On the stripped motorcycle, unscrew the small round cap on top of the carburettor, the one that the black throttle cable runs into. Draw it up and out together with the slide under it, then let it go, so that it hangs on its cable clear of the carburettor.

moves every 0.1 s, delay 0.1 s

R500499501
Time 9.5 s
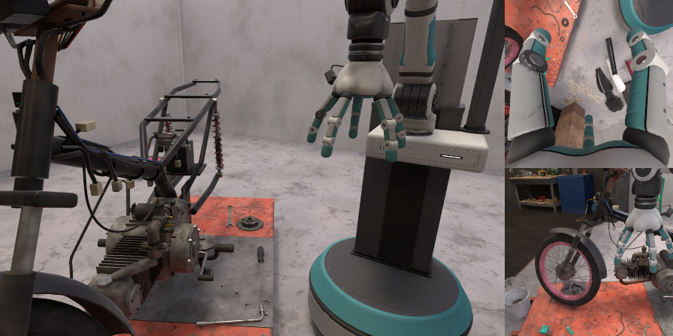C519 R553540396500600500584500446158t500410647i585472647m553573647r447573647l415472647e612450475

R498499502500501500500t500504500i496501500m498497500r502497500l504501500
R495500504499504500500t500507500i493502500m496494500r504494500l507502500
R490502507499508501500t500510500i491503500m494492500r506492500l509503500
R483503510499513501500t500510500i491503500m494492500r506492500l509503500
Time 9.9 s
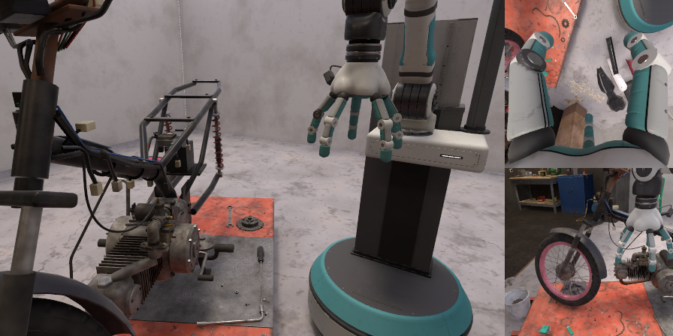C519 R552541397500600500582500443152t500416647i580474647m549568647r451568647l420474647e612450475

R476505513499516501500t500508500i490503500m494492500r506492500l510503500
R470506516500517501500t500506500i490503500m494492500r506492500l510503500
R464508519500517501500t500505500i490504500m494491500r506491500l510504500
R458510522499517502500t500506500i490504500m494491500r506491500l510504500
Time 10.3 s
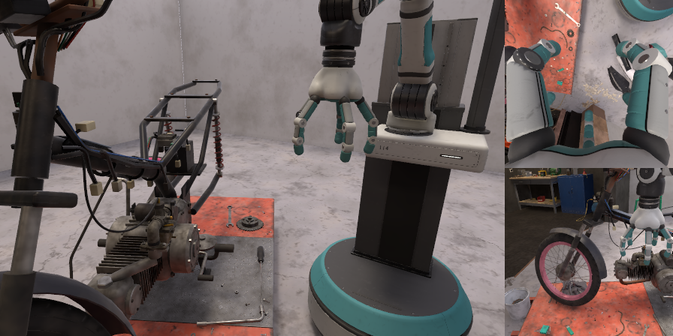C519 R541543403498600499566501425129t500426647i568478647m542558647r458558647l432478647e608451476

R455511524499517502500t500507500i490504500m494491500r506491500l510504500
R453512524499517502500t500507500i490503500m493491500r507491500l510503500
R452512523499517502500t500508500i489503500m493491500r507491500l511503500
R453512523498517501500t500508500i489503500m493491500r507491500l511503500
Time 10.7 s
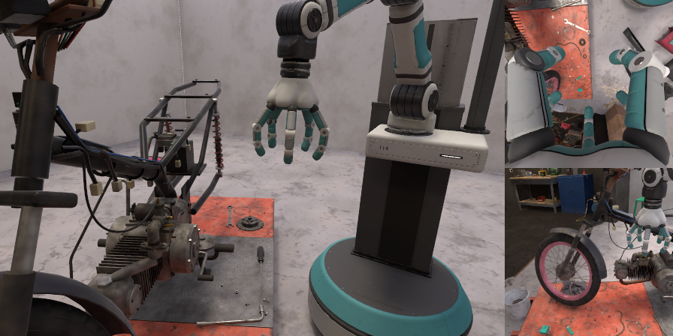C519 R518549414496600499541500409102t500436647i554483647m533546647r467546647l446483647e597456475

R456512522498517501500t500509500i489504500m493491500r507491500l511504500
R457512521499517502500t500508500i489504500m493491500r507491500l511504500
R459512519499517502500t500509500i489504500m493490500r507490500l511504500
R460512518498517502500t500510500i489503500m493490500r507490500l511503500
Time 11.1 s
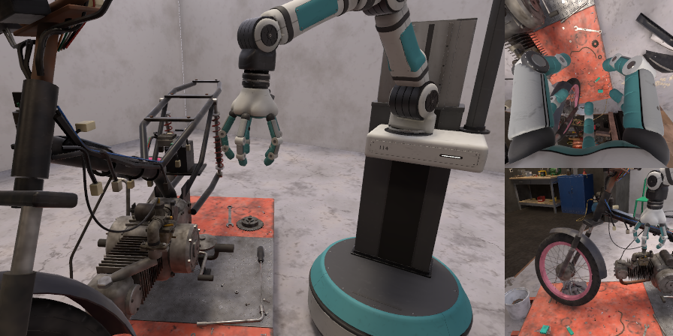C519 R499555423494600498516499401077t500447647i541487647m525535647r475535647l459487647e586462475

R462512516498517502500t500511500i489503500m493490500r507490500l511503500
R464512515498517501500t500511499i494502499m496495499r504495499l506502499
R465512514498517501500t500511499i494502499m497495499r503495499l506502499
R466512513498517502500t500511500
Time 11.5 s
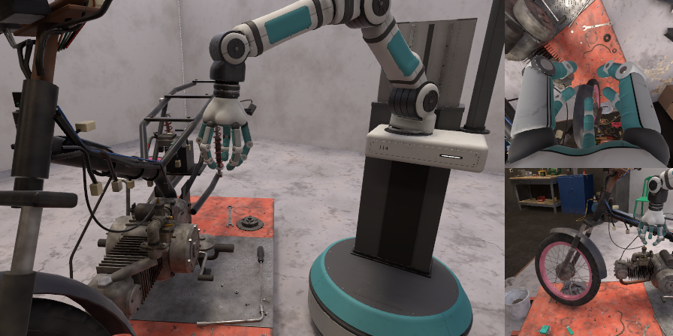C519 R484560429492600497494496400055t500459647i532490647m519527647r481527647l468490647e578469475

R469511512498517502500t500502500i499501500m499499500r501499500l501501500
R470511511498517501500t500507498i488504496m492490496r508490496l512504496
R471511509498517501500t500502500i499500500m499500500r501500500l501500500
R473512508498517501500t500504501m501501501r499501501
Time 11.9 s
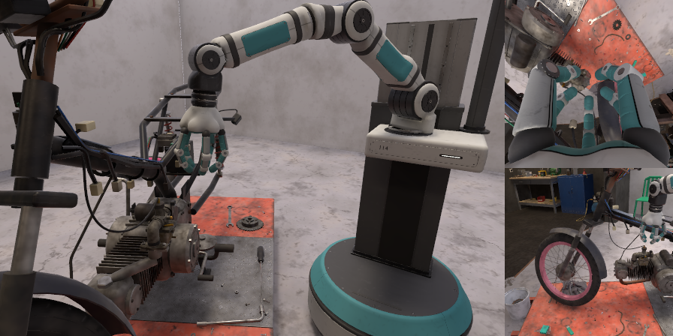C519 R468566435490599496465493407038t500468646i524492645m514520645r486520645l476492645e566481476

R476511506497517501500t500503499i497501499m499498499r501498499l503501499
R477511506497517501500t500511495i485505493m491488493r509488493l515505493
R479510505497517502500t500501500i502499501m501502501r499502501l498499501
R482510503497517502500t500497502
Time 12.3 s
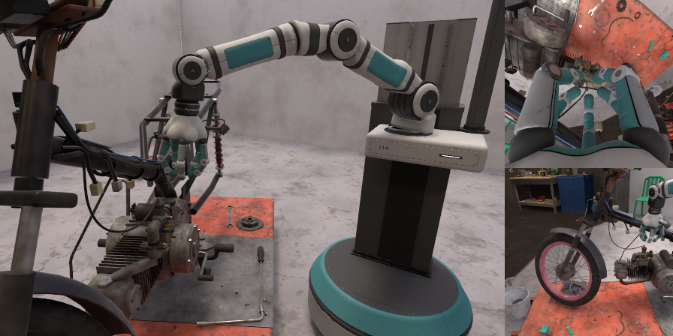C519 R457572437488599495442489419027t500475644i518494642m511516643r489516643l482494642e559492476

R485508502497517501500m506508504r494508504
R487508501497517501500
R489507501497517501500
R491506501497517501500
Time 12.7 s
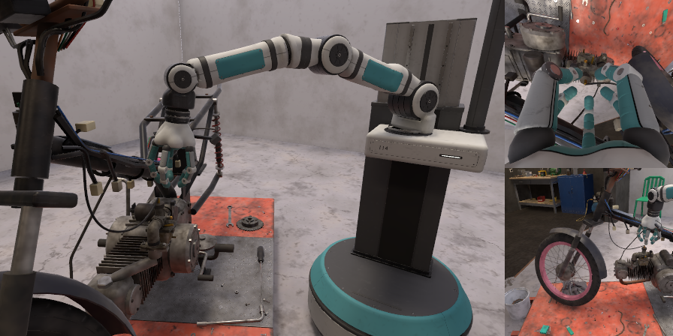C519 R451576438485599495423485438043t500470646i528491646m517524646r483524646l472491646e555500476

R492505500497517500500
R493504499497517500500
R495504499497517501500
R496502499496516501500
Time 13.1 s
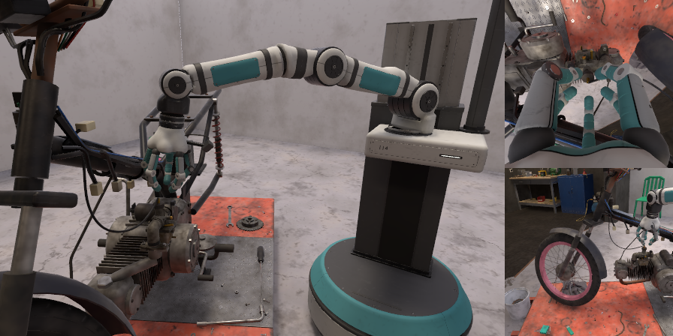C519 R447578438483598494410483461044t500470647i528491646m517524646r483524646l472491646e553506476

R497502499496515501500
R498502500497514500500
R500500500498511500500
R500499500499507501500
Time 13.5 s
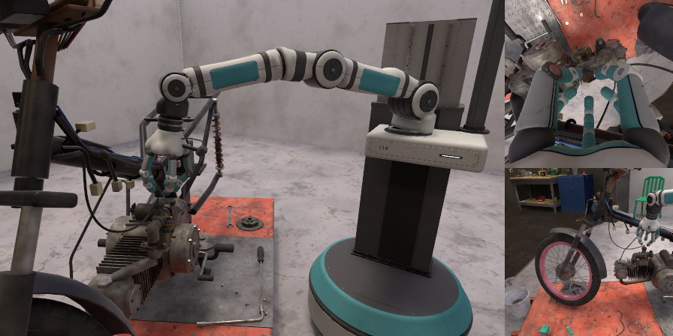C519 R446580437482598493404481479044t500470647i528491646m517524646r483524646l472491646e553508476

R500499500499503501500
R501499500
R501499501500500500500
R501498500
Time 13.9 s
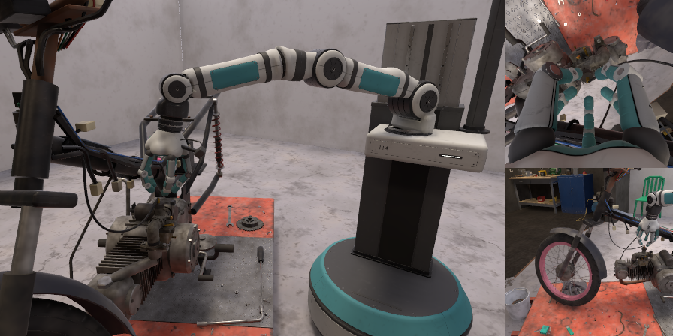C519 R446580437481598493403480484044t500470647i528491646m517524646r483524646l472491646e553507476

hold
hold
hold
R502498501
R503497501
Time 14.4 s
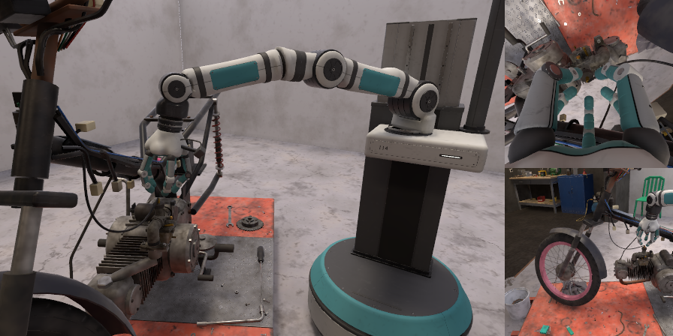C519 R446580437481598493403480484044t500470647i528491646m517524646r483524646l472491646e553508476

hold
hold
hold
hold
R499499501501500501500t500502500i498501500m499498500r501498500l502501500
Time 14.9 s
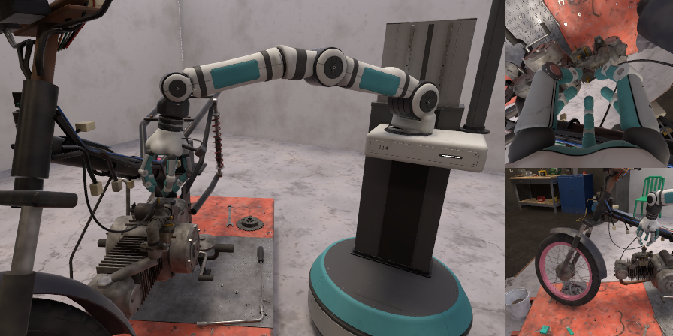C519 R446579437481598493403480484044t500470647i528491646m517524646r483524646l472491646e553506476

R496501502t500503500
R494504502502501501500t500506498i492503497m495493497r505493497l508503497
R494507502502501502500t500501500i499500500m500499500r501499500l501500500
R496512501502500502500t500501499i498501499m499498499r501498499l502501499
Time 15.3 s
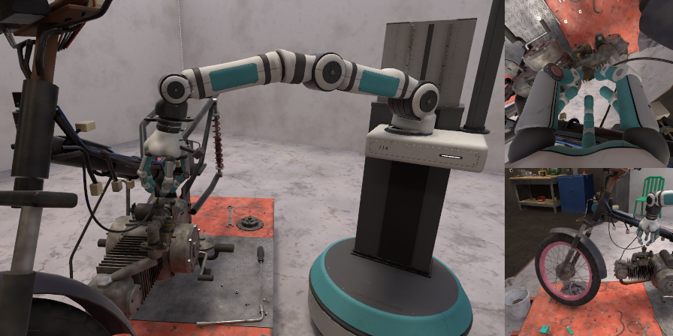C519 R444581438480598496403479484034t500474646i524492645m515520645r485520645l476492645e552512475

R497515501502500502500t500508497i489504495m493491495r507491495l511504495
R499516500501502501500t500500501i501500501m500501501r499501501l499500501
R500515500499504500500t500501500i499500500m499499500r501499500l501500500
R501512500498509500500t500506498i492502497m495493497r505493497l508502497
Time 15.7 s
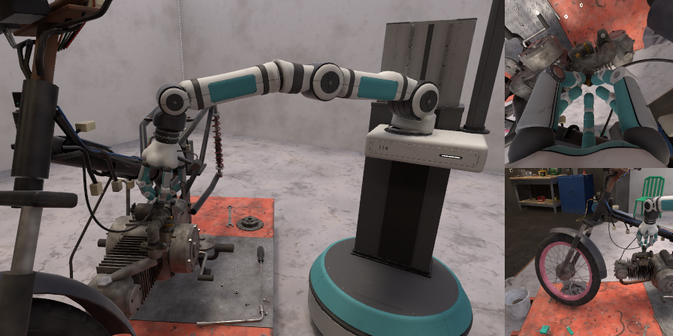C519 R442587438478598498404478485025t500478644i518494643m511516643r489516643l482494643e551516474

R501509501497515500500t500498501i503499502m502503502r498503502l497499502
R501505501496517500500i505498503
R501506501496516500500t500499500i501500500m501501501r499501501l500499500
R501502500497512500500t500504498i494502497m496495497r504495497l506502497
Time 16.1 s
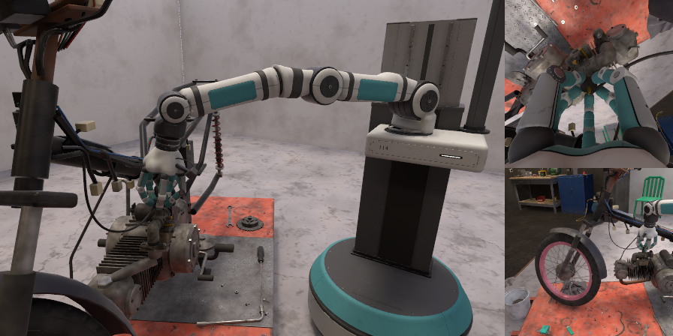C519 R442591438478598498403478504030t500476646i522493646m513518646r487518645l478493646e551519474

R501497500498507500500t500506498i492503496m495493496r505493496l508502496
R502498501500502500500i492503497m495493497r504493497l507502497
Rt500505498i492503496m495493496r505493496l508502496
R501497500t500506497i491503495m494492495r505492495l508503496
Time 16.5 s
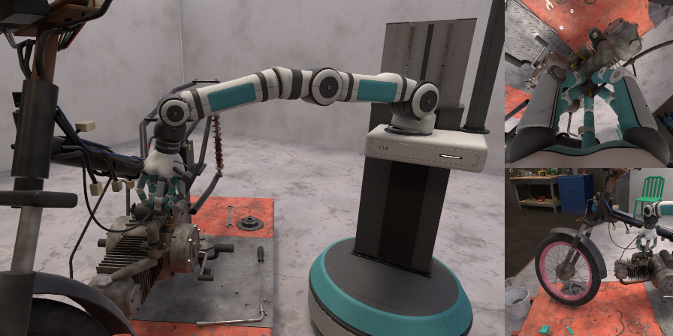C519 R442593438478598498404479516026t500478645i520493645m512517645r488516645l481494644e551519474

R501497500501497501500t500507497i490504495m493491495r506491495l509503496
R502496500510480502500t500508497i488504494m492490494r507490494l511503495
R502494499519460503500t500509496i487504494m492489493r508489494l512504494
R502494499520451501500i486504493m492487492r510489493l513505493
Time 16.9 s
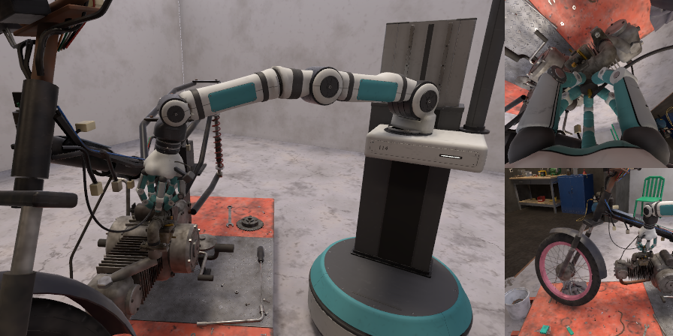C519 R442593438476597503403477493025t500479645i520495645m510518645r487515645l481492645e552519472

R502493501516449499500t500510495i485503492m493485491r511488491l514506492
R501494503512450497500i484503492m493484491r512487490l515507491
R501494503509451497500t500512494i482503491m492483490r513485489l517507490
R501494503506452497500t500513493i481504490m491482489r513484488l518507489
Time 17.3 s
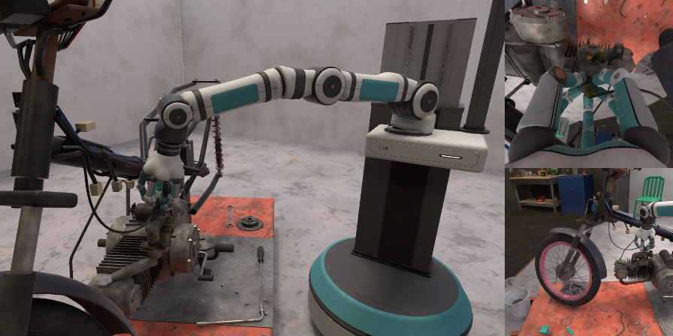C519 R442592438475597505435487425024t500479645i520496644m509517645r487515646l481493645e552518472

R501494503504453497500t500514493i480504489m490481488r514483487l520508488
R501494503504454498500t500514492i479505488r515482486l521508487
R501494503505453500500t500515492i478505487m489479487l522508486
R501493503506451502500t500516491i477505486m488479486r516480485l523509485
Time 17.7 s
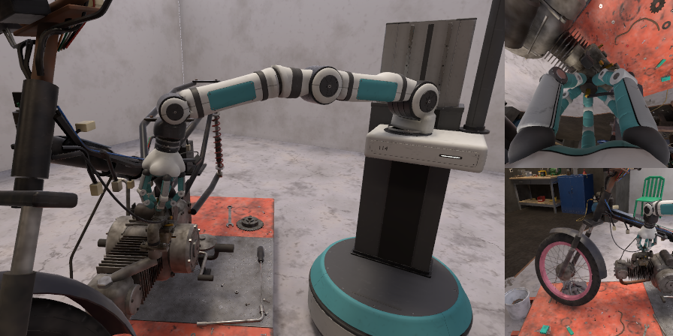C519 R442592438479598495499495400024t500480645i519496645m508517645r487515645l481493646e551518475

R501493503508450504500t500517490i476506485m488478484r517480483l524509483
R501493502508457504500t500516491i477505486m489479486r516481485l523509484
R501493502506475503500t500509495i486502493m495487493r511489492l515506491
R501493502t500500499i499497500m503499500r503501499l502502498
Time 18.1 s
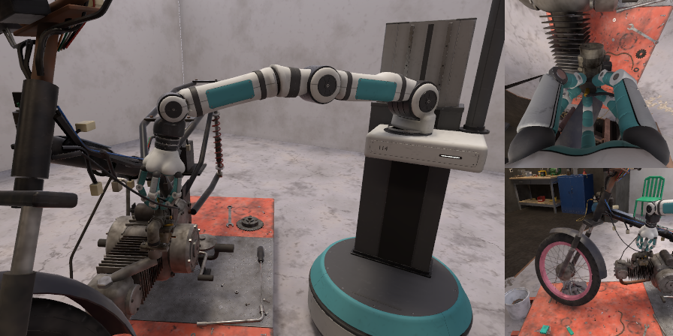C519 R442592438481598492560505420023t500480645i518497644m506517644r486514645l481492646e551518476

R501492502t500495501i505495502m507504502r499506501l495500500
R500493502498509501500t500495501i505495501m508504502r499507501
R501497501495528499500i505496501m508504502r498506501l495499501
R502501501492544497500t500499501i502499501m508502502r499502501l498500501
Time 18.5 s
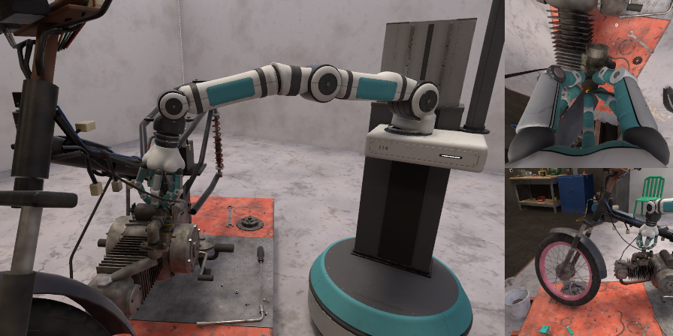C519 R442589438479598492553505415033t500475646i523492646m511520646r486520646l477492646e551517476

R502501500490550497500
R502500500490551497500m505501501r500499500
R502498500490551497500
R501498500490551498500
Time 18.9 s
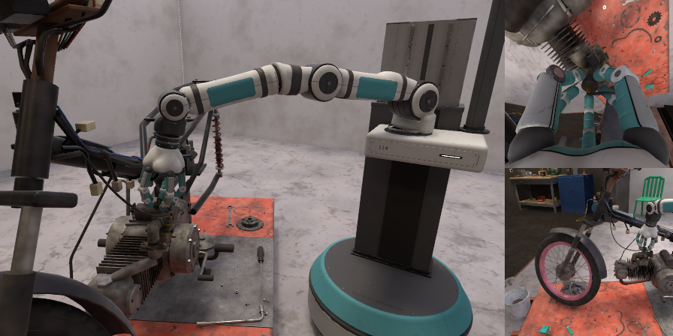C519 R442590438479598494481490402037t500474647i524492647m518522647r485521647l476492647e551517475

R501498500490551498500m498499500
R501499500490551498500m497499499
R501501500490551498500m497499499
R502503500490551498500
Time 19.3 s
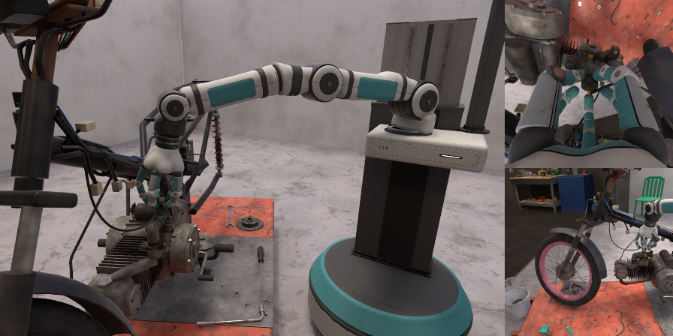C519 R442590438478598496424480438036t500475647i524492647m517521647r485521647l476492647e551517475

R502504500490551499500
R501503500491544499500t500504500i497502500m498498500r502497500l503501500
R501501500494526500500t500506500i495502500m497496500r503495500l505501500
R501500501498510500500t500506500i494502500m497496500r503495500l505501500
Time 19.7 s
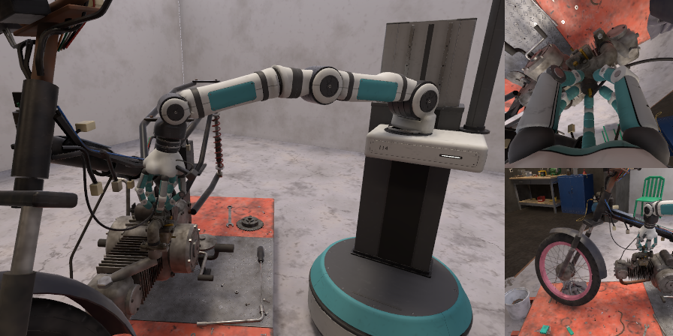C519 R442593438478598498403479512033t500477647i523492647m515520647r486519647l477493647e551519474

Rt500502500m497496500l505501500
Rt500506497i493502496m496495497r504495497l505502497
R501498500t500513494i484505492m491488493r510487492l514505493
Rt500512495i486505493m492489494r509489493l512504494
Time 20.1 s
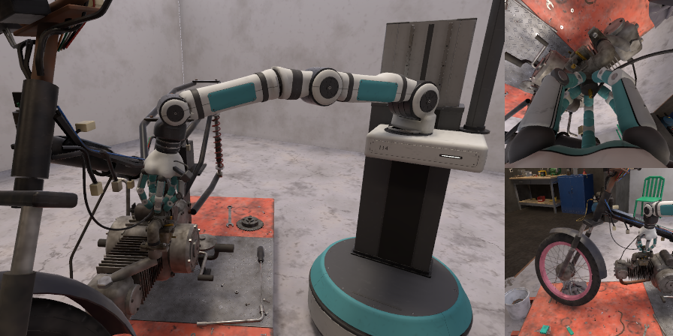C519 R442593438478598498404479516026t500479647i520493647m513517647r488516647l481494646e551519474

Rt500509496i489504495m494492495r507491495l509503496
Rt500508496i490503495m495493495r506492495l508502496
Rt500507497i491503496m496494496r505493496l506502497
Rt500506497i492502496m496494497r505494496l506501497
R502497500i493502497m496495498r505494497l505501498
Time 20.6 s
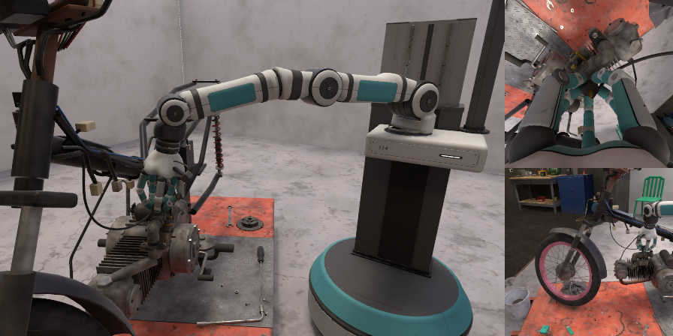C519 R442593438478598498404479516026t500480647i520494647m513518646r488516647l481495646e551519474

hold
R501497500
Rr504494497
R501497501500499501500t500505498r504495497l505501498
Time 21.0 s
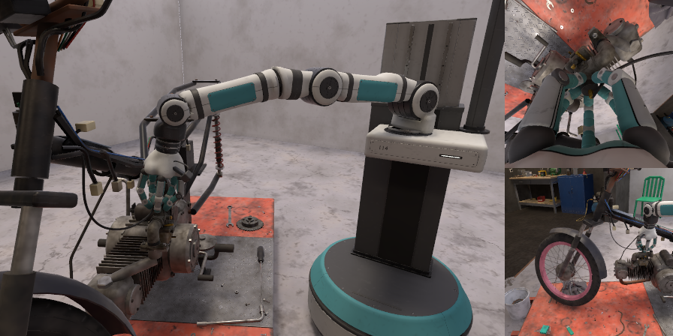C519 R442592438478598498404479516026t500480647i520494647m513518647r488516647l481494647e551519474

R502496500508483502500m497495498
R502494499518463503500
R502494499520453502500
R501494500517450499500
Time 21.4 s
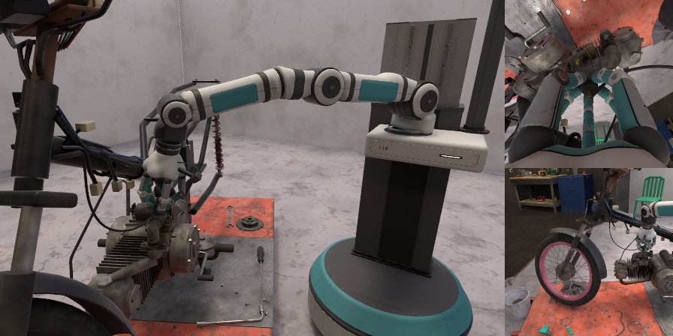C519 R442592438475597506405477477027t500480648i520494647m513518647r487517647l481494647e552519472

R501495502512450497500i493502497
R501496502509452496500i494501497m497496497l504501498
R501495502506453497500m498496498r504496498
R502496501504454497500t500504498i494501497l503501498
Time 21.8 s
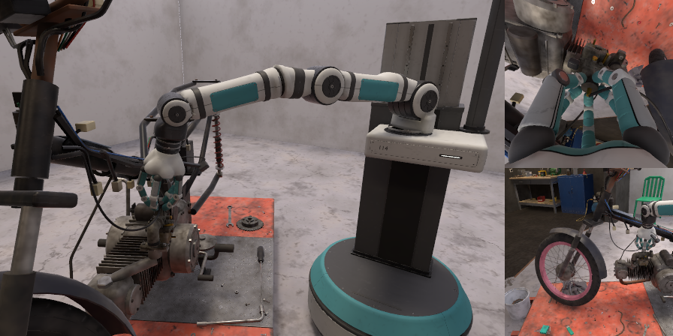C519 R442591438476597504446490416026t500480647i521494648m513518647r487517647l481494647e552518472

R502496502504454498500m498496498
R501497502504453499500i494501498
R501496501505452501500
R502496501508450503500t500504498i493502497r504495497l504501498
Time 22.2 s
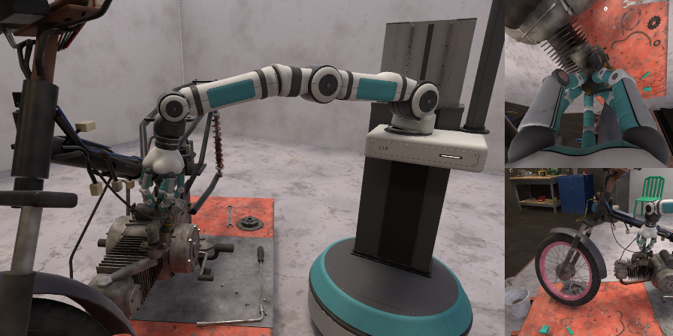C519 R442591438480598493513496401026t500480647i521494648m513519647r487517648l481494646e551517475

R502496501509454504500m497495498
R502497501506471503500t500502498i496501497m499497498r503498497l501500499
Rt500497499i501499498m501500499r500501498l497499500
R501496500t500495499i504498499m503502499r498504499l494498500
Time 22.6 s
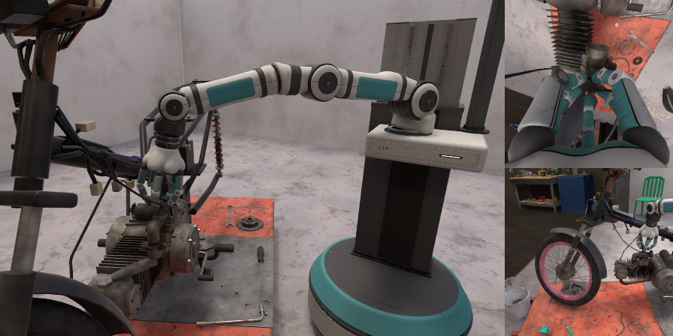C519 R442590438479598492562507422027t500480647i520494647m512519647r487517647l482494646e551516476

R501497500499506499500t500494500i504498500m503502500l494499501
R502499500496524498500t500496501m503502501l496499501
R502500501493542497500t500499500m503501500
R502500500491550497500
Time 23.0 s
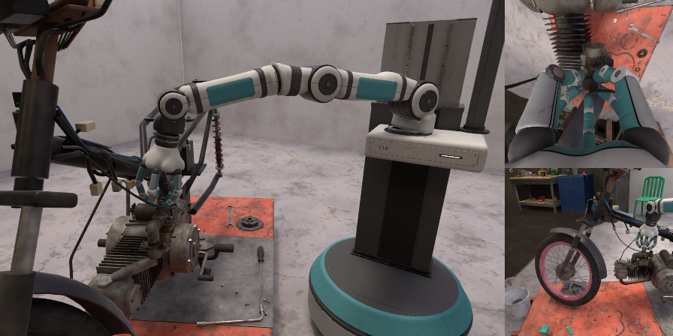C519 R442589438479598493541502409034t500474647i524492646m513520646r485520646l476492646e551517476

R502501500490551497500m503501501
R502499500490551497500
R501498500490551498500
R501498500490551498500m500499500
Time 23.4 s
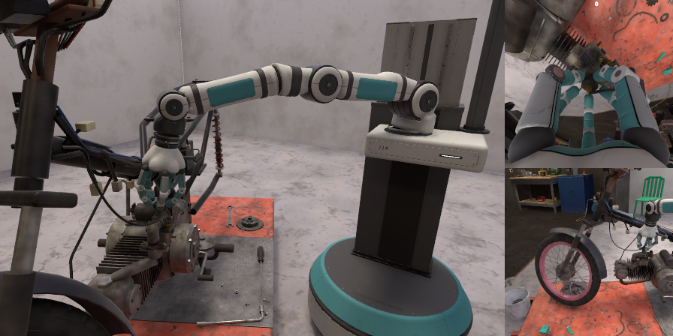C519 R442590438479598495457486411036t500475646i524492646m516522647r485521646l476492647e551517475

R502498500490551498500m499499499
R502501500490551498500
R501503500490551499500
R501504500490551499500
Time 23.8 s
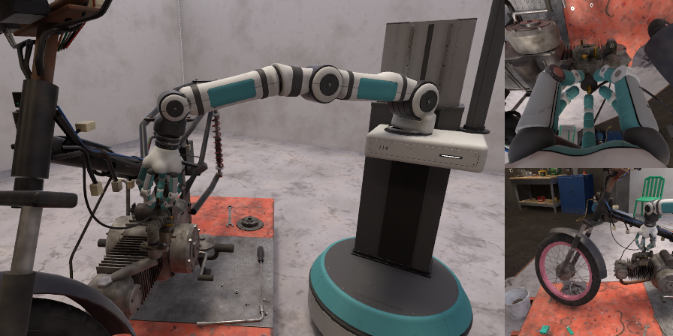C519 R442591438478598497408478469035t500475646i524492646m515520646r485521646l476492647e551518475

R502503500490547499500t500501500i498501500m499499500r501499500l502501500
R502501500494529499500t500504500i496502500m497497500r503496500l505502500
R501499501497511500500i496502500
R501499501499503500500t500504500i495501500m497497500r503496500l505501500
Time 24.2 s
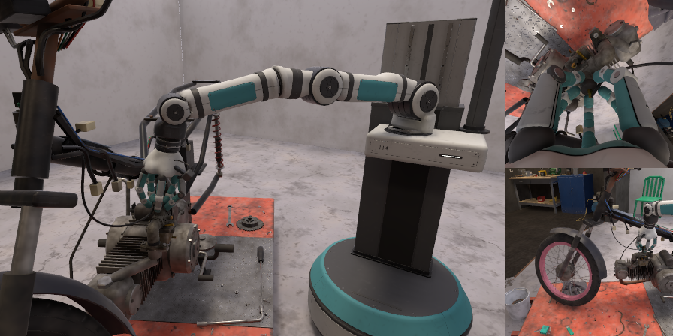C519 R442592438478598498403479515029t500478646i521493647m514519646r487518647l479494647e551518474

R501497500502497501500t500500501i499500500m500499500r501499500l501500500
R501497499511478502500t500509496i486504493m492489494r508489493l514504493
R502495499519459503500t500518490i476508485m485480486r515480485l524508485
R502495499520451501500t500518490i475508484m485480485r515479484l525509484
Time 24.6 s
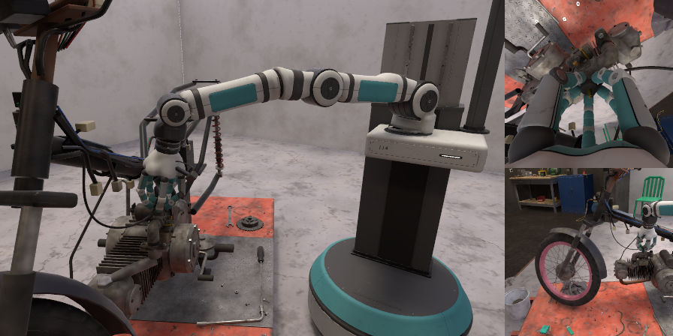C519 R442592438476597505404477481025t500480646i519494646m512517646r488516646l482493647e552519472

R502494500516449499500t500517490i475508484m486479485r516479484l525509483
R501494502511450497500t500516491i476507486m487480486r516480485l524509484
R501494503508452496500i477506486
R501494503506454497500t500514492i478505487m489481487r516481485l522510485
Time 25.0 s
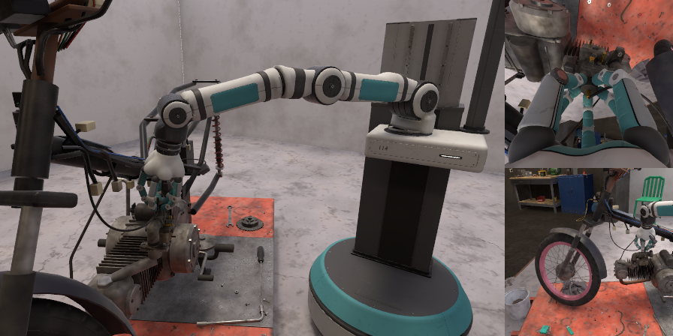C519 R442592438476597505437488423024t500481645i519496645m510518646r486516647l483492646e552518472

R501494502504454498500i479504488m490481488r515482486l521510486
R501494502504454499500
R500494503504453500500
R501494502506452502500
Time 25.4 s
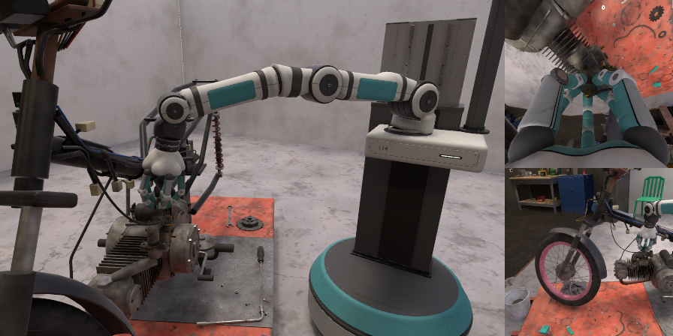C519 R442591438479598495501495400024t500481645i519496645m510518645r486515647l483491646e551517475

R501493502508450504500
R501492501508459504500t500512493i480504489m491482489r515484487l519510487
R501493501505479503500t500506497i489501495m496489495r510492493l510507493
R501493501t500497500i501498499m503499499r503501498l499503498
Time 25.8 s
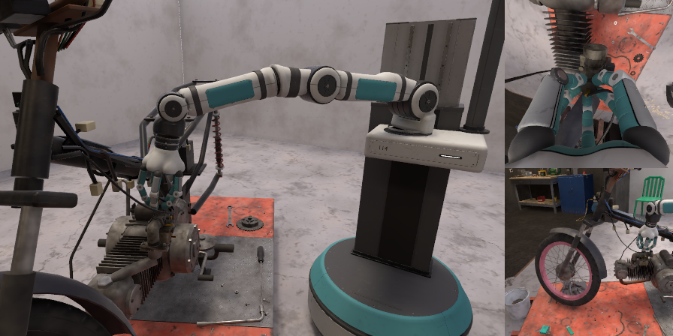C519 R442591438480598492561506421024t500481646i519496646m509518645r486515646l482490647e551518476

R501493501500499501500t500494501i505496501m506503501r499506500l494502500
Rt500494501i505497501m506503501r499506500l494501500
Ri504497501m505503502
Rt500499500i502499500m504502501r499502500
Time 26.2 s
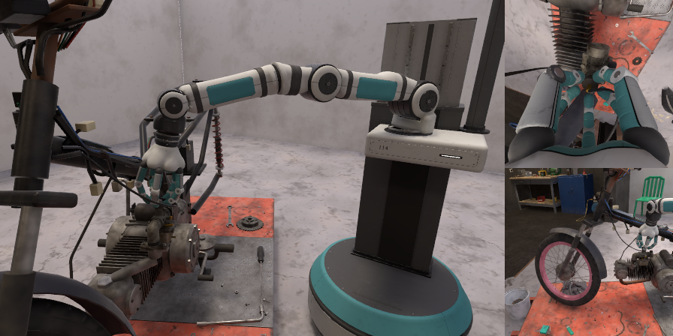C519 R442589438480598492562507422033t500475647i523493647m513520646r486520646l477492646e551517476

R502500501499508499500m505502501l499500500
R502499501495528498500r500499500
R502499500492545497500
R502499500490550497500m504501501
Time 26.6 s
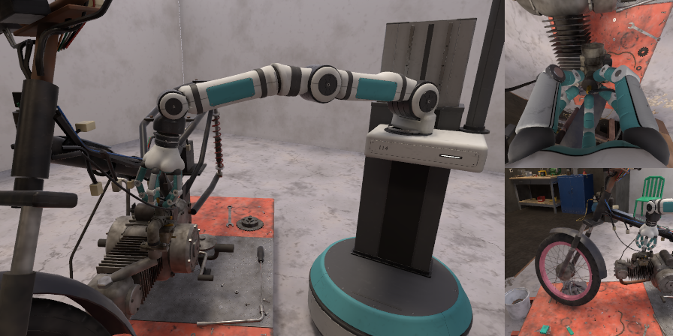C519 R442590438480598493538501407035t500475647i524492646m515521646r485521646l476492646e551517476

R502500500490551497500m503501501
R501498500490551498500m502500501
R501498500490551498500
R502498500490551498500m498499500
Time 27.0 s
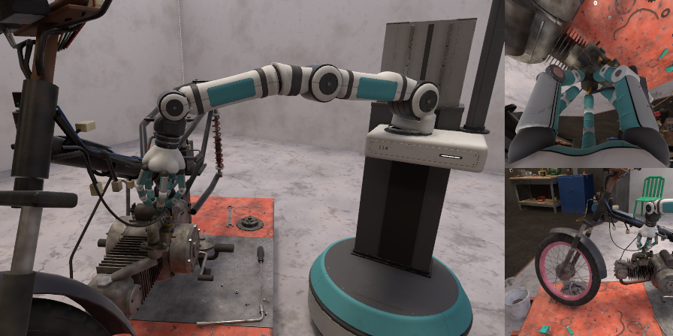C519 R442590438479598495463487408037t500475647i524492646m518522647r485520646l476492646e551517475

R502499500490551498500m497499499
R501501500490551498500
R501503500490551498500
R501504500490551499500
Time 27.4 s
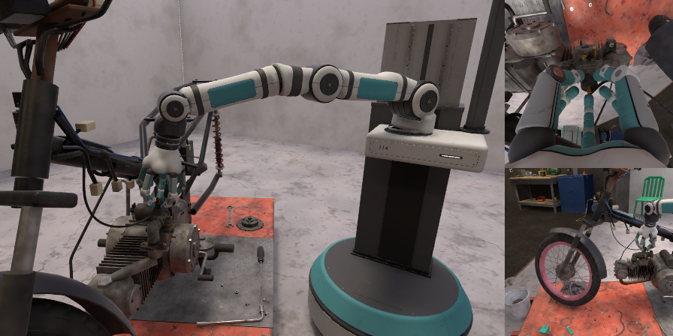C519 R442591438478598497409479463035t500475647i524492646m516521647r485520646l476492646e551517475

R501503500491544499500t500503500i498501500m498498500r501498500l502501500
R501500500494525500500t500505500i496502500m497496500r502497500l504501500
R501499500498509500500t500505500r502497500l504501500
Rt500504500i496501500m497496500r503497500l505501500
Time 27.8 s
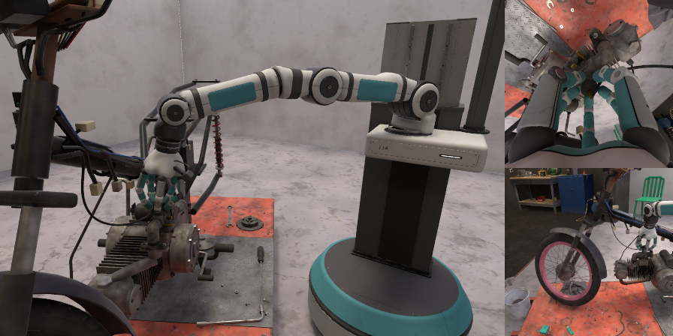C519 R442592438478597498403479515030t500478647i522493646m514519647r486519646l478493647e551519474

R502498500504493501500t500503499i497501499m498497499r502498499l503501499
R502497500513474503500t500512494i485505492m490487492r509488492l515505492
R502496499519457503500t500520489i475508485m484479484r515479485l524508485
R501494499519450500500i476507485m485479484l524508485
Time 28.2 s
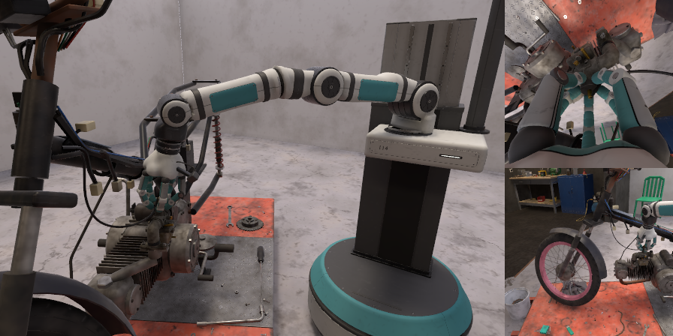C519 R442592438475597505405477477025t500480646i519495645m511517646r487516646l482493646e552518472

R501494501515450498500t500517490i478506487m486479485r515481486l522508486
R501494503510451497500t500516491i479505488m487480486r515482486l520508487
R501494503507452497500t500515492i480505489m488481488r515483488l519508488
R501494502506453497500t500513493i482504490m490483489r513485489l517508489
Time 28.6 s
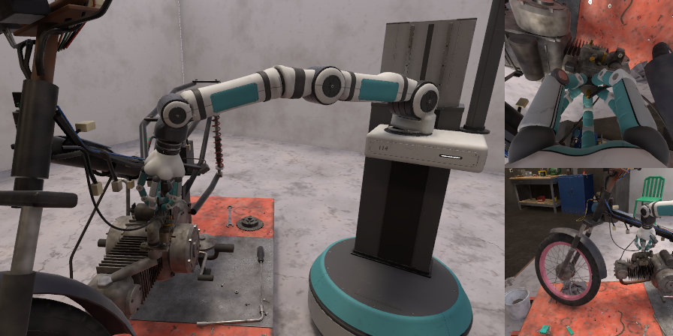C519 R442592438476597504439488421024t500481646i519496645m510518646r486516646l482492646e552518472

R501494502504454498500
R501495502504454499500i483504491m490483490l516508490
R501495503504453501500r513485489
R501494502506452502500
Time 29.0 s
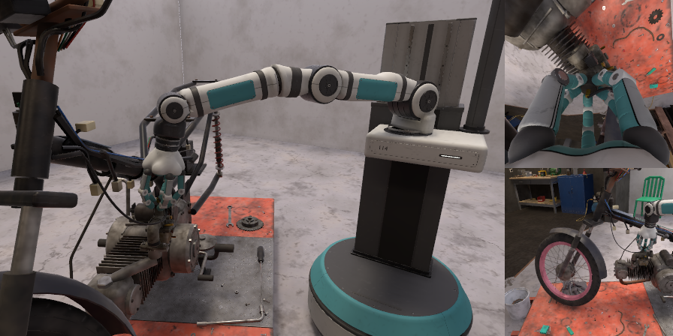C519 R442591438479598494505495400024t500481646i519496645m510518646r486516647l482492646e551517475

R501493501509450504500t500512494m491484491r513486490
R501493501508462504500t500510495i486502493m493486492r511488492l513507492
R501494501504482503500t500503498i494500497m499493497r506495496l505505496
R501494501t500496499i503497500m504500499r501503499l497502499
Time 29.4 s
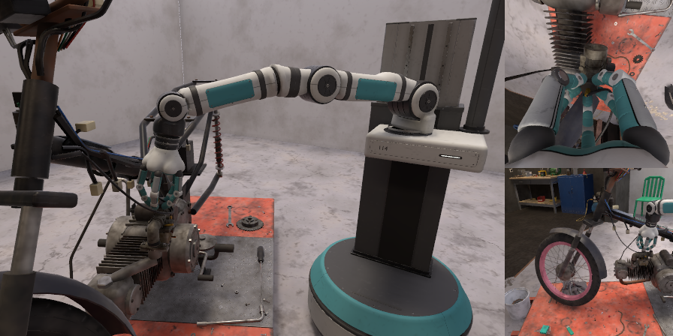C519 R442591438480598492562506422025t500481646i519496646m510518646r486516647l481491646e551517476

Rt500494500i505496501m505503501r499505500l494501500
R502496501498515499500t500494500i505497501m505503501r499505500l493500501
R502499500494535497500t500497501m504502501l496499501
R502500500491547497500i501500500r499501500
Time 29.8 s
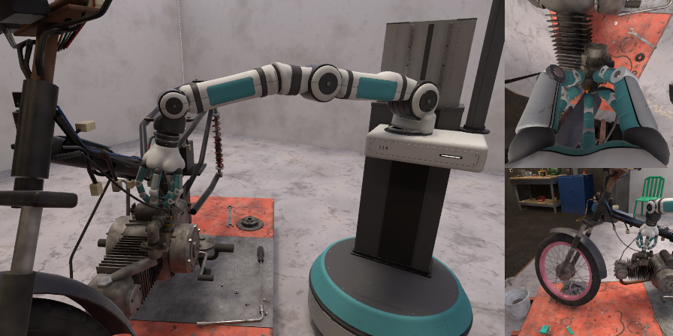C519 R442589438480598493541502409035t500474646i524492647m514521646r485521646l476492646e551517476

R502501500490551497500m504501500
R502499500490551497500
R501499500490551497500
R501498500490551498500m501500500
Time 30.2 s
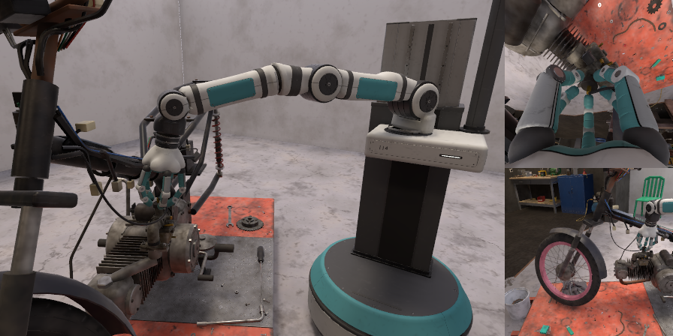C519 R442590438479598494475489404036t500474647i524492646m517521646r485521646l476492646e551517475

R502499500490551498500m498500500
R502499500490551498500m498499500
R501502500490551498500
R501504500490551499500
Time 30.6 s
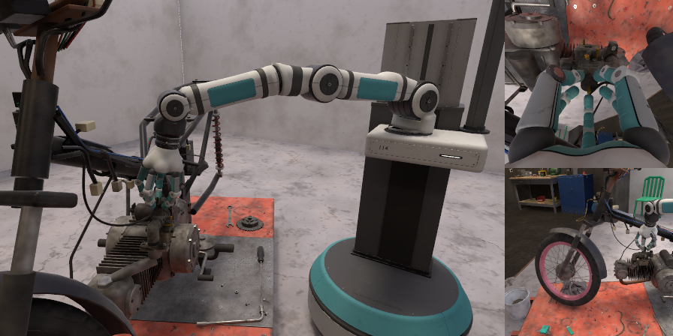C519 R442590438478598496411479460036t500474647i524492646m516521646r485521646l476492646e551518475

R502504500490551499500t500501500
R501501500492539499500t500504500i497501500m498498500r502498500l503501500
R501501501496520500500t500505500i496501500m497496500r503497500l504502500
R501499501498507500500t500505500i496501500r503497500l504502500
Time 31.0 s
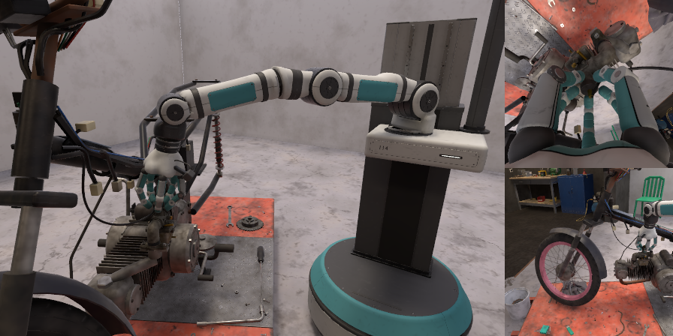C519 R442592438478598498404479515031t500478647i522493647m514519647r486519646l478493647e551519474

Rt500501500i496501500m497496500r503496500l505502500
Rt500505498i494502498m496495498r503496498l505502498
Rt500513493i484505491m490487491r509488492l515505492
Rt500516492i481506489m488484489r511485490l518506489
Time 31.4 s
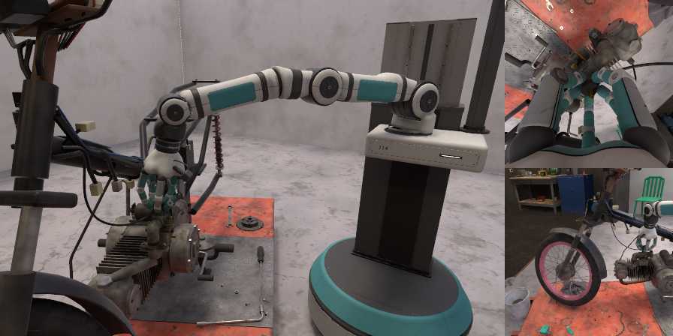C519 R442592438478598498404479517026t500479647i520493647m513517647r488517646l481494647e551519474

Rt500513494i484505491m490486491r509487492l515505492
Rt500511495i486505493m491488492r508489493l513504493
hold
R501497501i487505493m491488493l512504494
Rm492489493r507490494
Rt500510495l511504494
Rt500511495l512504494
R501497501503495501500t500512493i484505491m490487491r509488492l514505492
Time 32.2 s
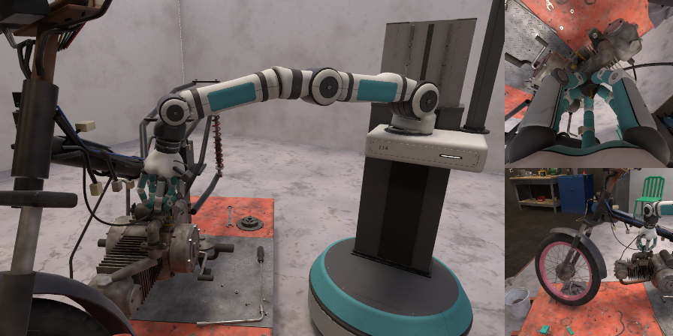C519 R442592438478598498404479517025t500480647i520493646m513517647r488516646l482494646e551519474

R501495500512477503500t500513493i483506491m489486491r509487492l515505492
R502494499519459503500
R502493500519451501500t500513493i483505490m489485490r511487491l516506491
R501493501516450499500m490484490
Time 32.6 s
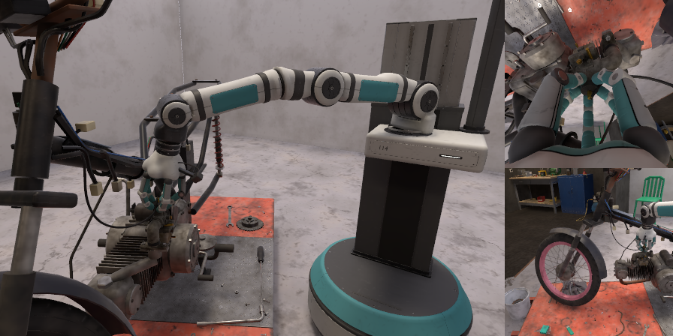C519 R442592438475597507410479462025t500481646i519495646m511518647r487516646l482493646e552519472

R501494502511451497500t500512494i484504492m491485491r511487491l514506492
R501494503508452497500t500512494i483504492l515507491
R501494503506453497500
R501494503505454498500
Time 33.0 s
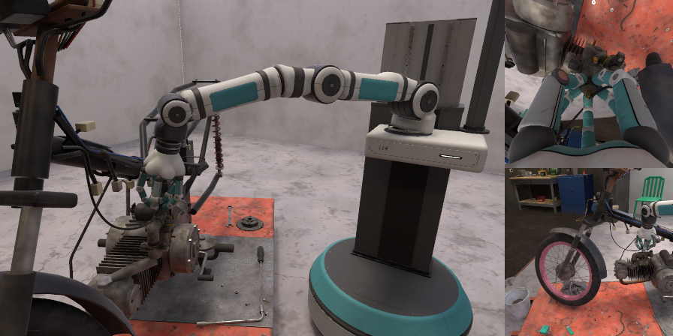C519 R442591438477597501458491410025t500482646i520496646m511518647r486516647l482492646e552517473

R500495503504453499500
R501494502504453500500i484503492r511488492l514506492
R501494502506452502500t500510495i485502492m493486492r511489492l513506492
R501493502509450504500r511489492
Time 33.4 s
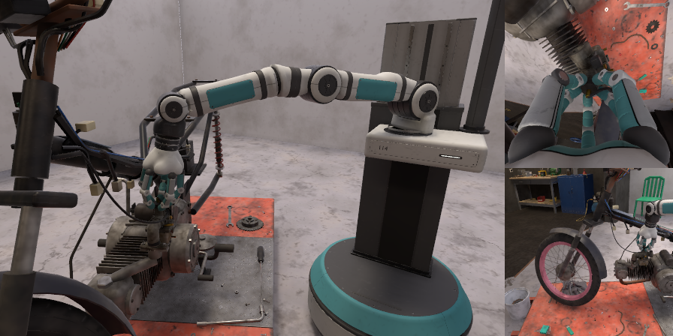C519 R442591438480598492528498404025t500482646i519496646m510519646r486516647l482492646e551517476

R501493501508458504500t500509495i487502493m494487493r510490492l511506493
R501494501505477502500t500503497i494500496m498492496r506495495l505504496
R502494502t500496499i502497499m503499499r501502498l498501499
R502493502500500501500t500494500i505497500m505502500r500505500l495500500
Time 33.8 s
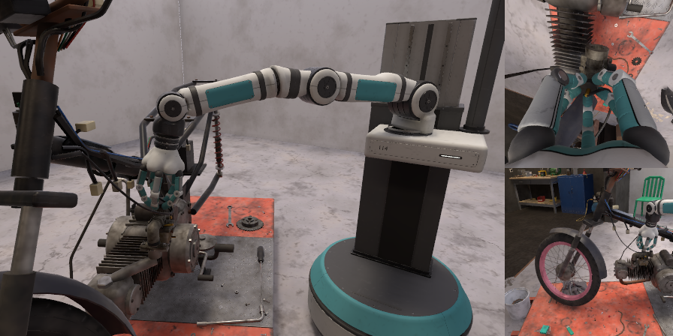C519 R442591438480598492563506422027t500480646i520494646m511519646r486516646l481492646e551518476

R501494501498511500500t500494501i505497501m505502501r499505501l494500501
R501500500495530498500t500496501m504502501
R502502500492543497500r499501501l498500501
R502500500491548497500
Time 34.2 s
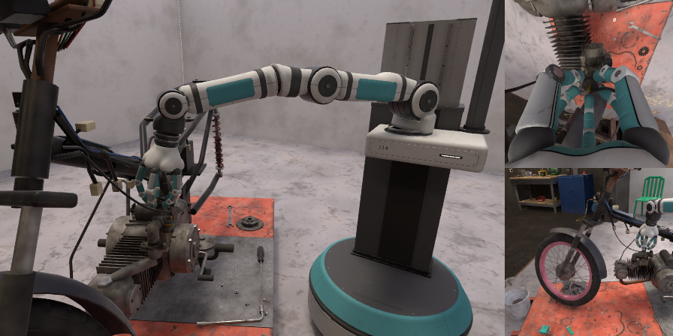C519 R442590439479598493529499404036t500474647i524492647m514521647r485521647l476492647e551518476

R502499500491549498500t500501500
R502500500491548498500m502500500
R502498500491548498500
R502498500491549498500m499500500
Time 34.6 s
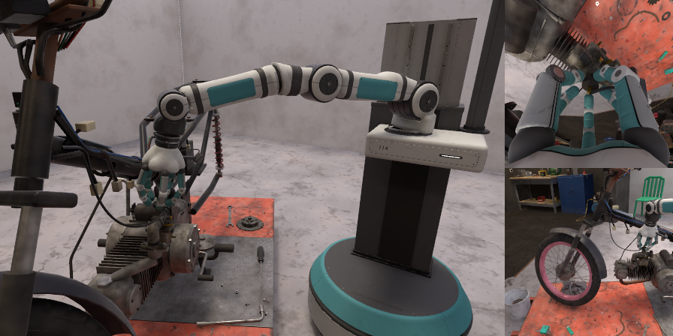C519 R442590439479598495466488407036t500475647i525492647m516521647r485521647l476492647e551517475

R501498499491549499500
R501500500490549499500
R502503500490548499500m499499500
R502503500490548499500
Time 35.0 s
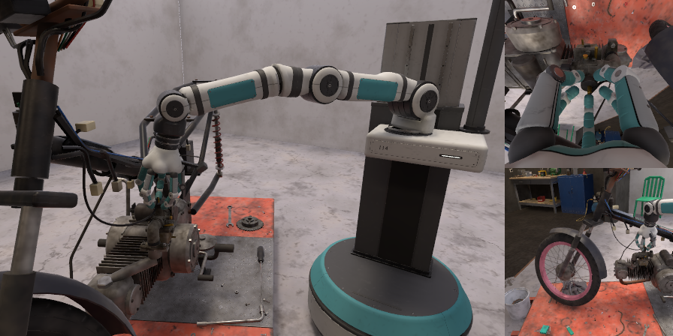C519 R442590438478598497412479457035t500475647i525492647m515521647r485521647l476492647e551518475

R502502500491547500500t500501500i499501500m499499500r501498500l502501500
R501500501493533500500t500504500i496502500m497496500r503496500l506502500
R501499500497515500500t500505500i495502500m497495500r504495500
R501499501499505500500t500505500i495502500m497495499l505501499
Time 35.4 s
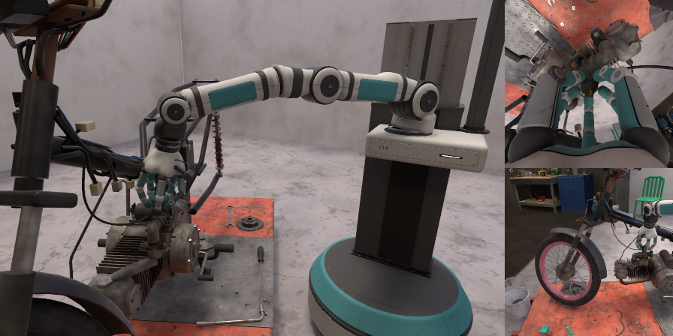C519 R442592438478597499403478513030t500477647i523493647m514519647r486519647l479493647e551518474

Rt500503499i495501498m497496498r503496498l506502498
R501498501506485501500t500511494i484505492m490486491r510486491l517505491
R501497500514465502500t500513493i482506490m488484490r511484490l519506490
R501496500515455501500t500512494i483505491m489485491r510486491
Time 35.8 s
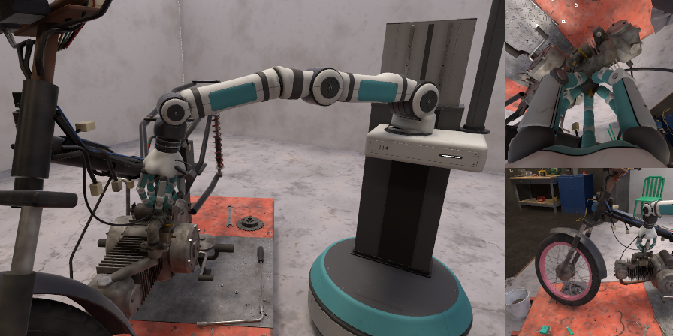C519 R442592438476597503403477489025t500480646i520494646m512517647r488515647l482493647e552519473

R501495500512453500500t500512494i483505491m489484490r512486490l518507490
R501495501509453499500t500513493i482505490m489483489r513485489l519508488
R501495502506454498500t500513494m490483490l518508489
R501496503503455498500t500512494i483504491m490484490r512486490
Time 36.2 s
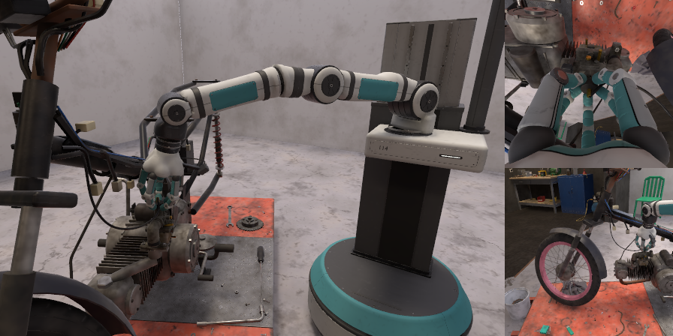C519 R442591438477597499434484426024t500481646i520495646m511518647r487515647l483493647e551518474

R501496503501455499500m491484491l517507490
R501496503499456501500t500510495i485503492m492485491r512487491l516507490
R501496503498457503500i485503493m492486492r511488492l515507491
R501499502497462503500t500513493i481505490m489482489r514484488l519508488
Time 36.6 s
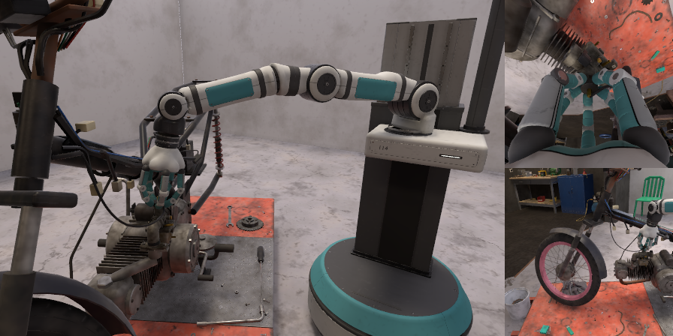C519 R442590439482597485494483402024t500481646i520495646m511518647r487515647l483492647e550516478

R501499501498476502500t500520488i472508482m484474481r519477480l528511480
R500498501500490501500t500518490i475507485m486477484r517480483l525510483
R501496500501496501500t500515492i478505488m488480487r516482486l522510486
R501494500
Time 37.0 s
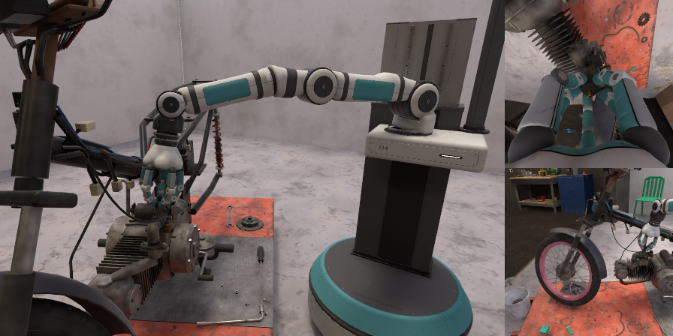C519 R442591439484597480517483403023t500481646i520496646m510518646r486514647l483492647e549519480

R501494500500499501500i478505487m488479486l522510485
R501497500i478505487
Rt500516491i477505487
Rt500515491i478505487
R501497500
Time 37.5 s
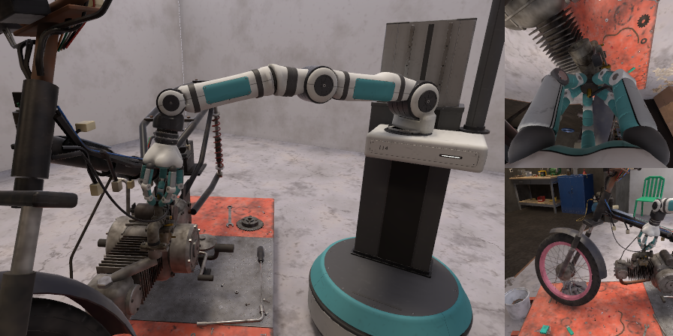C519 R442589439484597480518483403023t500481646i520495646m510518647r487514647l483492647e549518480

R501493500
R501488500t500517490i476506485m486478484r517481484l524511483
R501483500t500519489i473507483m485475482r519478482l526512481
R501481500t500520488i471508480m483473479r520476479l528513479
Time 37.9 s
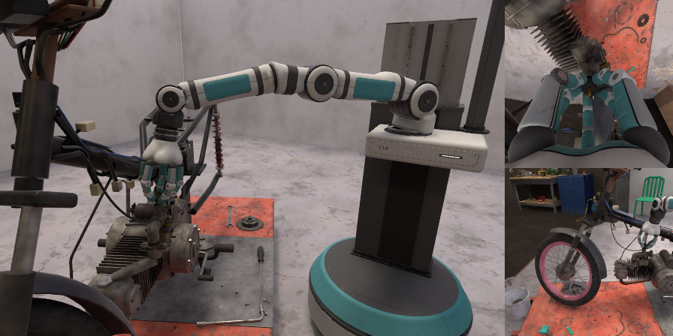C519 R442586439484597480518483403023t500481646i520495646m510518647r487514647l484492647e550517480

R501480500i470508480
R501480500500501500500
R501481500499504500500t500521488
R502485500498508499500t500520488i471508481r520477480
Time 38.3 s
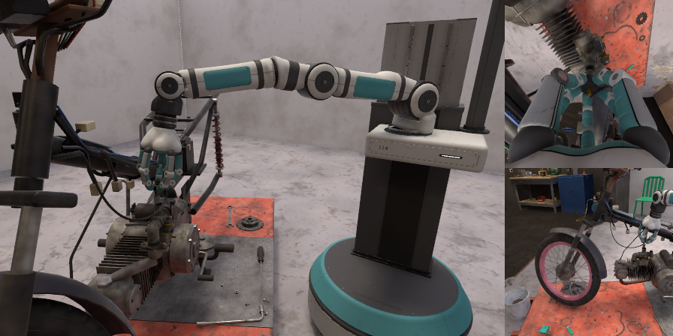C519 R442578438484597480517483403023t500481646i520495646m510518646r487513646l484491646e550516480

R505490501497512500500t500514492i478505487m488479486r516483486l520511486
R508494500496515500500
R512493496495516501500t500515491i477505486m487478485r517482485l522511485
R516495491494517501500t500515492i478505487m488479486r516483486l521511486
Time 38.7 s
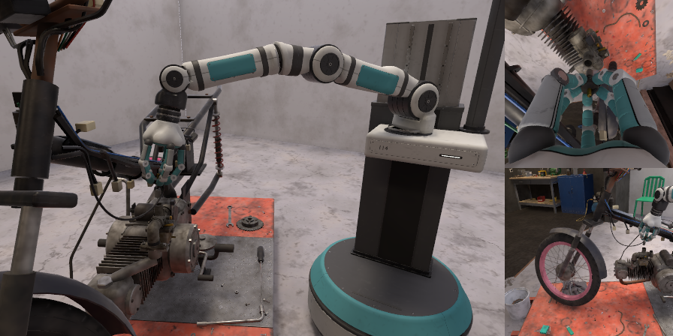C519 R444575438480596479498478403023t500481646i520495646m510518647r487514646l484491646e553504480

R518497485494517501500t500516491i477506486m487478485r517482485l522511485
R518499480494517500500t500515492i478505487m488479486r516483486l521511486
R517503475494517500500
R515507473493517500500
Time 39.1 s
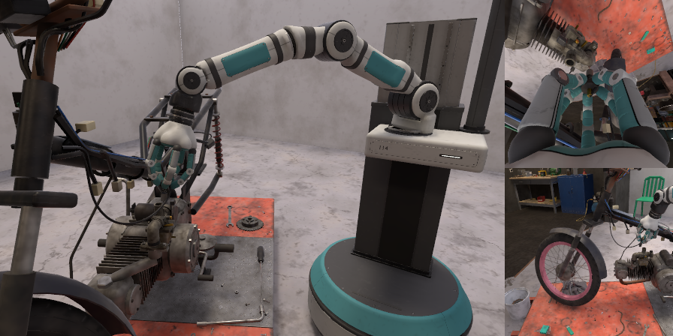C519 R451575429472593476470468410023t500481646i520495646m510518647r487514646l484491647e561488478

R512512471493517500500
R509515470493517500500
R507520470492516500500
R504524471492516500500
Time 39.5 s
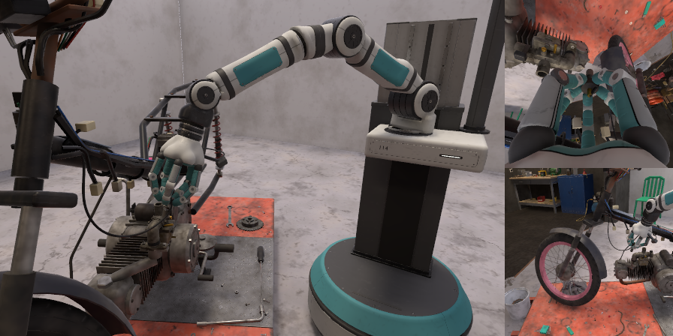C519 R455582416466590474449459425023t500481646i520495646m511518647r487514646l484491646e563489472

R501529473492516500500
R499531474491516500500
R496534477491516500500t500516491i477506486m486478485r516482485l522511485
R493537478491516500500t500518490i474507484m485476483r518479483l525512483
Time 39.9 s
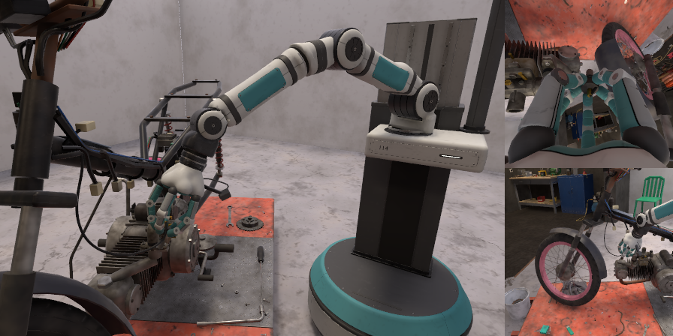C519 R454594405460587472434452442023t500481646i520495646m511518647r487514646l484491646e562495467

R489540481490516500500t500520488i471508481m483474480r519477480l527513480
R488540483490516500500t500521487i470508479m482473478r520476479l528513478
R487537486489515500500
R486533489489515500500i470508480
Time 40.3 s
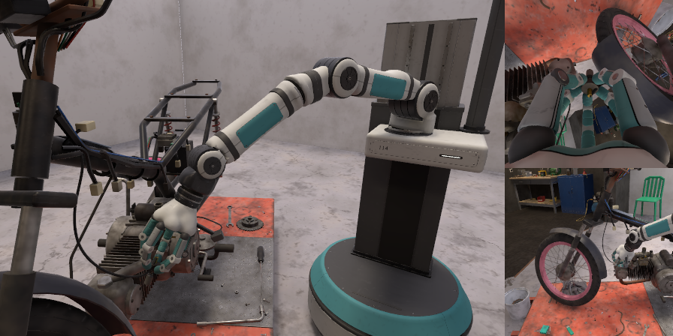C519 R448614396453583470422445471023t500481646i520495646m510518647r487513646l485491646e557518461

R486528492489515499500
R488523493489515499500
R490517495489515500500
R492513496489514500500
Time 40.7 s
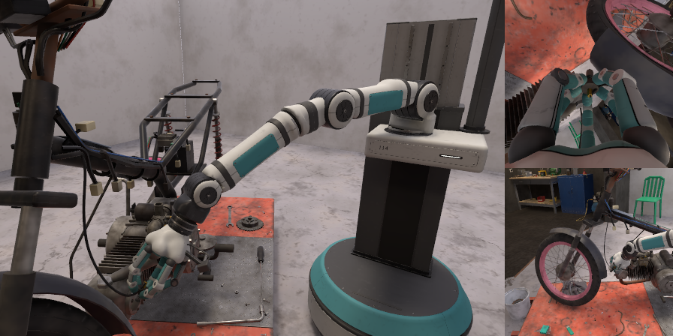C519 R443624393448579468417444495023t500482646i520496646m510518647r487513646l485491646e557532460

R495508497488514499500
R498505499489513499500
R499500500493508500500t500518489i473507483m485475482r519479482l525513482
Rt500514492i478505487m488479486r516484486l520511486
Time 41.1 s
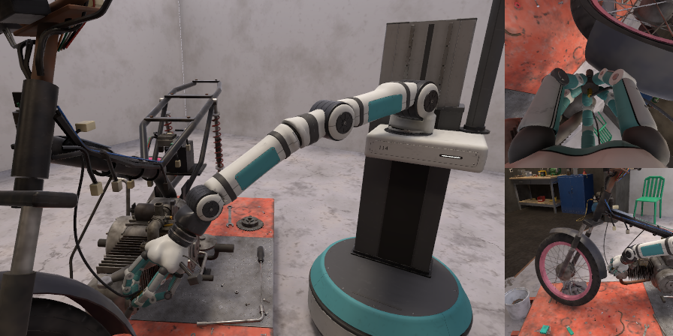C519 R440628392442574466418446521023t500482646i520496646m510518647r487513646l485491646e557540460

hold
hold
hold
R501499500
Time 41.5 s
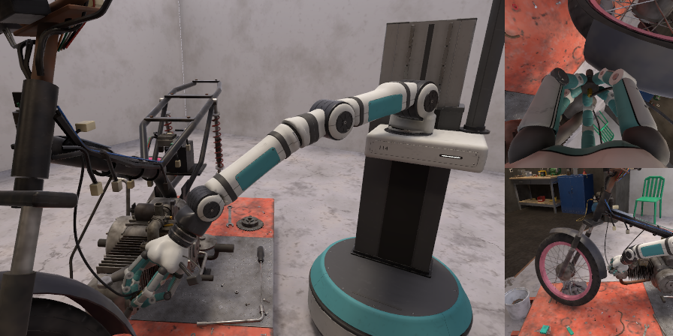C519 R440627392442574466418446522023t500481646i520495646m510518647r487514646l484491646e557540460

hold
hold
R501499501
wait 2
R501498500499500500500r515484487l520510487
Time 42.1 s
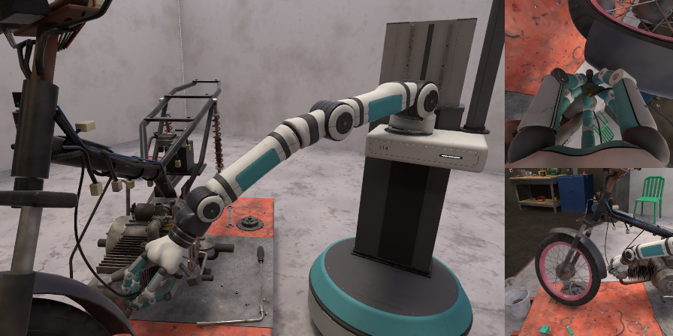C519 R440628392442574466418446522023t500481646i520495646m510518647r487514646l484491646e557540460

R501498500499501499500t500504496i489502493m495489492r509493493l509507493
Rt500485500i509495499m508507498r495511499l487499499
R501499501499501500500t500473501i523491500m516519500r486523500l472494500
R502497501499501500500t500475502i526491501m517522501r484525501l470493501
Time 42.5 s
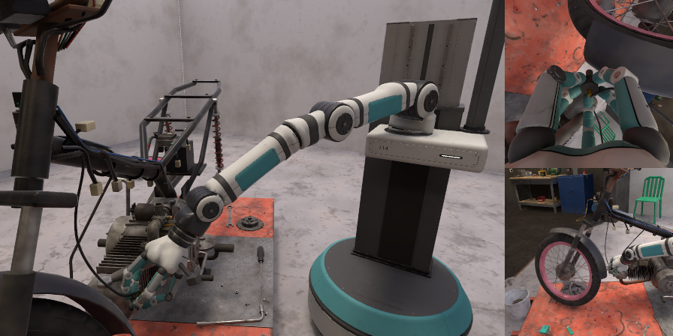C519 R440628392442575466418447523033t500474645i523493645m514520645r486518645l479492645e557541460

R504496502499501499500t500484500i519494501m512516501l479494501
R508492503500501498500t500494500i508497500r495508500l491498500
R514488505501501497500
R522481506502500496500
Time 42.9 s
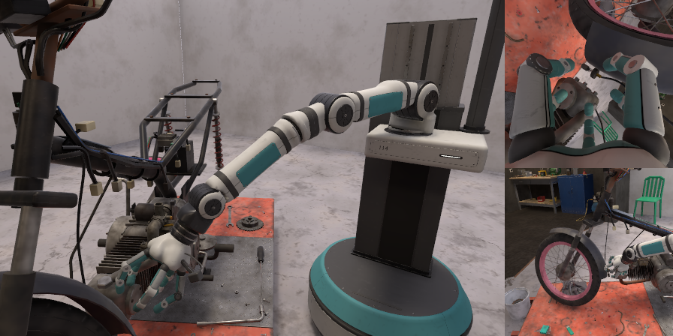C519 R443625393444576467417450525081t500452647i546485646m528539646r472539646l454485646e557531459

R529477509503499495500
R533473511503500494500
R535472511503500493500
R535472511503500493500
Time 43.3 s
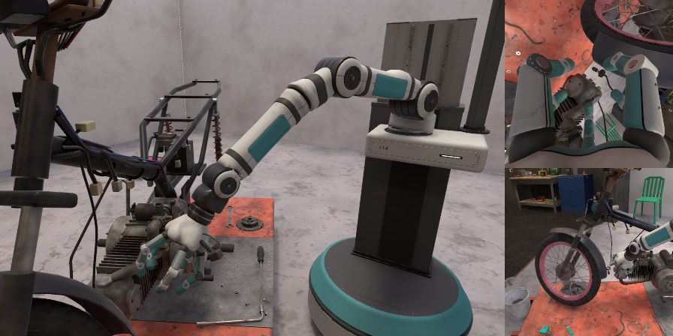C519 R455616396449581469414454523081t500452647i546485646m529539646r472539646l454485646e559512460

R533472511504500493500
R531474510504500494500
R528477509503500494500
R524481508502499495500
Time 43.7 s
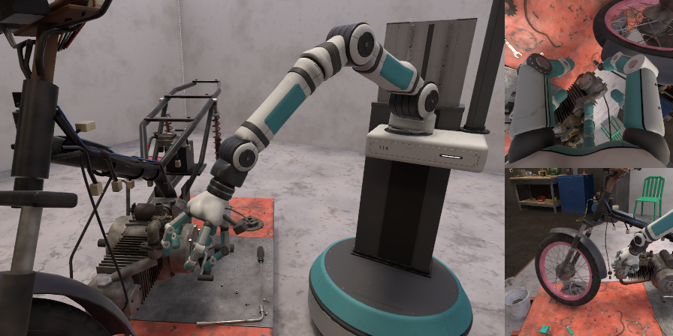C519 R470605401457586473410461521081t500452647i546485646m529539646r472539646l454485646e566493462

R519484507502499496500
R514489505502500497500m500499500
R508493503
R504496501500500499500
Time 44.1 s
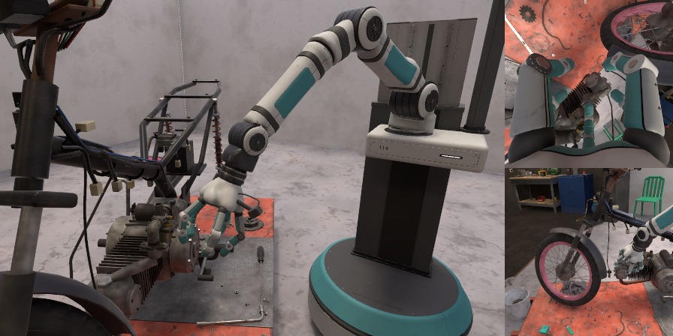C519 R477599403461589475408465519081t500452647i546485646m529539646r472539646l454485646e571483464

hold
hold
R500499501
hold
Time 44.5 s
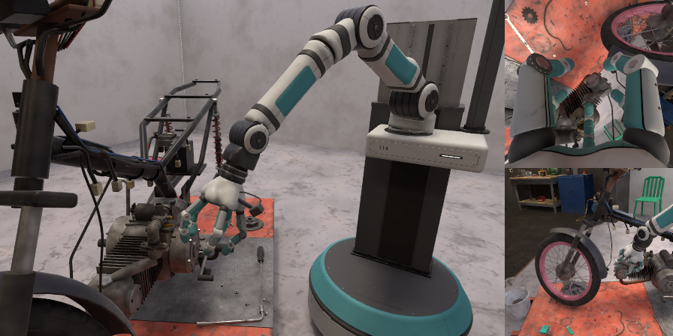C519 R478599403462589475408466519081t500452647i546485646m529539646r472539646l454485646e571483464

hold
hold
R500499501
hold
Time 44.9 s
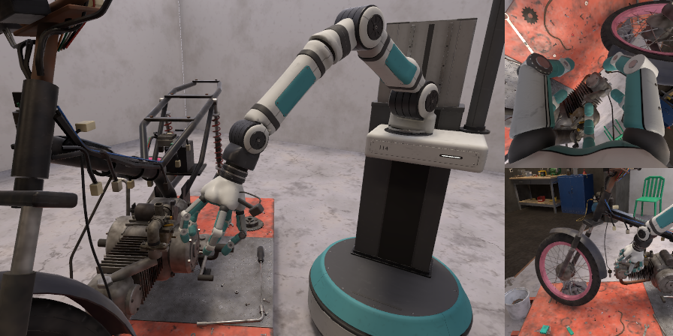C519 R478599403462589475408466519081t500452647i546485646m529539646r472539646l454485646e571483464

hold
hold
hold
hold
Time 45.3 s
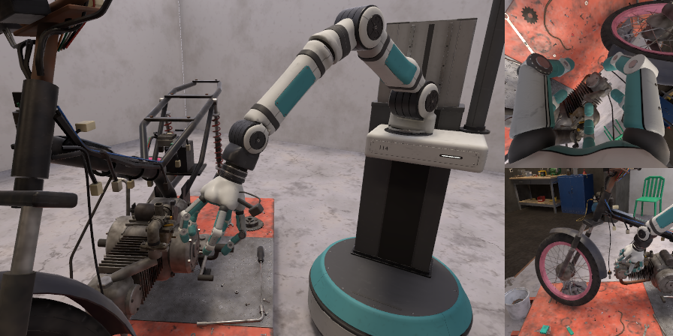C519 R477599403462589475408466519081t500452647i546485646m529539646r472539646l454485646e571483464

hold
hold
hold
hold
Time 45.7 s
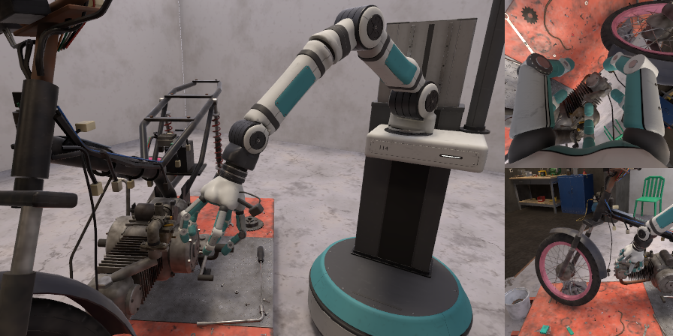C519 R477599403462589475408466519081t500452647i546485646m529539646r472539646l454485646e571483464

hold
hold
hold
hold
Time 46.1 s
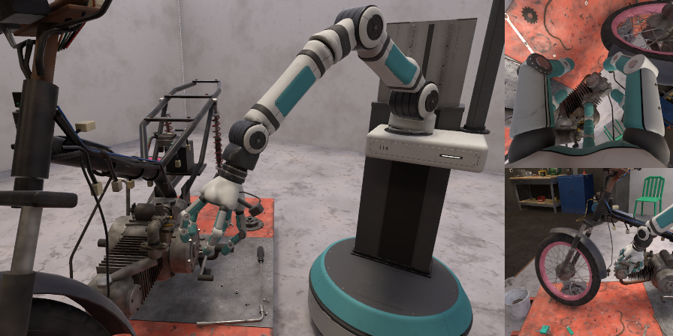C519 R477599403462589475408466519081t500452647i546485646m529539646r472539646l454485646e571483464

hold
hold
hold
hold
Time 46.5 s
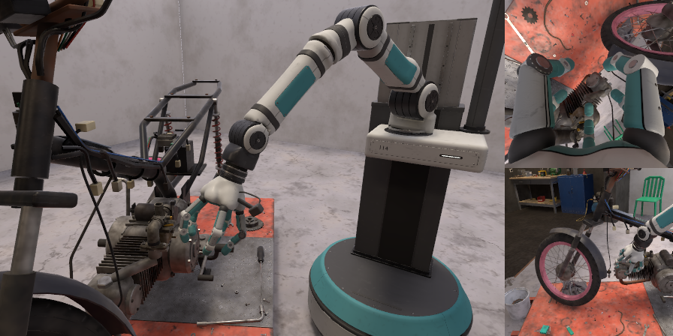C519 R477599403462589475408466519081t500452647i546485646m529539646r472539646l454485646e571483464

hold
hold
hold
hold
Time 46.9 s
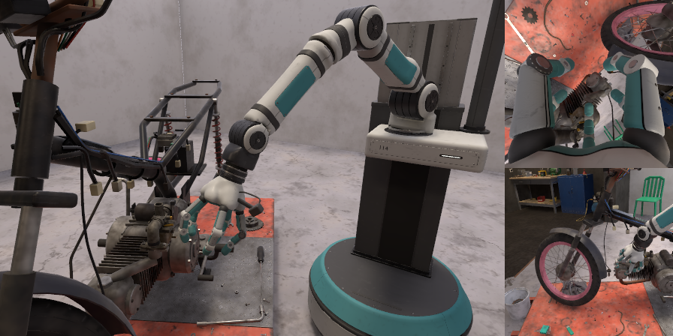C519 R477599403462589475408466519081t500452647i546485646m529539646r472539646l454485646e571483464

hold
hold
hold
hold
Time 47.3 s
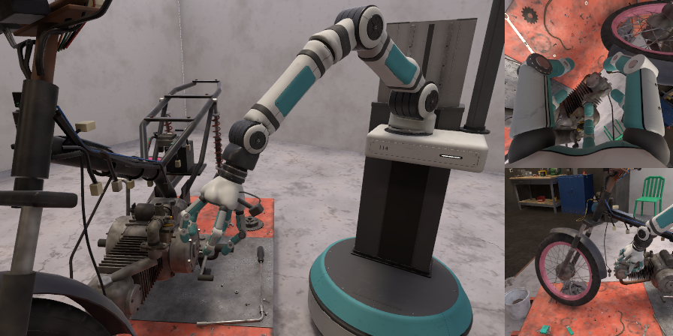C519 R477599403462589475408466519081t500452647i546485646m529539646r472539646l454485646e571483464

hold
hold
hold
hold
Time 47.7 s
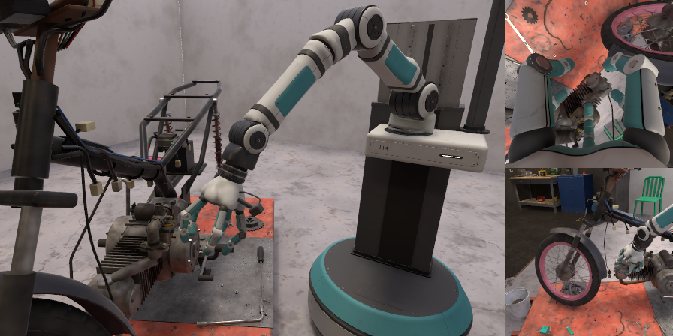C519 R477599403462589475408466519081t500452647i546485646m529539646r472539646l454485646e571483464

hold
hold
hold
hold
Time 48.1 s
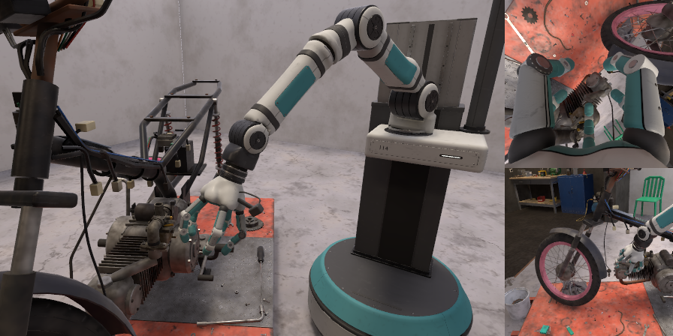C519 R477599403462589475408466519081t500452647i546485646m529539646r472539646l454485646e571483464

hold
hold
hold
hold
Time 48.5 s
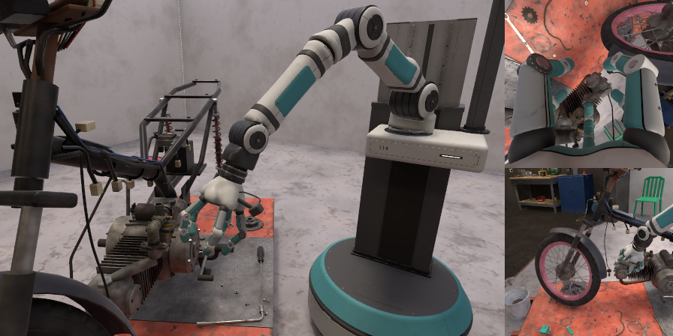C519 R477599403462589475408466519081t500452647i546485646m529539646r472539646l454485646e571483464

hold
hold
hold
hold
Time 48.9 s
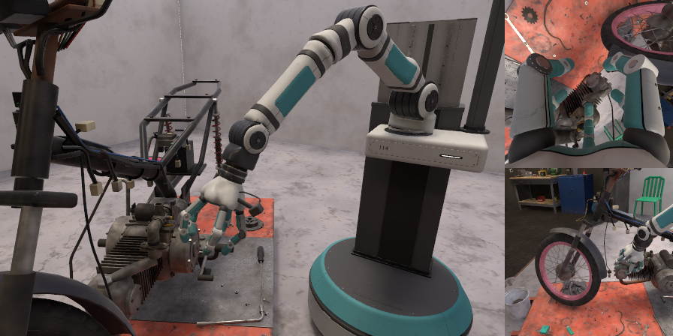C519 R477599403462589475408466519081t500452647i546485646m529539646r472539646l454485646e571483464

hold
hold
hold
hold
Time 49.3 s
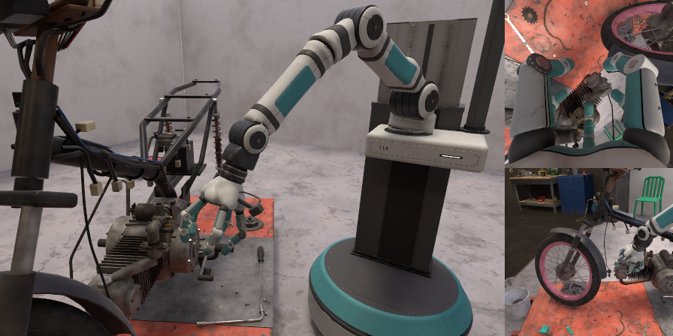C519 R477599403462589475408466519081t500452647i546485646m529539646r472539646l454485646e571483464

hold
hold
hold
hold
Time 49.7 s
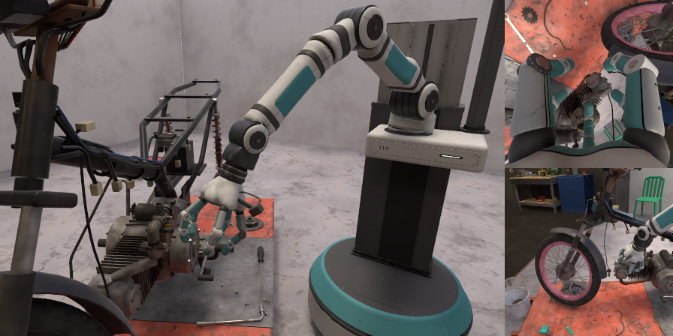C519 R477599403462589475408466519081t500452647i546485646m529539646r472539646l454485646e571483464

hold
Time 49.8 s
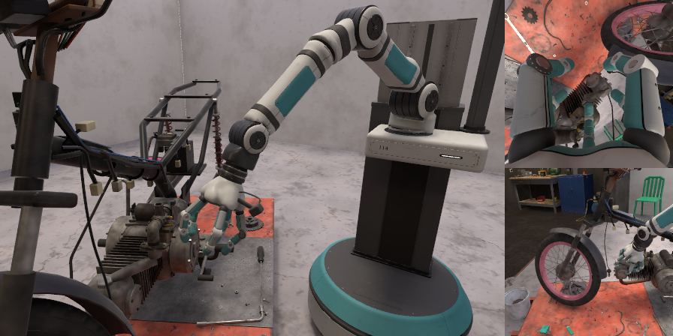C519 R477599403462589475408466519081t500452647i546485646m529539646r472539646l454485646e571483464

hold
hold
hold
hold
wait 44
done
